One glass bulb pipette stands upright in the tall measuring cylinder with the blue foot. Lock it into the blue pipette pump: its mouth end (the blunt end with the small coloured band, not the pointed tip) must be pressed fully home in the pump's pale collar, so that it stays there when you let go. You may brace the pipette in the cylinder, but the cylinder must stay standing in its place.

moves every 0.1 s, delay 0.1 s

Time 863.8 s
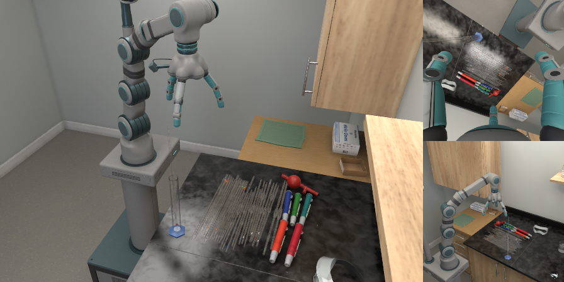C534 R480628494500600500530500595185t500394679i591553679m409553679e424606571

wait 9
Rt500501500i499500500m501500500
R501502503497503498500t500512500i490494500m510494500
R501504506493506497500
R501505509489508496500t500510499i491495499m509495499
R502507510488510495500t500507499i491495499m509495499
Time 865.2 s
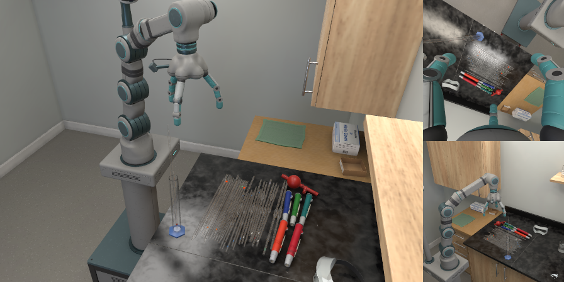C534 R481630495503600493535506593169t500406679i582547679m418547679e417605577

R502507511487512494500t500506500i490494500m510494500
R503508510487513494500t500506500i490494500m510494500
R502509509487513495500t500506500i489494500m511494500
R502509507488513496500t500507500i490494500m510494500
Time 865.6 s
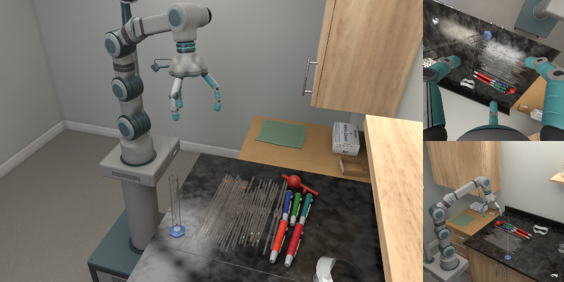C534 R482633498507597476551518584149t500413679i571541679m429541679e406605586

R502509505488513496500t500508500i490494500m510494500
R502509502488513496500t500509500i490494500m510494500
R501509500488513496500t500509500i490494500m510494500
R501508497488513497500t500509500i490494500m510494500
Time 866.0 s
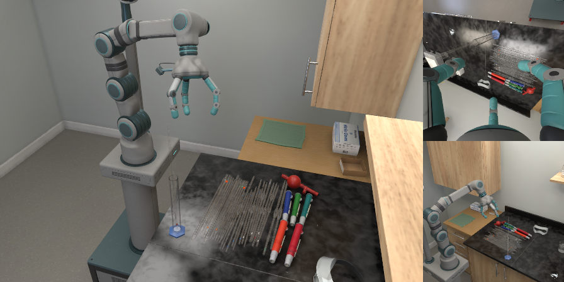C534 R483637500506590457567528568123t500423679i559534679m441534679e396607590

R501508495487512497500t500509500i490494500m510494500
R500509493487512496500t500509500i490494500m510494500
R499508492487512496500t500512500i490494500m511494500
R499509491486512496500t500512500i489494494m511494494
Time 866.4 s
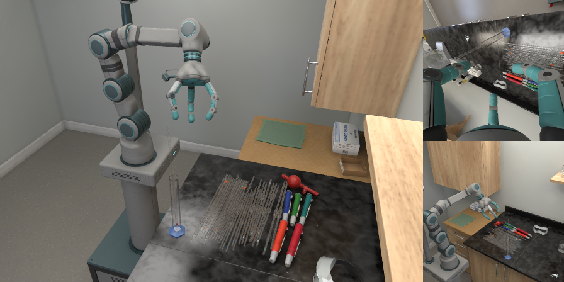C534 R483640497500580440580536548097t500434679i547527679m453527679e390608590

R498509490486512496500t500512500i489494489m511494489
R498510489486511495500t500512500i489494484m512493483
R497511488486510495500t500512495i490494488m510494488
R496511487485510494500t500512489i491495493m509495493
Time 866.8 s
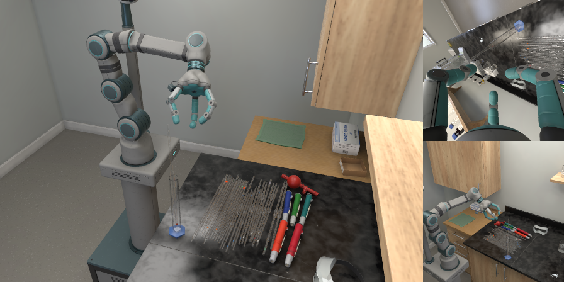C534 R482644492493566425589538525064t500450679i532519668m468518668e389608590

R496512486485510494500t500511486i491495498m508495498
R495512486485509494500t500511487i494497499m505497499
R494512487485509494500t500511493i495497500m505497500
R493513487485509494500t500508497
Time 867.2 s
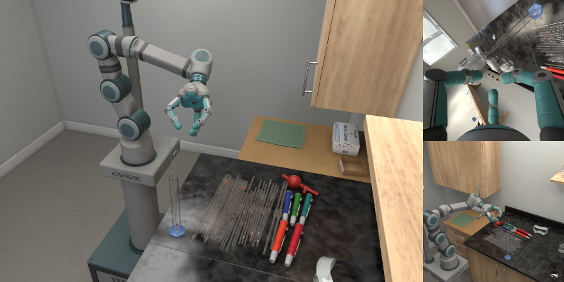C534 R479648485485547413595532501035t500467663i521513661m478512661e391608590

R493513486485508494500t500506499
R492513485484508493500t500504500
R492513485484507493500t500505500
R492512484484507493500t500503499i497498498m503499498
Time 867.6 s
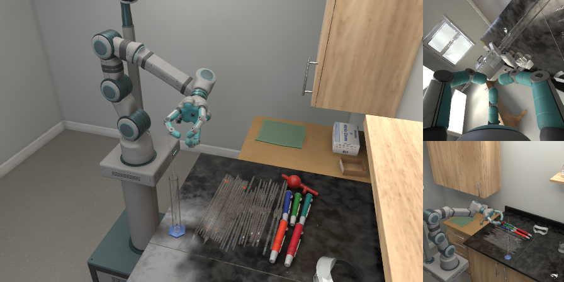C534 R476653480478530407596522484027t500475661i519511661m481511661e395608589

R492512483484506493500t500500499i499499499m500500499
R492512483485505493500t500501500m499500500
R493511486487504494500i501501501m499501501
R494508489489503496500
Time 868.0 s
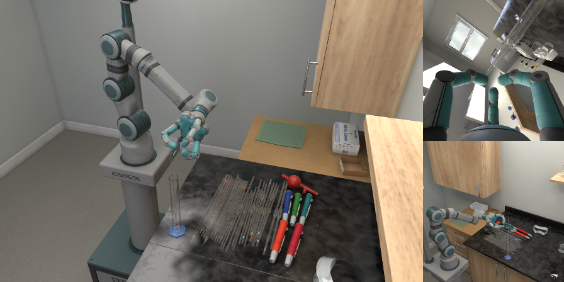C534 R472658471471509405596505471024t500477661i518510660m481511660e407607585

R497505493494502498500
hold
hold
hold
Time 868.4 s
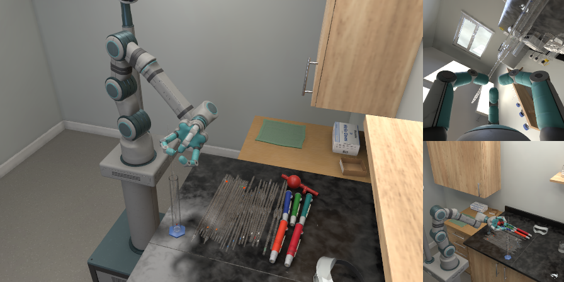C534 R471660469468502405595500468024t500478661i519511661m481511661e410607583

R498500496
R496500491
R496500488
R496500487
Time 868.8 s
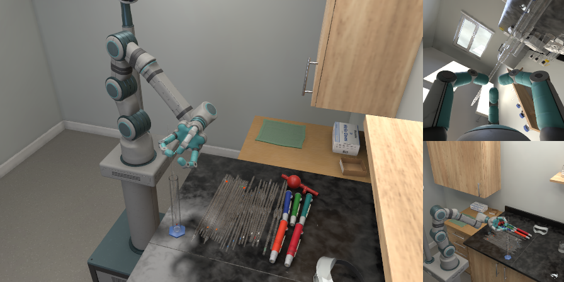C534 R470660467468503405595500468024t500478661i519511661m481511661e410607583

R495500487
R496500488
R497500491
R498500493
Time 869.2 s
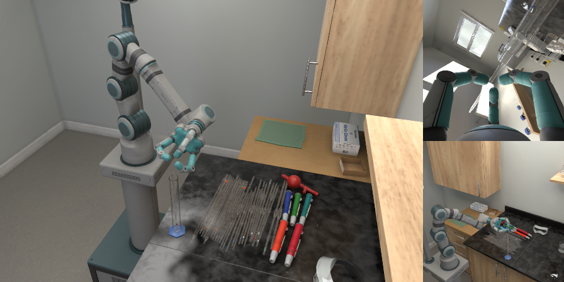C534 R468660461468503405595500468024t500478661i519511661m481511661e411607582

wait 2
R500500500
hold
Rt500505500i495497500m504497500
hold
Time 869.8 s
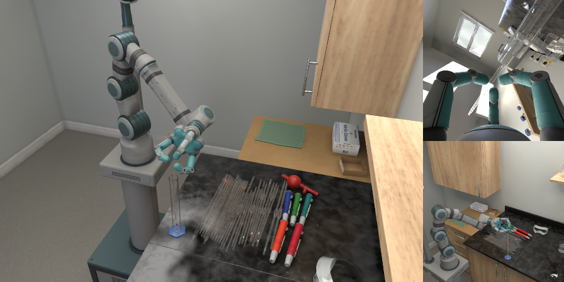C534 R468660460469503405595500469024t500479661i519511661m481511661e412607582

Rt500505500m504497500
Rt500505500i495497500m505497500
Rt500505500i495497500
Rt500505500i495497500m505497500
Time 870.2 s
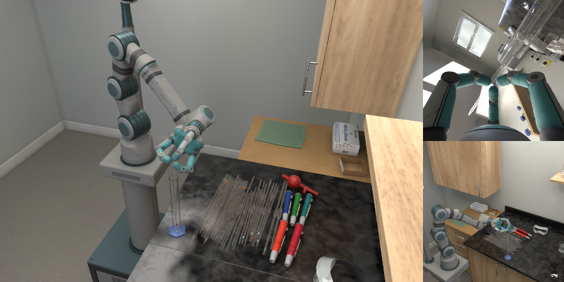C534 R468660460469503405595500469012t500485661i513508661m486508661e412607582

Rt500500499i495496499m505497499
Rt500499499i494496498m506496498
Ri495496498m506496498
Rt500504498i498498497m502498497
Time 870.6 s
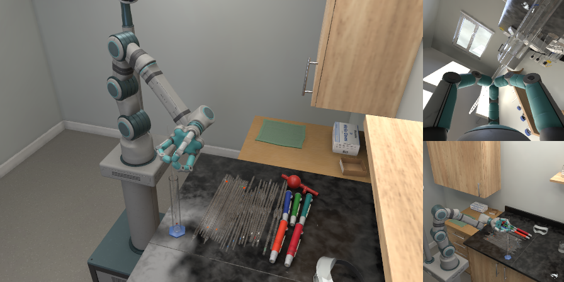C534 R468660460469503405595500469005t500485662i509506662m490506662e412607582

Rt500506497i496497495m504497495
Rt500507496i495496494m505497494
Rt500506497
hold
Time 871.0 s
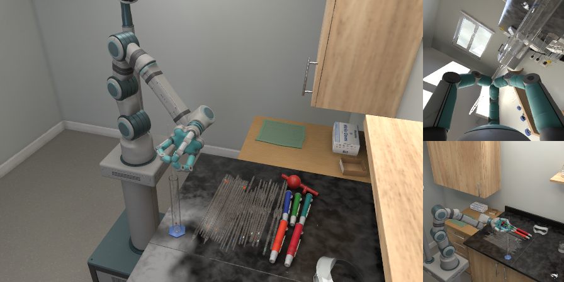C534 R468660460469503405595500469004t500486661i508506662m491507662e412607582

Ri495495495
hold
hold
R501493502499500500500
R501486503498500500500
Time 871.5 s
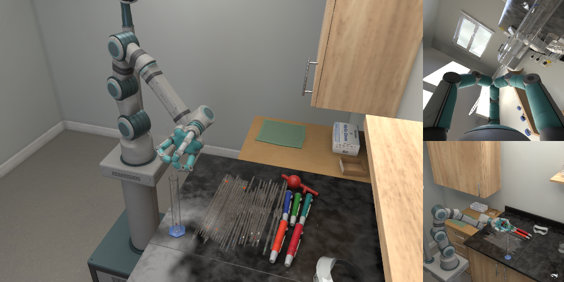C534 R468660460469503405595500469004t500486661i508507662m491507662e412607582

R501475504497500500500
R501465503
R501455502
R500450501
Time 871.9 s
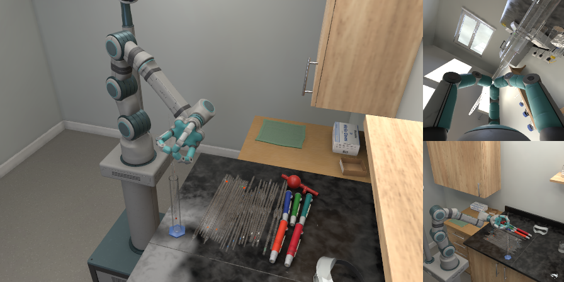C534 R468650461469500405595499469004t500486661i508507662m491507662e408607585

R500446500
R500445500499500500500
R500445500
R500445500
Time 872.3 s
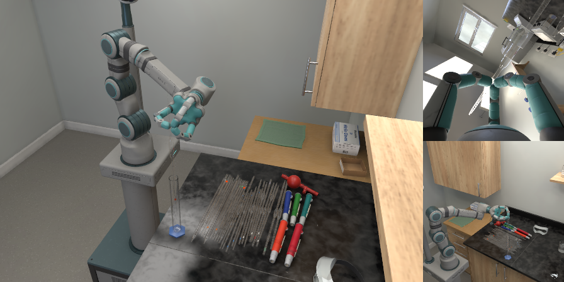C534 R468627461468499405595499468004t500486661i508507662m491507662e403607589

R500445500
R501448501500500500500
R502458503502500499500
R503473506504499499500
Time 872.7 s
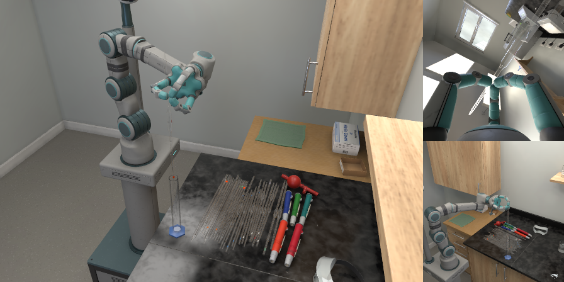C534 R469603461468500405595499468004t500486661i508507662m491507662e401607590

R506497510508499498500
R510520514512498496500
R511536517515498496500
R511543519516499496500
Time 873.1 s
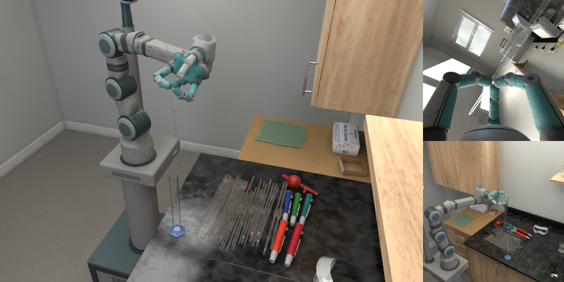C534 R472603467471515406596499470004t500486661i508507662m491507662e400606589

R512548519516499496500
R512548519516499495500
R511547519517498495500
R511547519517498496500
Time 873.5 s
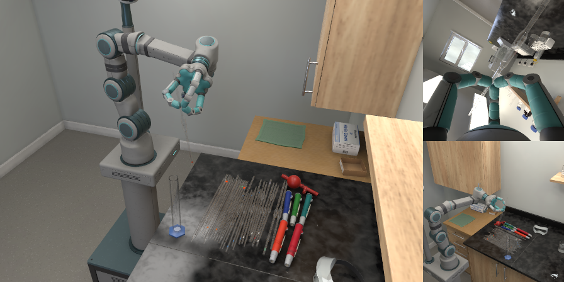C534 R477622474474535410596500472004t500486661i508507662m492507661e399607588

R511547519517499496500
R511548519517499496500
R510547519516499496500
R510548519516499497500
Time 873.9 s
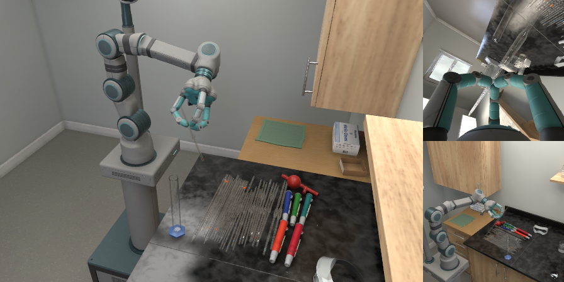C534 R482644483479558421597500474004t500486661i508507662m492507661e400607587

R510548518517498497500
R509548518517499496500
R508548518517500495500
R507549518517499496500
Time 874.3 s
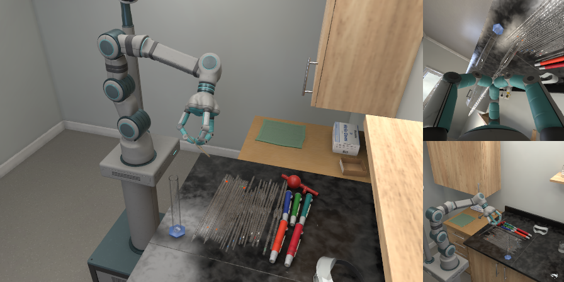C534 R486666492483576437597501476004t500486661i508507662m492507661e402606586

R505549518517499496500
R504549517517500496500
R502549516517501495500
R501550515517502495500
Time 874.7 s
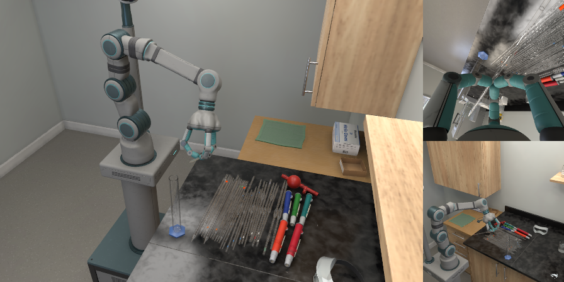C534 R489688500488590457597501477004t500486661i508507662m492507661e405606585

R499551515516502496500
R497552514515502496500
R496551512515503495500
R496549511514503495500
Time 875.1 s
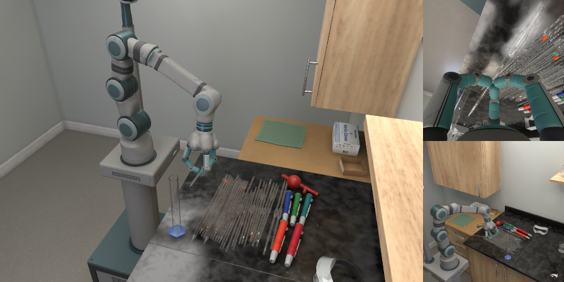C534 R489711508493598480597501474004t500486661i508507662m492507661e412607582

R495542510512503496500
R495533508509503497500e515499490
R498517504505502498500
R500505501502500499500
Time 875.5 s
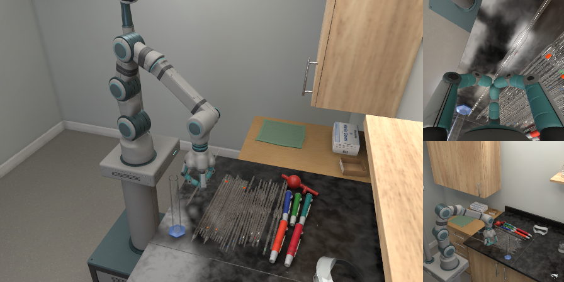C534 R487731513499600498595501469004t500486661i508507662m492507661e420607577

hold
hold
R499504500501500499500
R500509500502500499500
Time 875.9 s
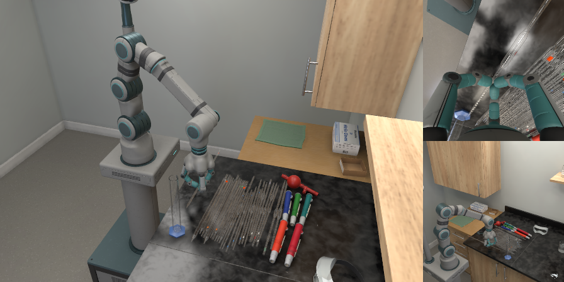C534 R487731513500600499595500469004t500486661i508507662m492507661e420607577

R500512500503500499500
R500511499503500499500
R500510499502500499500
R500509500
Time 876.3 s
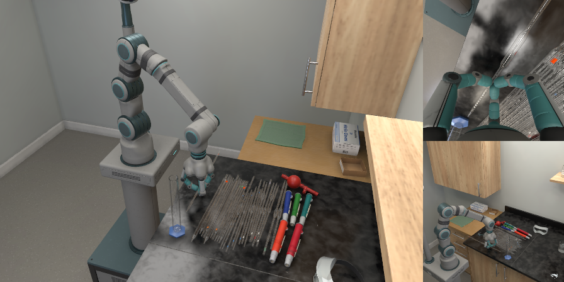C534 R487736513501600503595500469004t500486661i508507662m492507661e423607575

R500507500501500500500
R500504500
R500502500
hold
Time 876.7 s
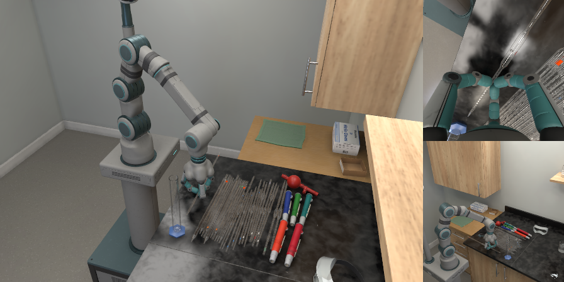C534 R487739513501600504595500469004t500486661i508507662m492507661e425608573

hold
hold
Rt500503497i497496495m503496496
Rt500499498i502499497m498499497
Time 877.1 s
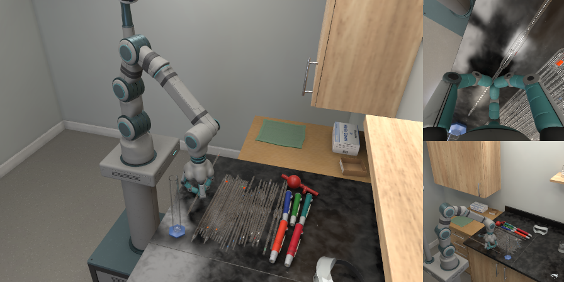C534 R487739513501600504595500469004t500486661i508507662m492507661e425608573

Rt500494500i509502499m492502499
Rt500492501i511504500m490504501
Rt500493501i510504501m491504501
Rt500497500i505503501m495502501
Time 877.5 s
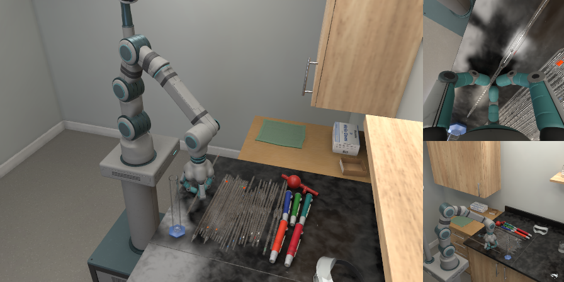C534 R487739513501600504595500469019t500480661i516509660m484510661e425608573

Ri501501500m498501500
hold
R500497500
R500493501
R502491507
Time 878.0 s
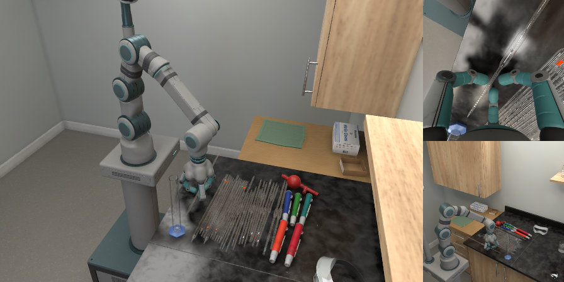C534 R487738513501600504595500469025t500478661i519511661m481511661e424608574

R505491515
R509493525499500500500
R512496534
R514498542499501501500
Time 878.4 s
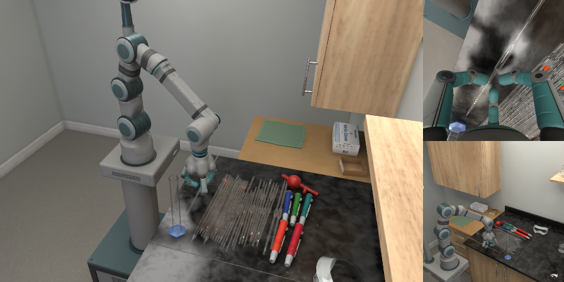C534 R489735519502600503595500469025t500478661i519511661m481511661e421607577

R516499545499501501500
R516500546
R515500545500500500500
R513501540499501500500
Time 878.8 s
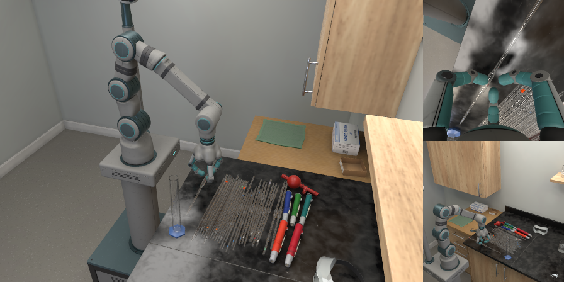C534 R496735538500600501595500468025t500478661i519511661m481511661e416607581

R512500533
R508500523
R504500510
hold
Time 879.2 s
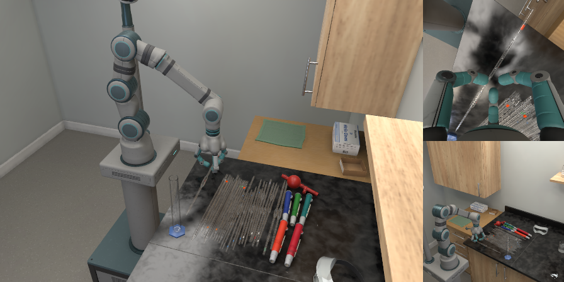C534 R501735552500600499595500468025t500478661i519511661m481511661e415607582

hold
R500499500
hold
hold
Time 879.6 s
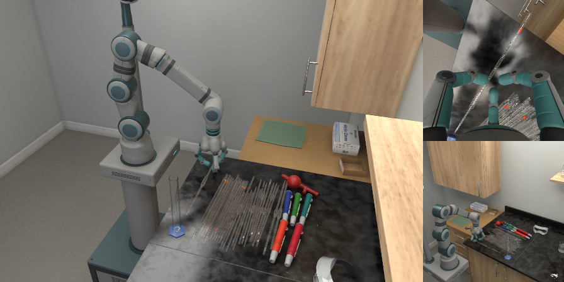C534 R501735553500600500595500468025t500478661i519511661m481511661e415607582

hold
R500499500
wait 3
R499503500
R498506500500499500500
R498508501
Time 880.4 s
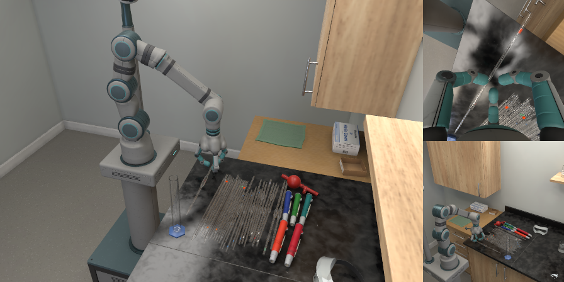C534 R501735553500600500595500468025t500478661i519511661m481511661e415607582

R499508501
R499507500
R499505500
hold
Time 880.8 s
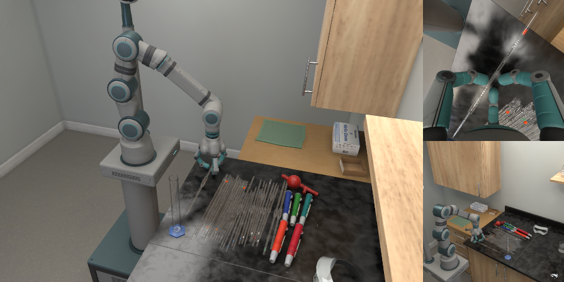C534 R500739553500600500595500468025t500478661i519511661m481511661e417607581

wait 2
Rt500505500i496497500m504498500
R500500500
Rt500505500i496497500m504497500
Rt500505500i496497500m504497500
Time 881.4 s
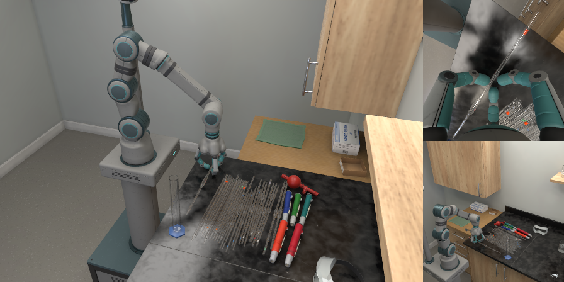C534 R500739553500600500595500468018t500482661i516509661m483510661e417607581

Rt500505500i496498500m504497500
Rt500505500i495498500m505498500
Rt500499500i495497500m505497500
Ri495496499m505496499
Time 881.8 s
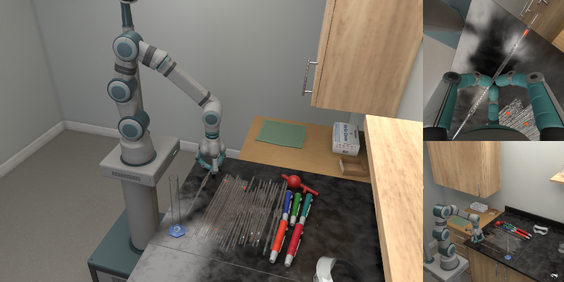C534 R500739553500600500595500468009t500487661i512508662m487508662e417607581

Ri494496499m505496499
Rt500501499i498499498m501499498
Rt500504498i497498496m503498496
Rt500505497i496497495m504497495
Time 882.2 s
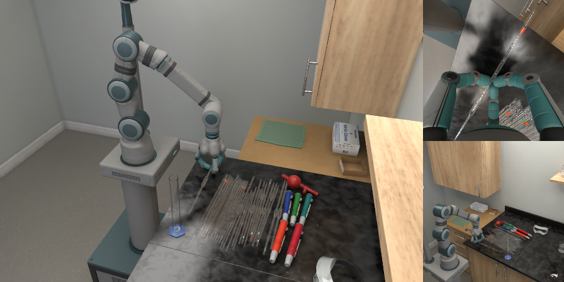C534 R500739553500600500595500468005t500484661i508505662m491506662e417607581

hold
hold
R500492499m505496496
R500484498501501500500
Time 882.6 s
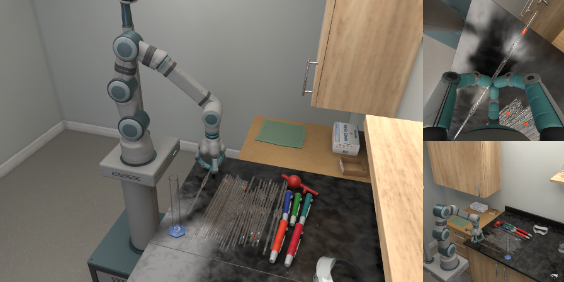C534 R500739553500600500595500468005t500485661i508506661m491506661e417607581

R499474494502504498500
R497467489503506496500
R495459482505509494500
R494456477507512493500
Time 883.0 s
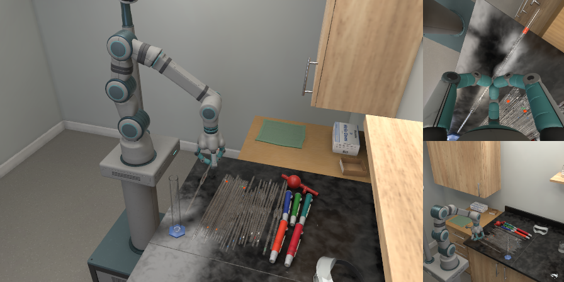C534 R500729551504600503593497464005t500485661i508506661m491507662e410606582

R493454474508514491500
R492454473508514491500
R492454473508513491500
R492454472507512491500
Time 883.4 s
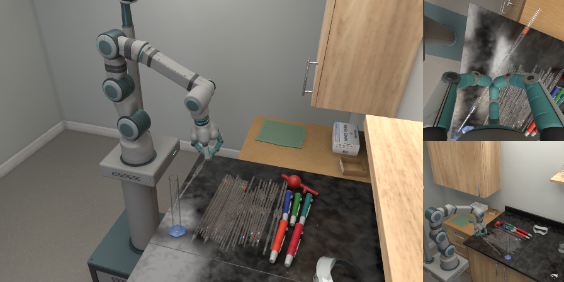C534 R497706539521597513582490443005t500485661i508506661m491507662e398607589

R491454472507512490500
R490454473507512489500
R490455474506512489500
R489455474506512489500
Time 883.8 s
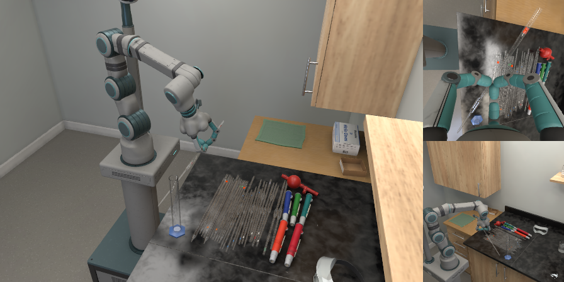C534 R494689529537591518570485430005t500485661i508506661m491507662e397607594

R489455474506512489500
R488455474506512488500
R488455474505512488500
R487456474505512488500
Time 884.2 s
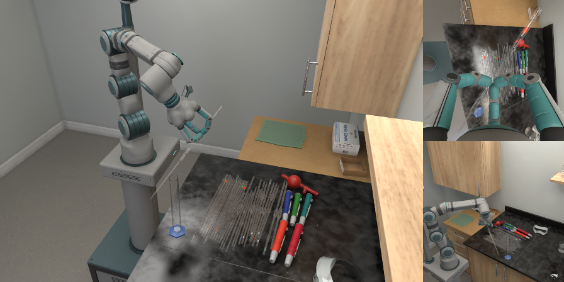C534 R489668517556581517552481417004t500485661i508506661m491507662e400607599

R487456474505512488500
R487456473505513488500
R486457473505513488500
R485457473505512487500
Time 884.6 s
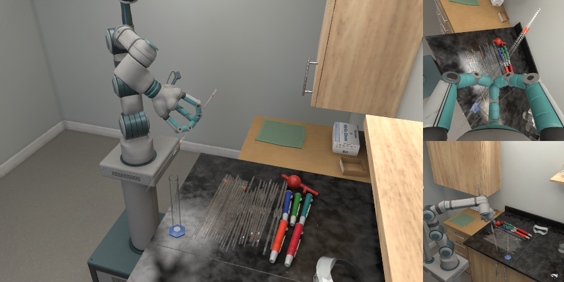C534 R484648505572569511532480407004t500485661i508506661m491507662e405607600

R485458473505512487500
R486459472506512487500
R486460471506512487500
R486462470506511486500
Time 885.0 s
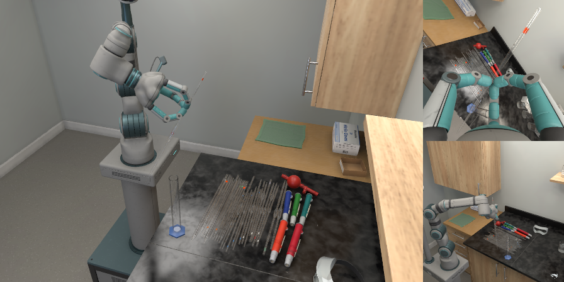C534 R478629493585553501511484402005t500485661i508506661m491507662e409606597

R487463470505511485500
R488465469505510485500
R490467469504509484500
R491470469503508483500
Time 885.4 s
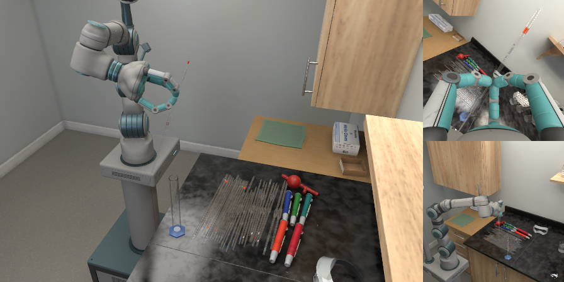C534 R472612480593535491493492401005t500485661i508506661m491507662e412605590

R493472470501508482500
R495475471500507483500
R496480475500506485500
R497486480499504488500
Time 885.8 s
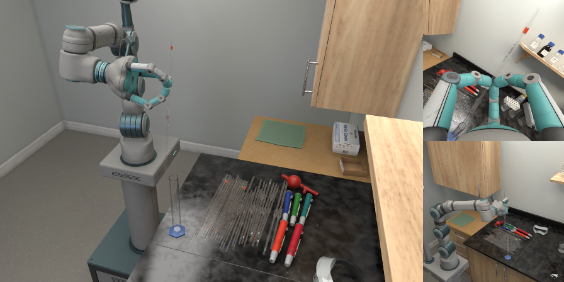C534 R469599466597511481481498402005t500485661i508506661m491507662e412605584

R499493489499503493500
hold
hold
hold
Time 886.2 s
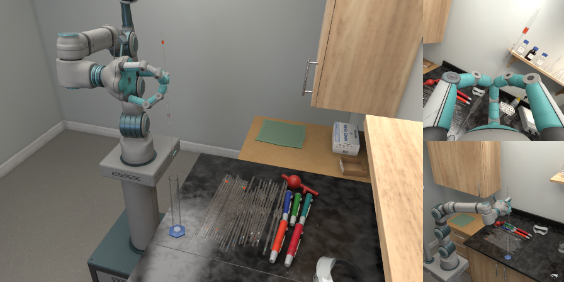C534 R468594461597500477477500403005t500485661i508506661m491507662e412605582

R500500500
hold
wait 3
R501506500501500501500
R501514500502500502500
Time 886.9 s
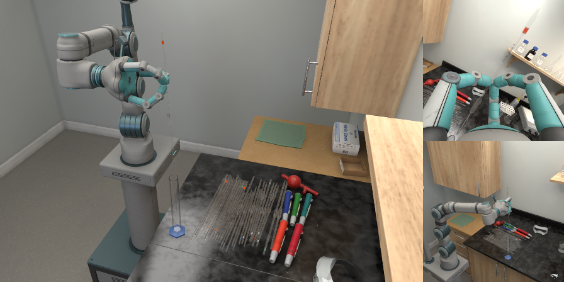C534 R468595461597501476476500403005t500485661i508506661m491507662e412605582

R500523500503500502500
R500530500503499502500
R500538500
R500543500
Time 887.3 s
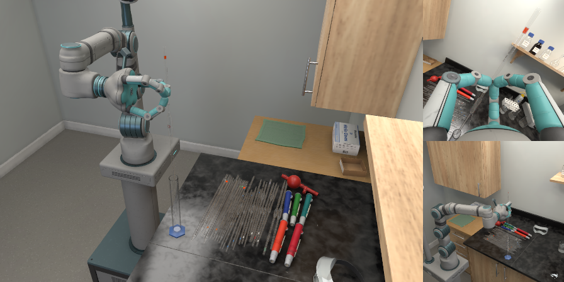C534 R469606461597504477477503403005t500485661i508506661m491507662e412605582

R499545500
R500546500
R500546500
R500546500
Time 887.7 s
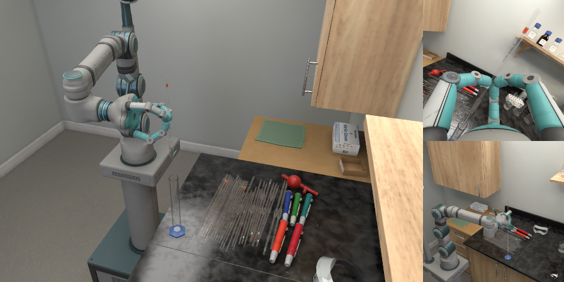C534 R469629461597504477477503403005t500485661i508506661m491507662e412606580

R500544500
R501540500500500501500
R502536499501500502500
R503532499501500503500
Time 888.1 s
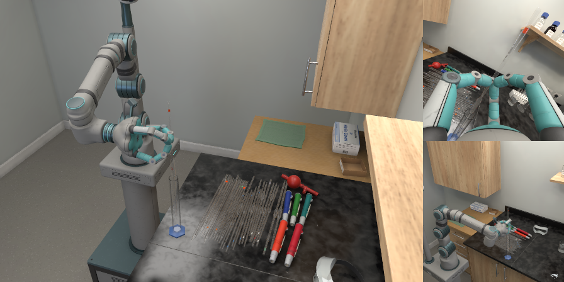C534 R469645461597504477477503403005t500485661i508506661m491507662e411606577

R503528500
R502524500500500502500
R501519499
R501514499501500501500
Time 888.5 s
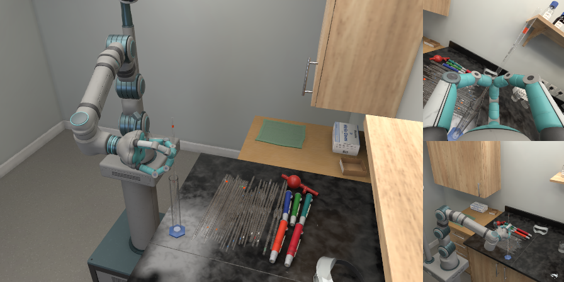C534 R470657461597507477477503403005t500485661i508506661m491507662e411607573

R500509500
R500505501
hold
R500500500
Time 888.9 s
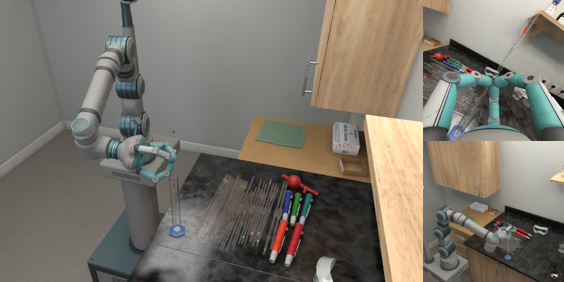C534 R470660461597508477477504403005t500485661i508506661m491507662e411607571

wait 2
Rt500501501i498498499m501498499
Rt500486511i516508513m484508513
Rt500451523i548526523m458523523
Rt500428519i566537519m431539518
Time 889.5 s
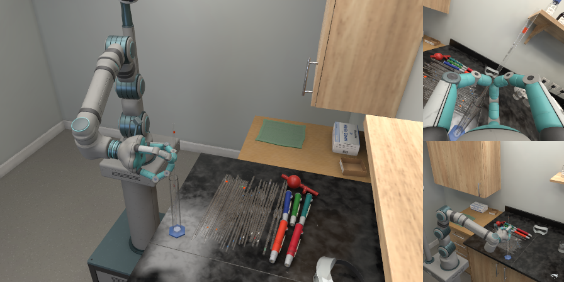C534 R470660461597508477477504403010t500483664i511507664m489507664e411607571

Rt500439508i560534506m436536505
Rt500460497i541524495
Rt500480495i522513494m480512494
Rt500489497
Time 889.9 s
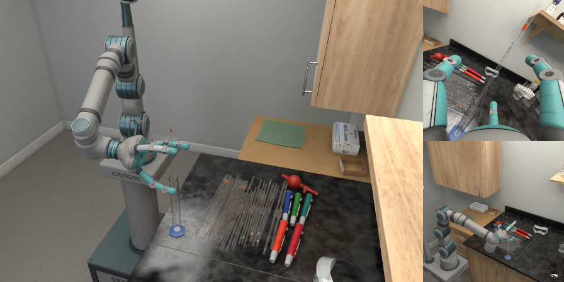C534 R470660461597508477477504403169t500407683i582547683m417548682e411607571

Rt500496498
hold
Rt500498500m499500500
Rt500497500
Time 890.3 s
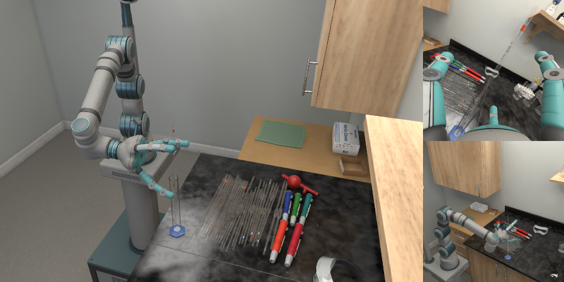C534 R470660461597508477477504403185t500397679i592553679m409553679e411607571

R498500500t500505500i495497500m505497500
R489499503t500512500i490494500m511494500
R478498506i490495499
R468497509499500500500t500508499i491495499m509495499
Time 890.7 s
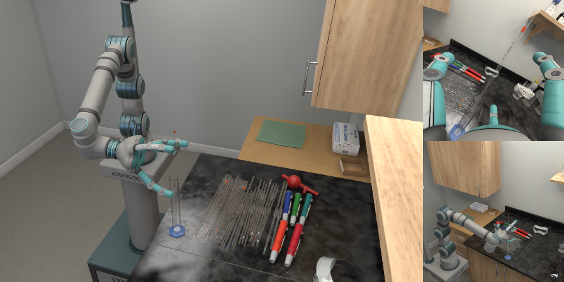C534 R468660461597508477477504403178t500401680i586549680m414550680e411607571

R463496513t500506499i491495499m509494499
R463495521497498502500t500505500i490494500m510494500
R468494528495496503500t500506500i489494500m511494500
R477493533492495504500t500507500i489494500m511494500
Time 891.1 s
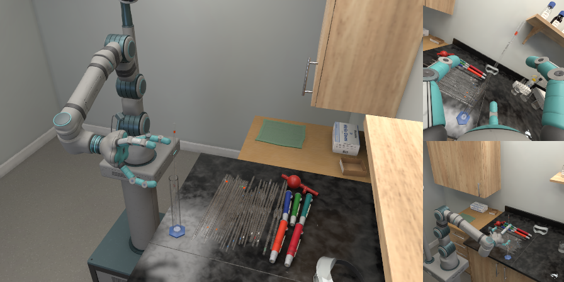C534 R453658467597509478477501403153t500411679i574542679m427542679e410607575

R486492535489493506500t500508500i489494500m511494500
R495492534487492508500t500508500i489494500m511494500
R503493531487491509500t500508500i489494500m511494500
R509494527487490510500t500509500i490494500m510494500
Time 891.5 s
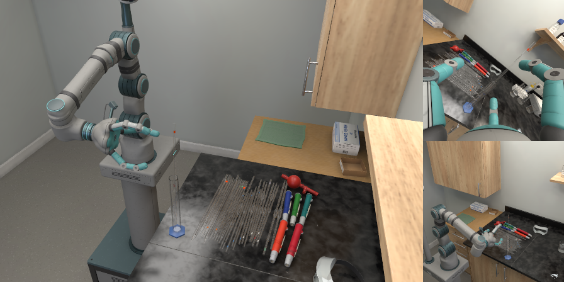C534 R446656482598514484486485402126t500421679i560535679m440535679e413606585

R512496524487489510500t500509500i490494500m510494500
R514497522488489510500t500510500i490494500m510494500
R516499520489489510500t500510500i490494500m510494500
R517500518490488510500t500512500i490494500m510494500
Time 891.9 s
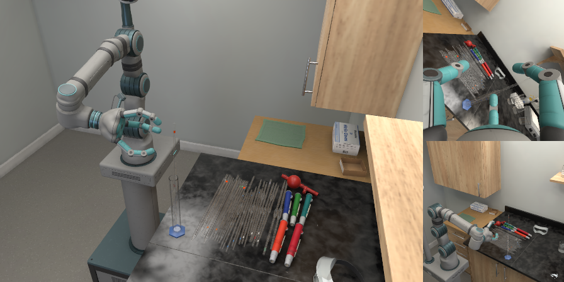C534 R451654493596526495504465406100t500432679i548528679m452528679e415607594

R517500517490487510500t500512500i490494500m510494500
R518501516491487509500t500512500i490494500m510494500
R519502514491487509500t500512500i490494500m510494500
R520503513491487510500t500512500i490494500m510494500
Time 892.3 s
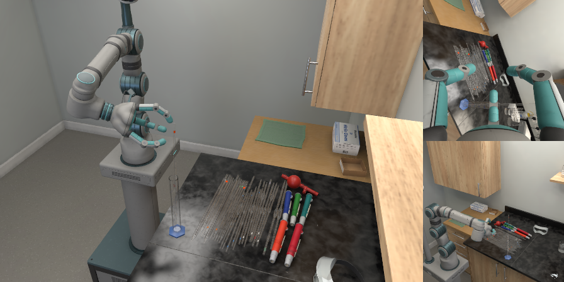C534 R458655501591540507527454416071t500447679i536521679m464521679e414607598

R520503512492487510500t500513500i490494500m510494500
R521504511492487509500t500513500i496497500m505497500
R522504509492486509500t500513500i496498500m504498500
R523504508492486509500t500502499i496498499m504498499
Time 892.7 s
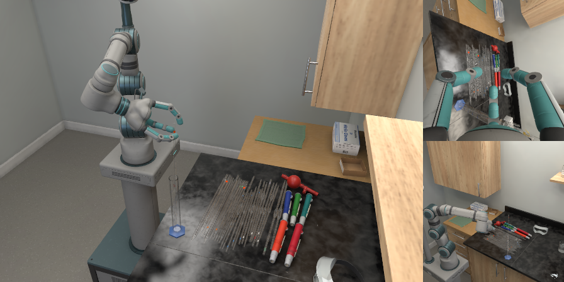C534 R467657507582554518550449430043t500463679i525514679m475514679e410607599

R524505507492486509500t500508496i486492494m514492494
R525507506492486509500t500504498i496498498m504498498
R527507505492486509500t500511497i491495495m509494495
R530508504492486508500t500515494i487492491m513492491
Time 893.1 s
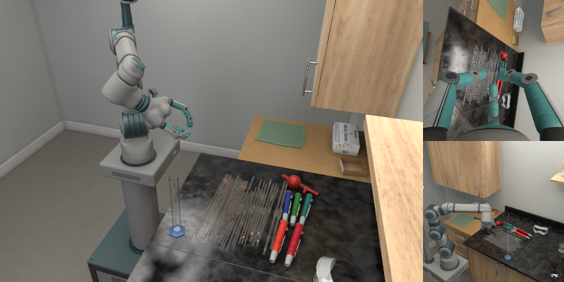C534 R477660510568568527570450449023t500473676i516509676m484509676e408607595

R532509503492486508500t500497502i506503503m494503503
R534511502491486507500t500497502i503502503m497502503
R536513501491486507500t500492505i513508507m487508507
R539515501491486507500
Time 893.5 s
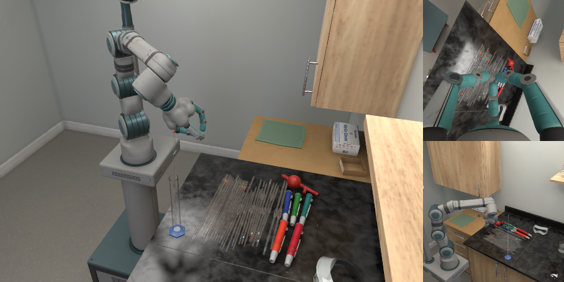C534 R490665512552579531585455472020t500476676i516509675m485508676e409606586

R541517501491486506500
R542519500491486505500
R544522499491486505500
R545524499492485505500
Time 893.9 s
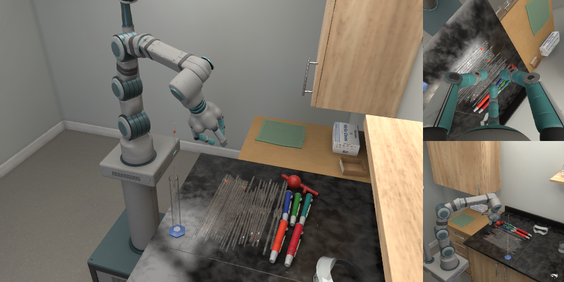C534 R507672512537588530593462498032t500474679i523513678m478513678e418606576

R546526499492485504500
R545529498491486503500
R544530496491486503500
R543531495492487503500
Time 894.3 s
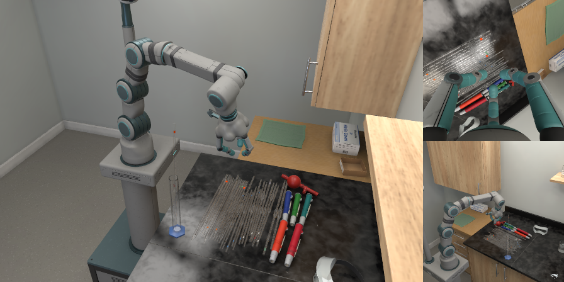C534 R527684511523594525593471523033t500474679i523513678m478513678e433610567

R542533494493487503500
R541534492492487503500
R540535491492488503500
R540535491492489503500
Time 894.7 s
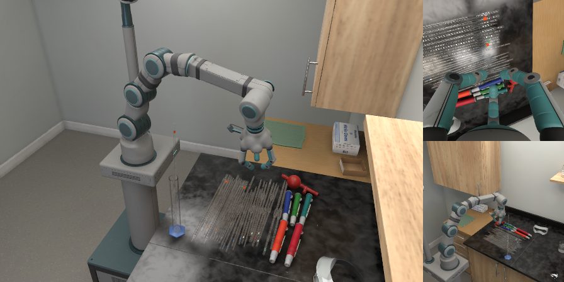C534 R545699508513598518587480545033t500474679i523513678m478513678e452618560

R539535491492489503500
R539535491492489503500
R538533491492490503500
R533529493493492503500e532529497
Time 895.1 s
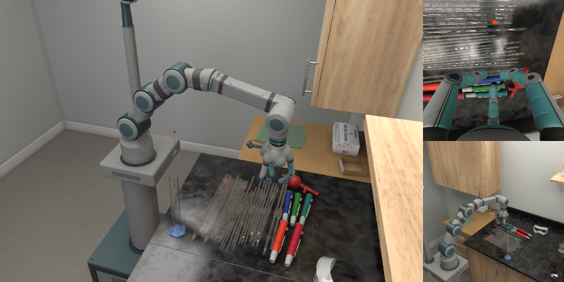C534 R562714504504600508578491561033t500474679i523513678m478513678e470632556

R525522495494494502500e524523499
R515513496496497501500
R505505498498499500500
hold
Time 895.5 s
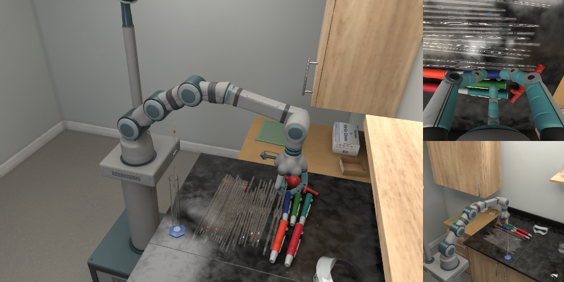C534 R573724502499600500572500569033t500474679i523513678m478513678e481644555

hold
R500507500
R500515500
R500517500
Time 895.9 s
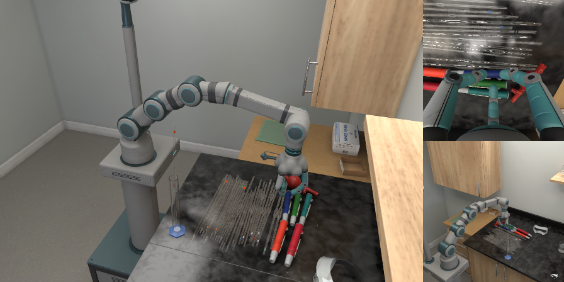C534 R573726502500600500572500569033t500474679i523513678m478513678e481644555

R500513500
R499510500
R499507500
R497502501500501500500
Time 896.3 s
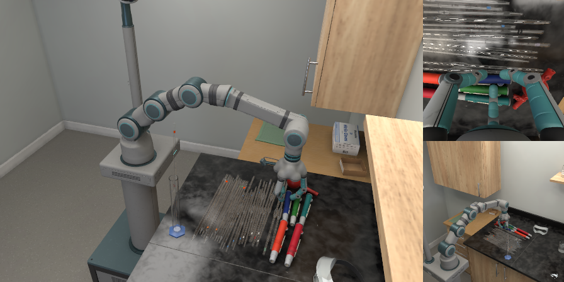C534 R573731502500600500572500569033t500474679i523513678m478513678e482645555

R494500502500502500500
R490500503500503500500
R488500503500504500500
R488501503500505500500
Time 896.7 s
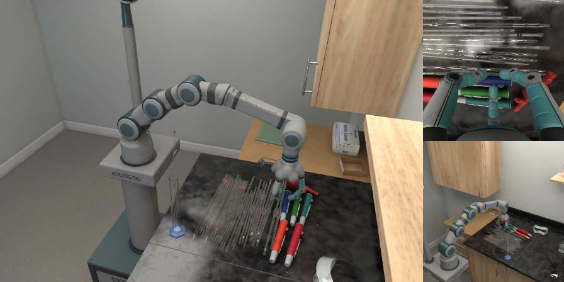C534 R571732502500600500574500567033t500474679i523513678m477513679e480642556

R490501503500505500500
R492501503
hold
R502502499
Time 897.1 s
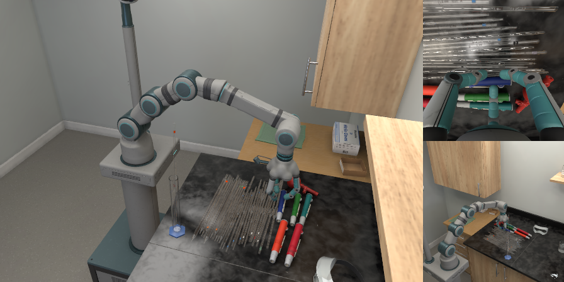C534 R567731504501600500578500562034t500474679i523513678m477514679e476637557

R508502498m501499500
R511501497
R510500497
R507502498
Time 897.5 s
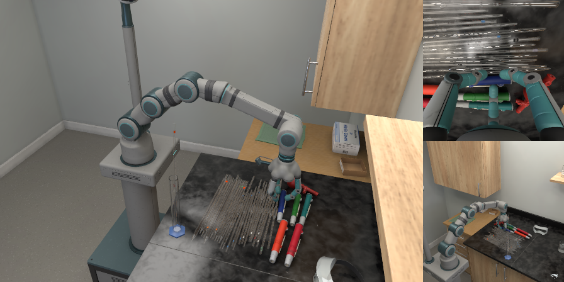C534 R569732503500600500578500562033t500474679i523513678m477513679e478640556

R503504499
R501505500
R500506500
Rt500499501
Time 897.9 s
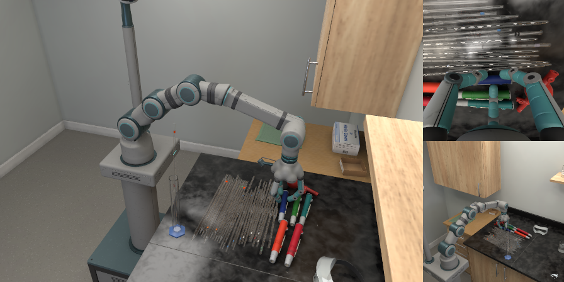C534 R571733502500600500578500562032t500475678i523513678m477513679e480642556

Rt500498501
Rt500497502i500500501
hold
R499505501i499500501
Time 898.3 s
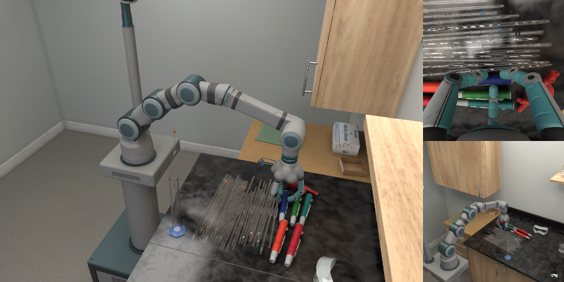C534 R571733502500600499578500562032t500475678i523513679m477513679e480642556

R496502502t500496502i499500500
R493499503
R490498503
R487498503
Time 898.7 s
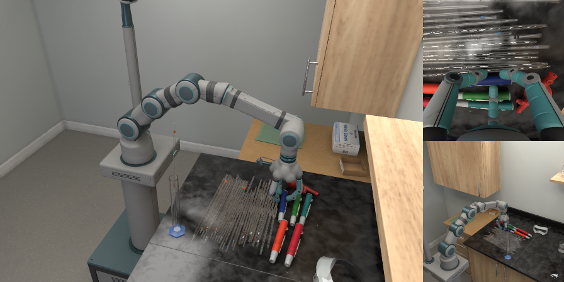C534 R569733503500600500578500562033t500473679i522513679m477513679e479641556

R488499503
R491499503t500501499
Rt500502499
R500499500
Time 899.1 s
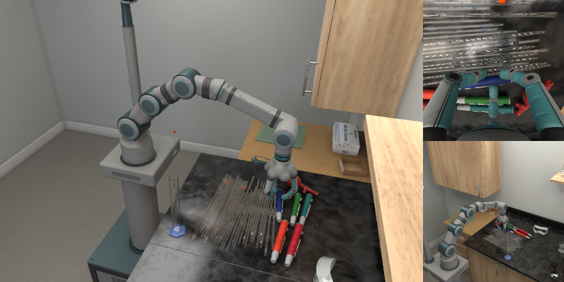C534 R565732504501600500578500562034t500472679i522513679m477514679e475636557

R506499498500499501500
R512499497
R514500496500498500500
R512501496
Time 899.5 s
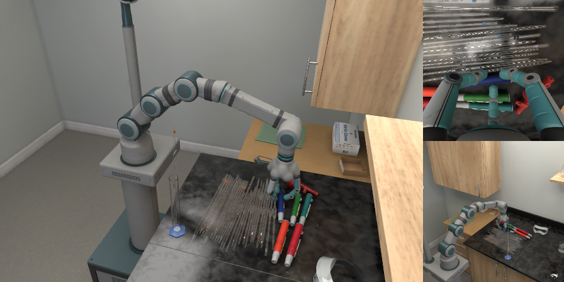C534 R568732503500600500577500563033t500473679i522513679m477513679e477639557

R508503497500498500500
R504504499i501500500
R501505500
R500505500
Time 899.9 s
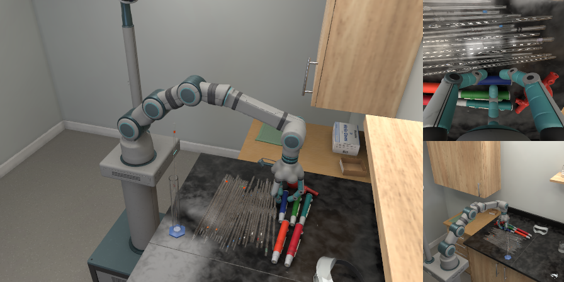C534 R571733502500600500576500565033t500474679i523513679m477513679e480643556

Ri500501499
hold
hold
Rt500505500i496499500
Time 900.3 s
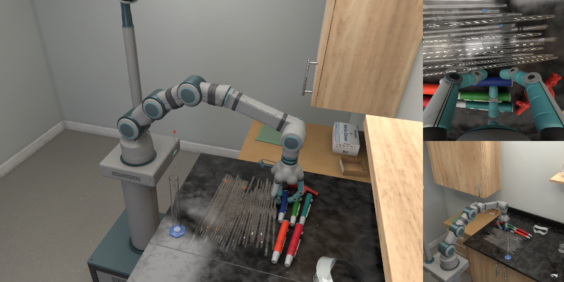C534 R571734502500600500576500565034t500474679i524513678m477513679e481643556

R500500500
Rt500503500i496498500
Rt500499500i495498500
Ri495498500
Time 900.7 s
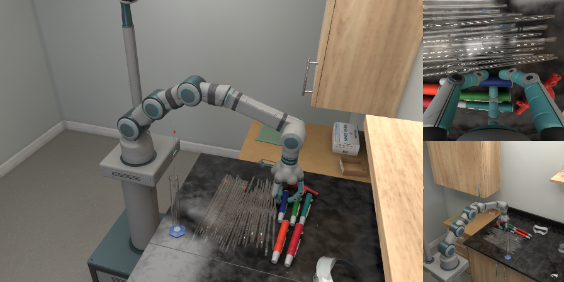C534 R571734502500600500576500565030t500477679i521512679m477514679e481643556

Ri495497500
Ri494497500
Ri493497499
Ri492497499
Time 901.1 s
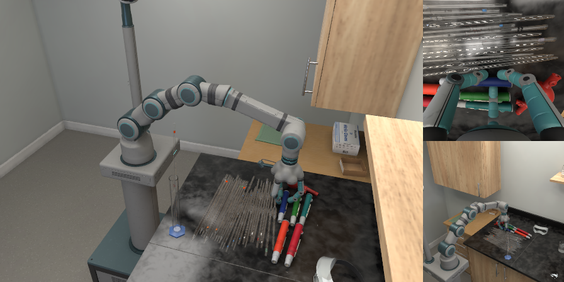C534 R571734502500600500576500565029t500476679i518509681m476513679e481643556

Ri491496498
Ri491496498
Ri491496498
Ri491497498
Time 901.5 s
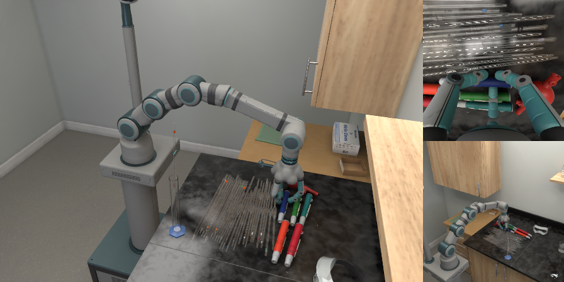C534 R571734502500600500576500565025t500476679i514505681m475513679e480643556

Rt500504499i492498496m506498498
Rt500508497i487495492m511495495
Rt500512495i483493488m516492492
Rt500509495i483493489m517492492
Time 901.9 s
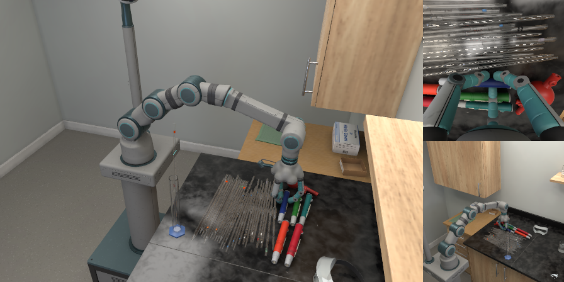C534 R571734502500600500576500565019t500481678i511503679m475512679e480643556

Rt500506497m518492492
Ri485499493
hold
Ri485500493
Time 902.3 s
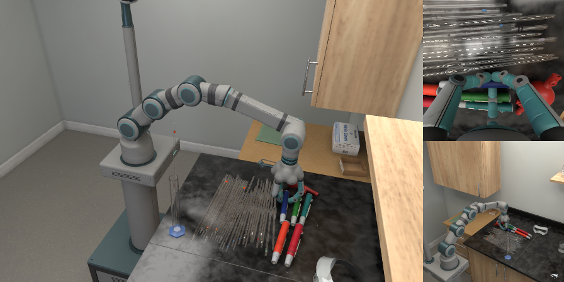C534 R571735502500600500576500565015t500484676i509499677m475512679e481643556

hold
Ri485501493m518492491
Rt500509495i477497487m527487484
Rt500515491i471493480m534483478
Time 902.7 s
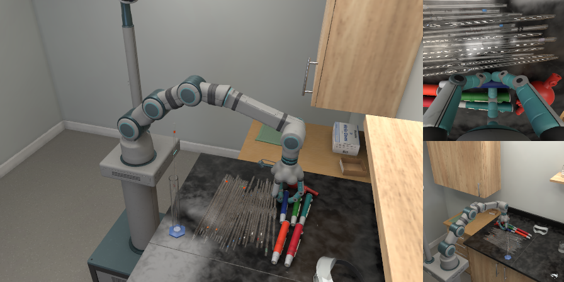C534 R571734502500600500576500565015t500485676i509499677m475512679e481643556

Ri470493479m534483477
Ri470494480m535483477
Ri470495480m534484478
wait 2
R500493500i470496480
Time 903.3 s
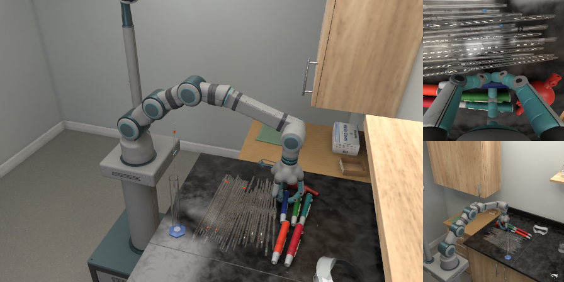C534 R571735502500600500576500565013t500486675i508499677m475512679e481643556

R500485500
R499476499501501499500
R496471498502503498500t500512493i470496480m534483477
R491463495503505495500
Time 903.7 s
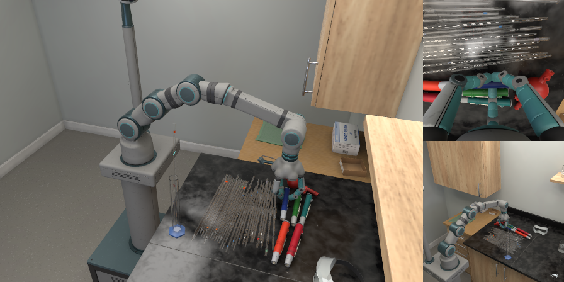C534 R571729502500600500576500565013t500486675i508499677m475512679e479642556

R486459492504507493500
R481454489506509491500i470497481m535483477
R478453489507510490500
R477451488507511489500
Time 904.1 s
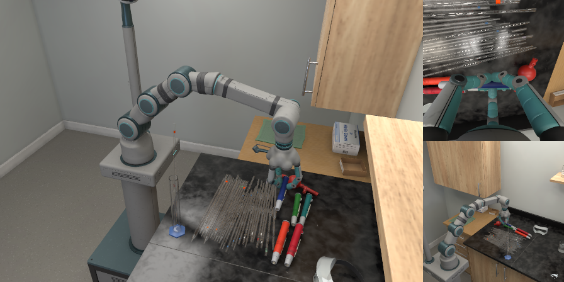C534 R566712499511599506582488556013t500486675i508499677m475512679e470632555

R477452489507512488500t499511494i470498481m535483476
R477451489507512488500
R477451489507511488500
R476452488507511489500
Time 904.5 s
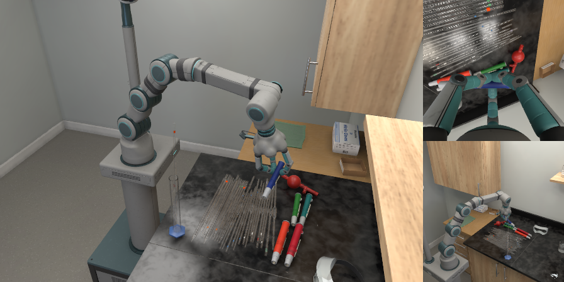C534 R555688494533594513586465537013t500486675i508499677m475512679e450618556

R475453489506512489500
R475453489506512488500t499510494i469499481m536483475
R475453489506511488500
R474454489506511488500
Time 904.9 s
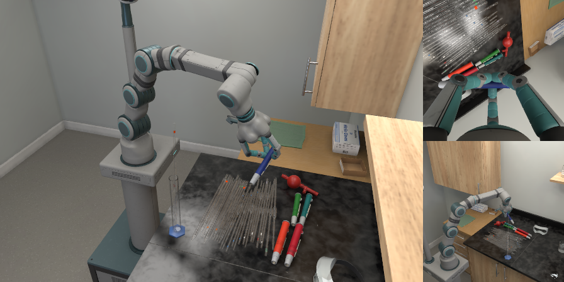C534 R546669490549586513584449520013t500486675i508499677m475512679e440613559

R474454490506512487500
R473455490506512487500t499509495i469500481
R473456490506511487500
R473457490506511487500
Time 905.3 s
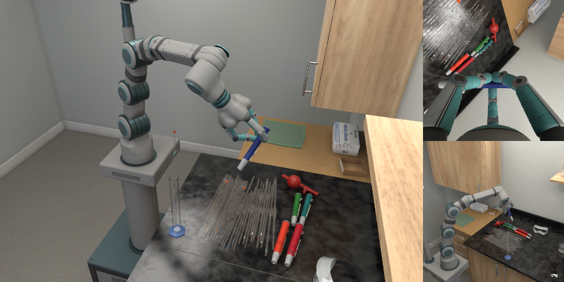C534 R536649485567573510574433500013t500486675i508499677m475512679e428608565

R472458490506512487500
R472459490506512487500
R471460491505511487500t499508495i469501481m537482474
R470462491506511487500
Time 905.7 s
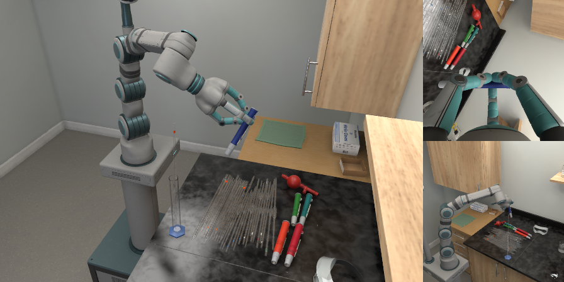C534 R524630481582558503557420482013t500486675i508499677m475512679e419606572

R469463491506511487500t499508496i469501482
R469465490506511487500t499508496m537483474
R467466490505511487500t499508496
R465467489505512487500t499508496
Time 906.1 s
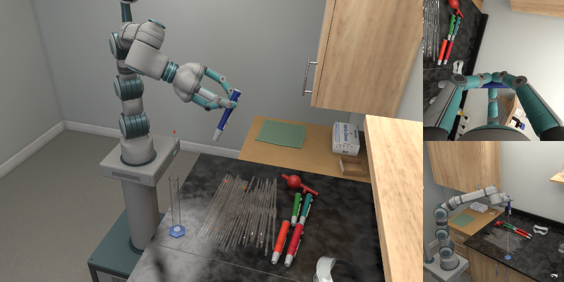C534 R511613476591541493536413466013t500486675i508499677m475511679e413605580

R464469489506512487500t499508495m537483473
R462471489506512487500t499508495
R459473488505512487500t499508495
R457475488505512488500t499508496
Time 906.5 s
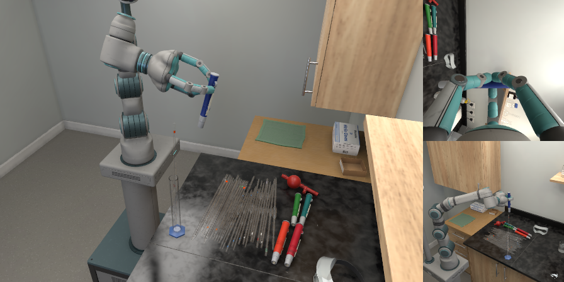C534 R495599471595524478512412454013t500486675i508499677m475512679e410605588

R458479488505511489500t499508496m538483473
R463483490504510491500t499507496
R470488492503508493500t499507496
R483493495t499507496i470501482
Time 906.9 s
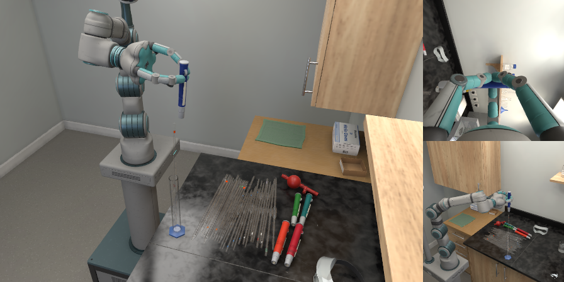C534 R477589466593510464489415448013t500486675i508499677m475512679e411606594

Rt499507497
Rt499507497
R500499501500501500500t499507497
Rt499507496
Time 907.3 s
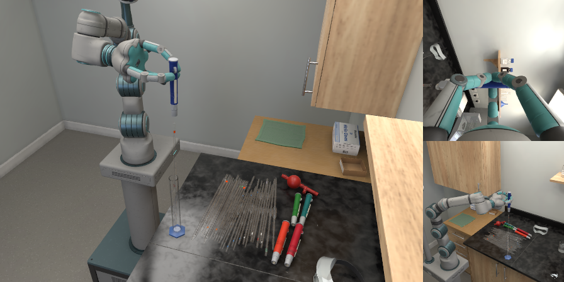C534 R473587464592508461485416448013t500486676i508499677m475512679e412606594

R500500500t498507496m538483472
Rt498507496
Rt498507496
R500501500t498507496
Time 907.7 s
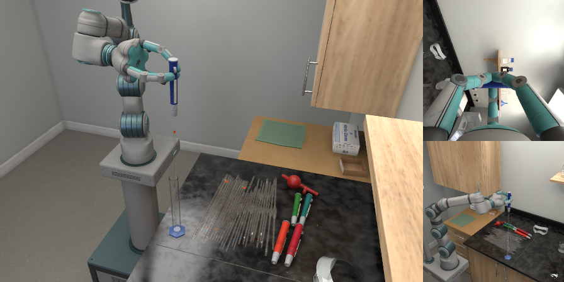C534 R473587464591508460484416448013t500486676i508499677m475512679e412606595

R500504500t498507496
R500508500t498507496
R499510501499500500500t498507496
R499511501t498506496
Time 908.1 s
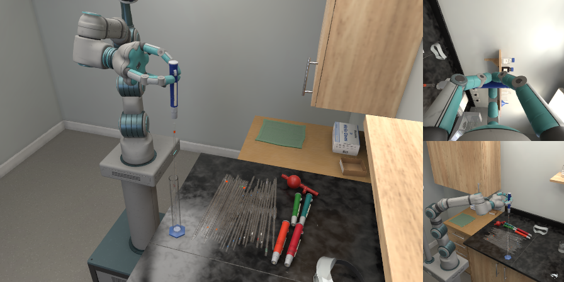C534 R473590464591508460484416448013t500486676i508499677m475512679e412606595

R500510501t498506496
R500511500500500501500t498506497
R499509500t498507497
R499508500t498507497
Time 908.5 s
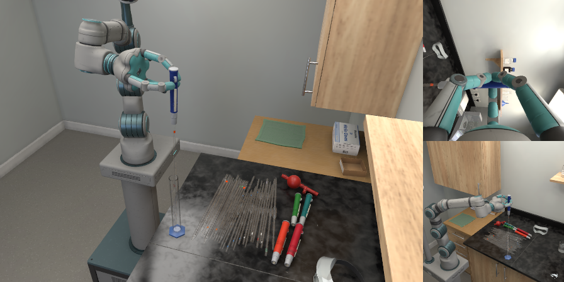C534 R472595465591508460485416449013t500486676i508499677m476512679e412606597

R500507500t498507496
R500506500t498506496
R500505500t498506496
R500505500t498506497
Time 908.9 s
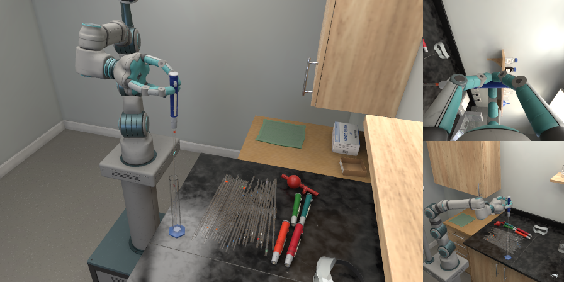C534 R472597465591508460485416449013t500486675i508499677m476512679e412606597

R500505500t498506497
R499505500t498506497
R499506499t498506497i470501482
R500506499t498506497
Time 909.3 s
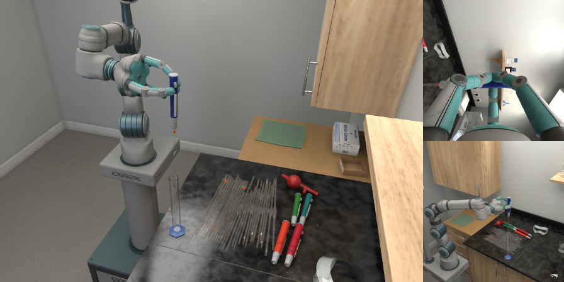C534 R472598465591507460485415449013t500486675i508500678m476513679e412606598

Rt498505497i470500482
Rt498505498
Rt498505498
Rt498505498
R500504498t498505497
R500501498t498505497
R500497499t498505497
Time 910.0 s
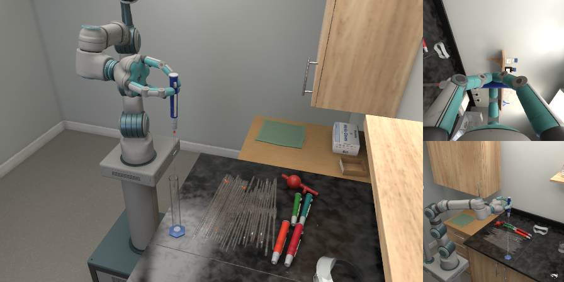C534 R472598465591508460485415449013t500487676i508501678m476513679e412606598

R500492500t498505497
R500489500t498505497
R501490500t498505497
R501493500t498506497
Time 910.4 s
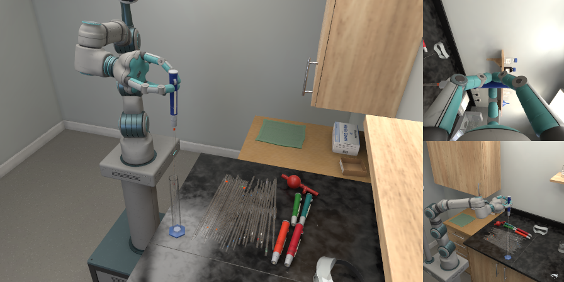C534 R472595465591508460485416448013t500486676i508500678m476512679e412606597

Rt498506497
Rt498506497
Rt498506497
Rt498506497
R498496500500500499500t498506497
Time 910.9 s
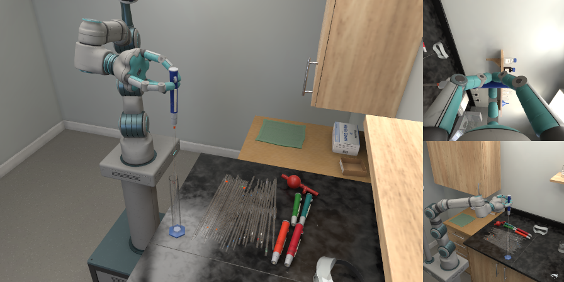C534 R472594465591508460485416448013t500486676i508500678m476512679e412606597

R495488500t498506497
R492479501500500498500t498506497
R491471502500500497500t498506497
R491465501t498506497
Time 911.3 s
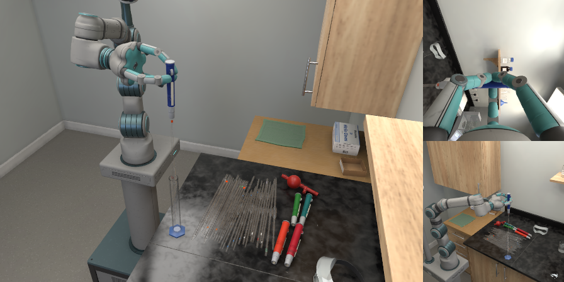C534 R470588465592506460483416448013t500486676i508500678m476512679e412606596

R493458501499500498500t498506497
R497453501t498506497
R499449500t498506497
R500446500t498506497
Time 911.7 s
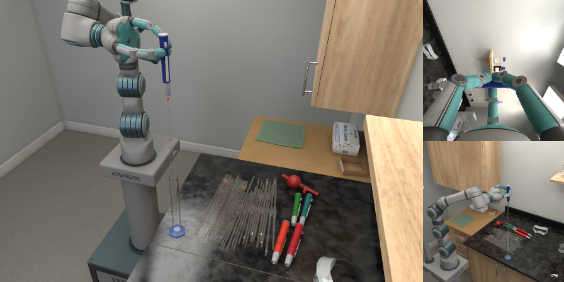C534 R467569465592504460481416449013t500486676i508500677m476512679e412605592

R500446500t498506497
R500447500500500499500t498506497
R500449500t498506497
R502454500499499500500t498506497
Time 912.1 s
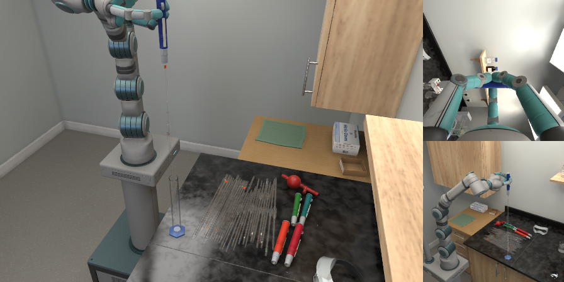C534 R467546465592505460482417448013t500486676i508500677m476512679e412605580

R506463500497498502500t498506497
R511480499494497504500t498506497
R516500500492495506500t498506497
R522516501491494509500t498506497
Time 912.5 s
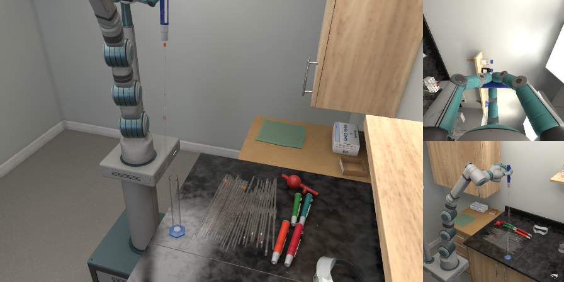C534 R471534465593508463489413452013t500486676i508500678m476512679e411607562

R526528501490492511500t498506497
R528535502491491513500t498506497
R530538502494491513500t498506497
R531539504495491513500t498506497
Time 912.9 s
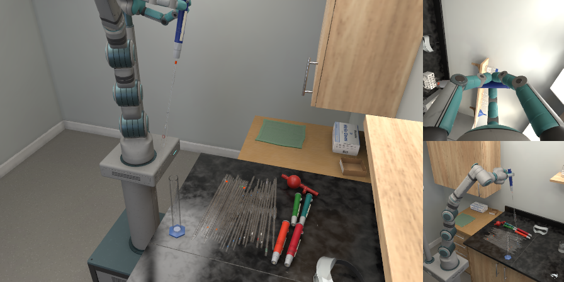C534 R482547466594520473509407464013t500486676i508500677m476512679e414607560

R531542505496491513500t498506497
R530542506497491513500t498506497
R529542506499491513500t498506497
R529543506499491513500t498506497
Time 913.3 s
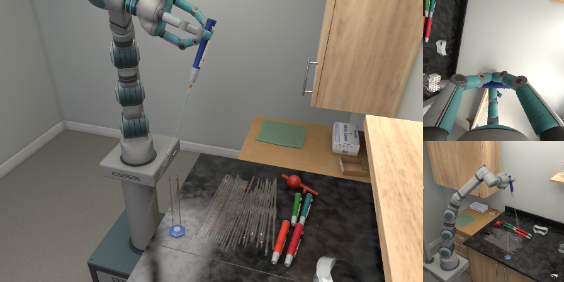C534 R496566469592536484531409472013t500486676i508500677m475512679e417607561

R529542507498492513500t498506497
R528542508498492513500t498506497
R528543508498492513500t498506497
R528544508498491512500t498506497
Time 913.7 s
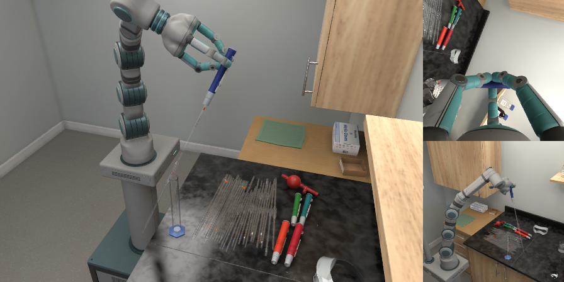C534 R508585472585553494551416479013t500486676i508500677m475512679e422608560

R528543509498491512500t498506497
R527544509498491512500t498506496
R526543510497491512500t498506496
R526544509496491512500t498506497i471501483
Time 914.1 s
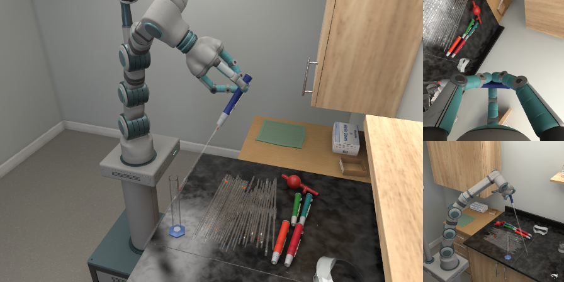C534 R520605476574567503567426490013t500486676i508500677m475512679e427609558

R527545510496491512500t498506497
R526544511496490512500t498506497
R526544511496490511500t498506497
R526545510496491511500t498506497
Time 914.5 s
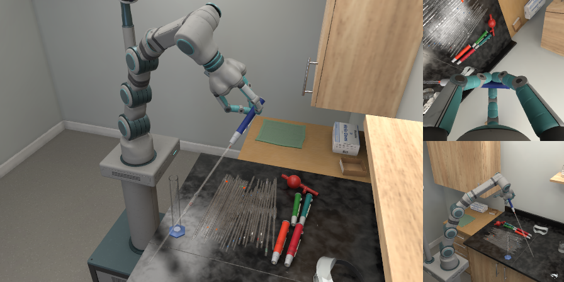C534 R531625481560579508579439505013t500486676i508500677m475512679e434611557

R525544511496491511500t498506497
R524545512496491511500t498506497
R524545512496491510500t498506497
R524545512496492510500t498506497
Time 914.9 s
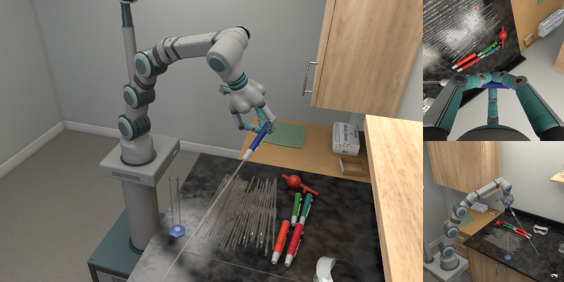C534 R541645486545588511586453519014t500486676i508500677m475512679e442615555

R524546512496492510500t498506497
R524545513495492510500t498507497
R523546514495492510500t498507496
R522547514496492510500t498506496
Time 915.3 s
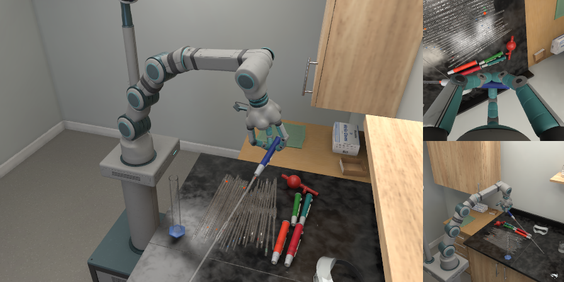C534 R551666491530595510589468533013t500486676i508500677m475512679e452619555

R522546513496493510500t498506496
R522547514495493509500t498506497
R522546515495493508500t498506497
R522546514495492508500t498506497
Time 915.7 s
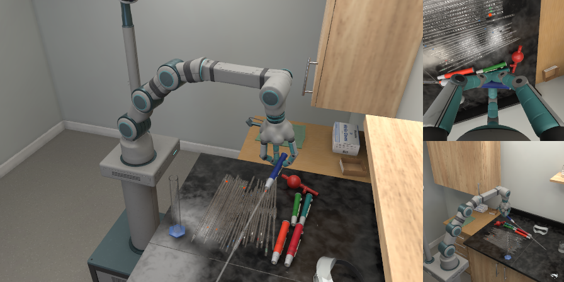C534 R560687497515599507588484544014t500486676i508500677m476512679e463626555

R521546514495492508500t498507496
R519542513496493507500t498507496
R516534511496494506500t498507496
R511524508497496504500t498507496
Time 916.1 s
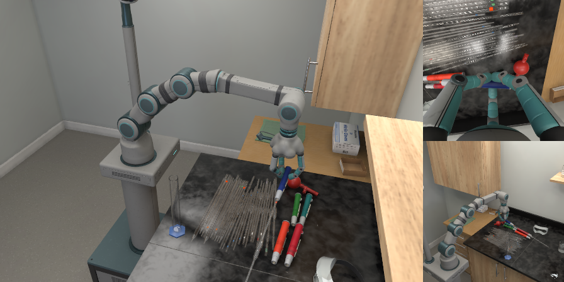C534 R569706503503600502584497555013t500486676i508500677m476512679e474635557

R505511504498498502500t498507496
Rt498506496
Rt498507496
Rt498506496
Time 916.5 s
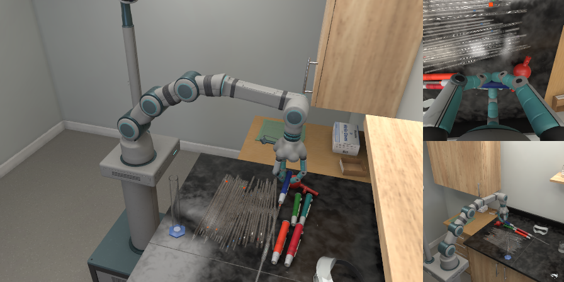C534 R571710504500600500582500557013t500486676i508500677m476512679e478639558

R500502500t498506497
R501507499t498507497
R501513499500499500500t498507497
R501517500t498507496
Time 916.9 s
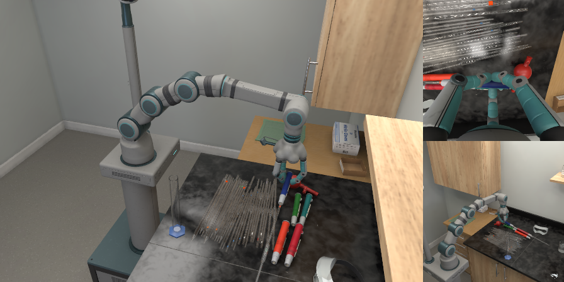C534 R571712504500600500582500557013t500486676i508500677m476512679e478640557

R501518500t498507496
R501519500t498507496
R500519500t498506496
R500519500t498506496
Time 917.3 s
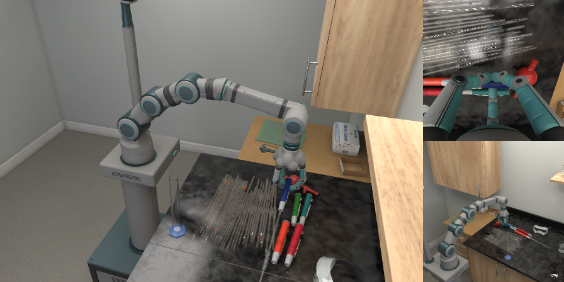C534 R571721504500600500582500558013t500486676i508500677m476512679e479641557

R500519500t498507496
R500519500t498507496
R500517500t498507496
R500515500t498506496
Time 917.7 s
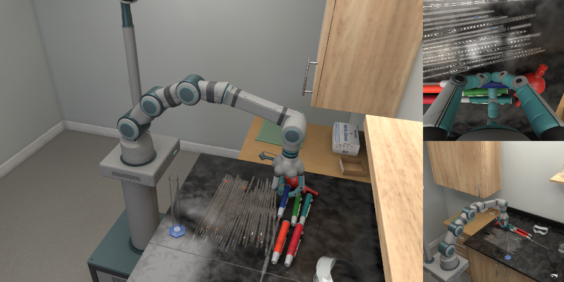C534 R571729504500600500582500558013t500486676i508500677m476512679e479643557

R500512500t498506497
R500509500t498506497
R500506500t498506497
R500504500t498506497
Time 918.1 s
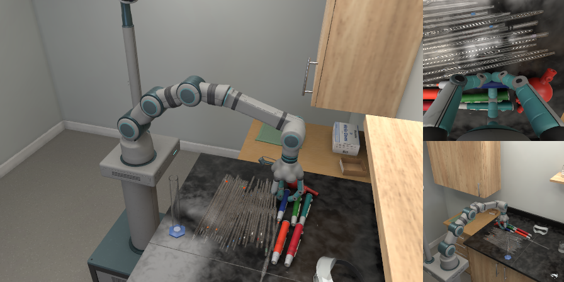C534 R571734504500600500582500558013t500486675i508500677m476512679e480644557

R500502500t498506497
Rt498506497
Rt498506497
Rt498506497
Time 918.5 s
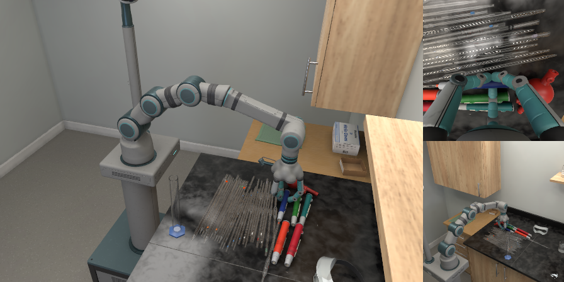C534 R571735504500600499582500558013t500486676i508499677m476512678e480644557

Rt498506497
R499502500t499504498i483499491m523489487
Rt500501500i498500499m502499499
Rt500498500i502501500m499501500
Rt500496500i503502500m497502500
R500502500t500496500i503503500
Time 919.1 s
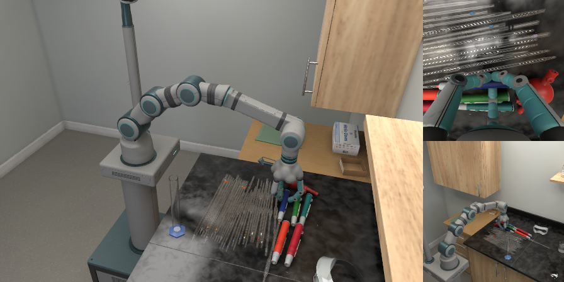C534 R571735504500600499582500558017t500485676i510499678m474513679e480644557

Rm498501500
Rm498501500
Rt500501499i501502500m497501500
R500500500t500501500
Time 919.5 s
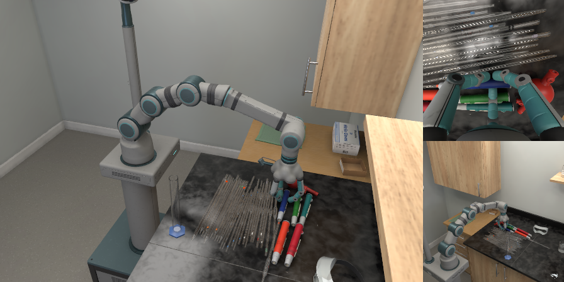C534 R571735504500600499582500558022t500481676i513501678m473513678e480644557

R500498500m497502501
R500493500
R500486500i499500500m499501501
R499479500t500499500i501501500m503498500
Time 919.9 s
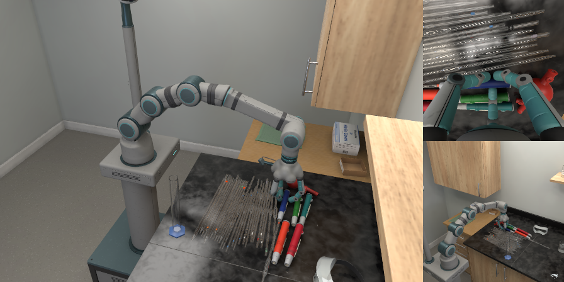C534 R571734504500600500582500558024t500482676i513502678m471515678e480644557

R496473501t500497501i508507501m506497500
R492466502t500495502i508509501m508497500
R487460504
R481458506t500497502i503504501
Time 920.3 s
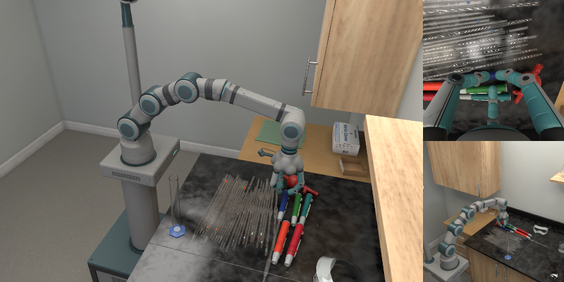C534 R570722505500600500582500558026t500479677i518508678m475513679e477639558

R477456507t500498501m501500500
R477459507i501501500
R480465506
R486477505
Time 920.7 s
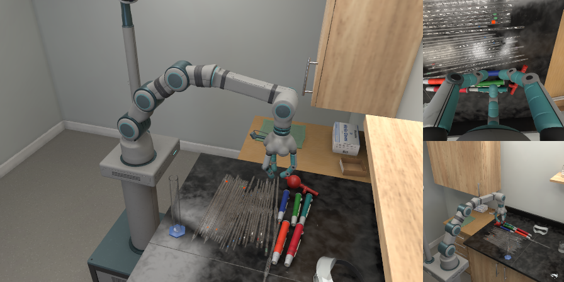C534 R559702508501600499582500558029t500476679i521512679m479512679e465627562

R494489502
hold
hold
R500500500
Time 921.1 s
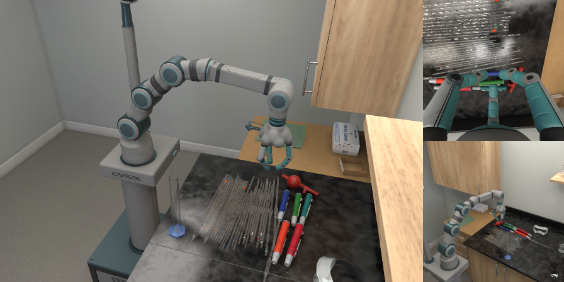C534 R557698509500600500582500558030t500476679i522512679m479512679e464626562

hold
hold
hold
hold
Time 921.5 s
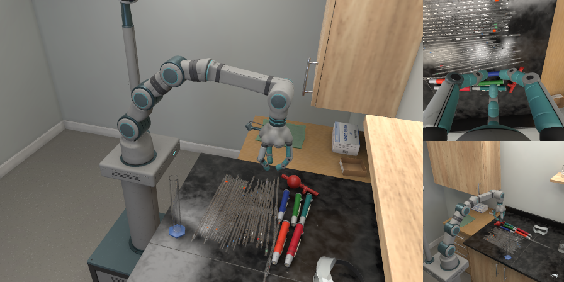C534 R557698509500600500582500558030t500476679i522512679m479512679e464626562

hold
hold
hold
hold
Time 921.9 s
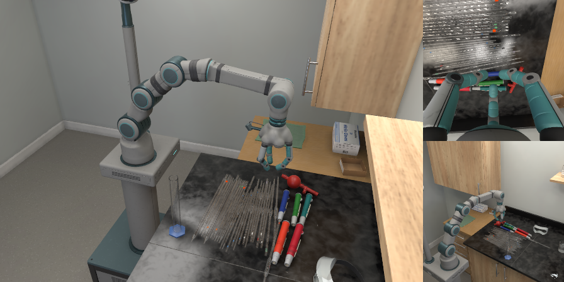C534 R557698509500600500582500558030t500476679i522512679m479512679e464626562

done
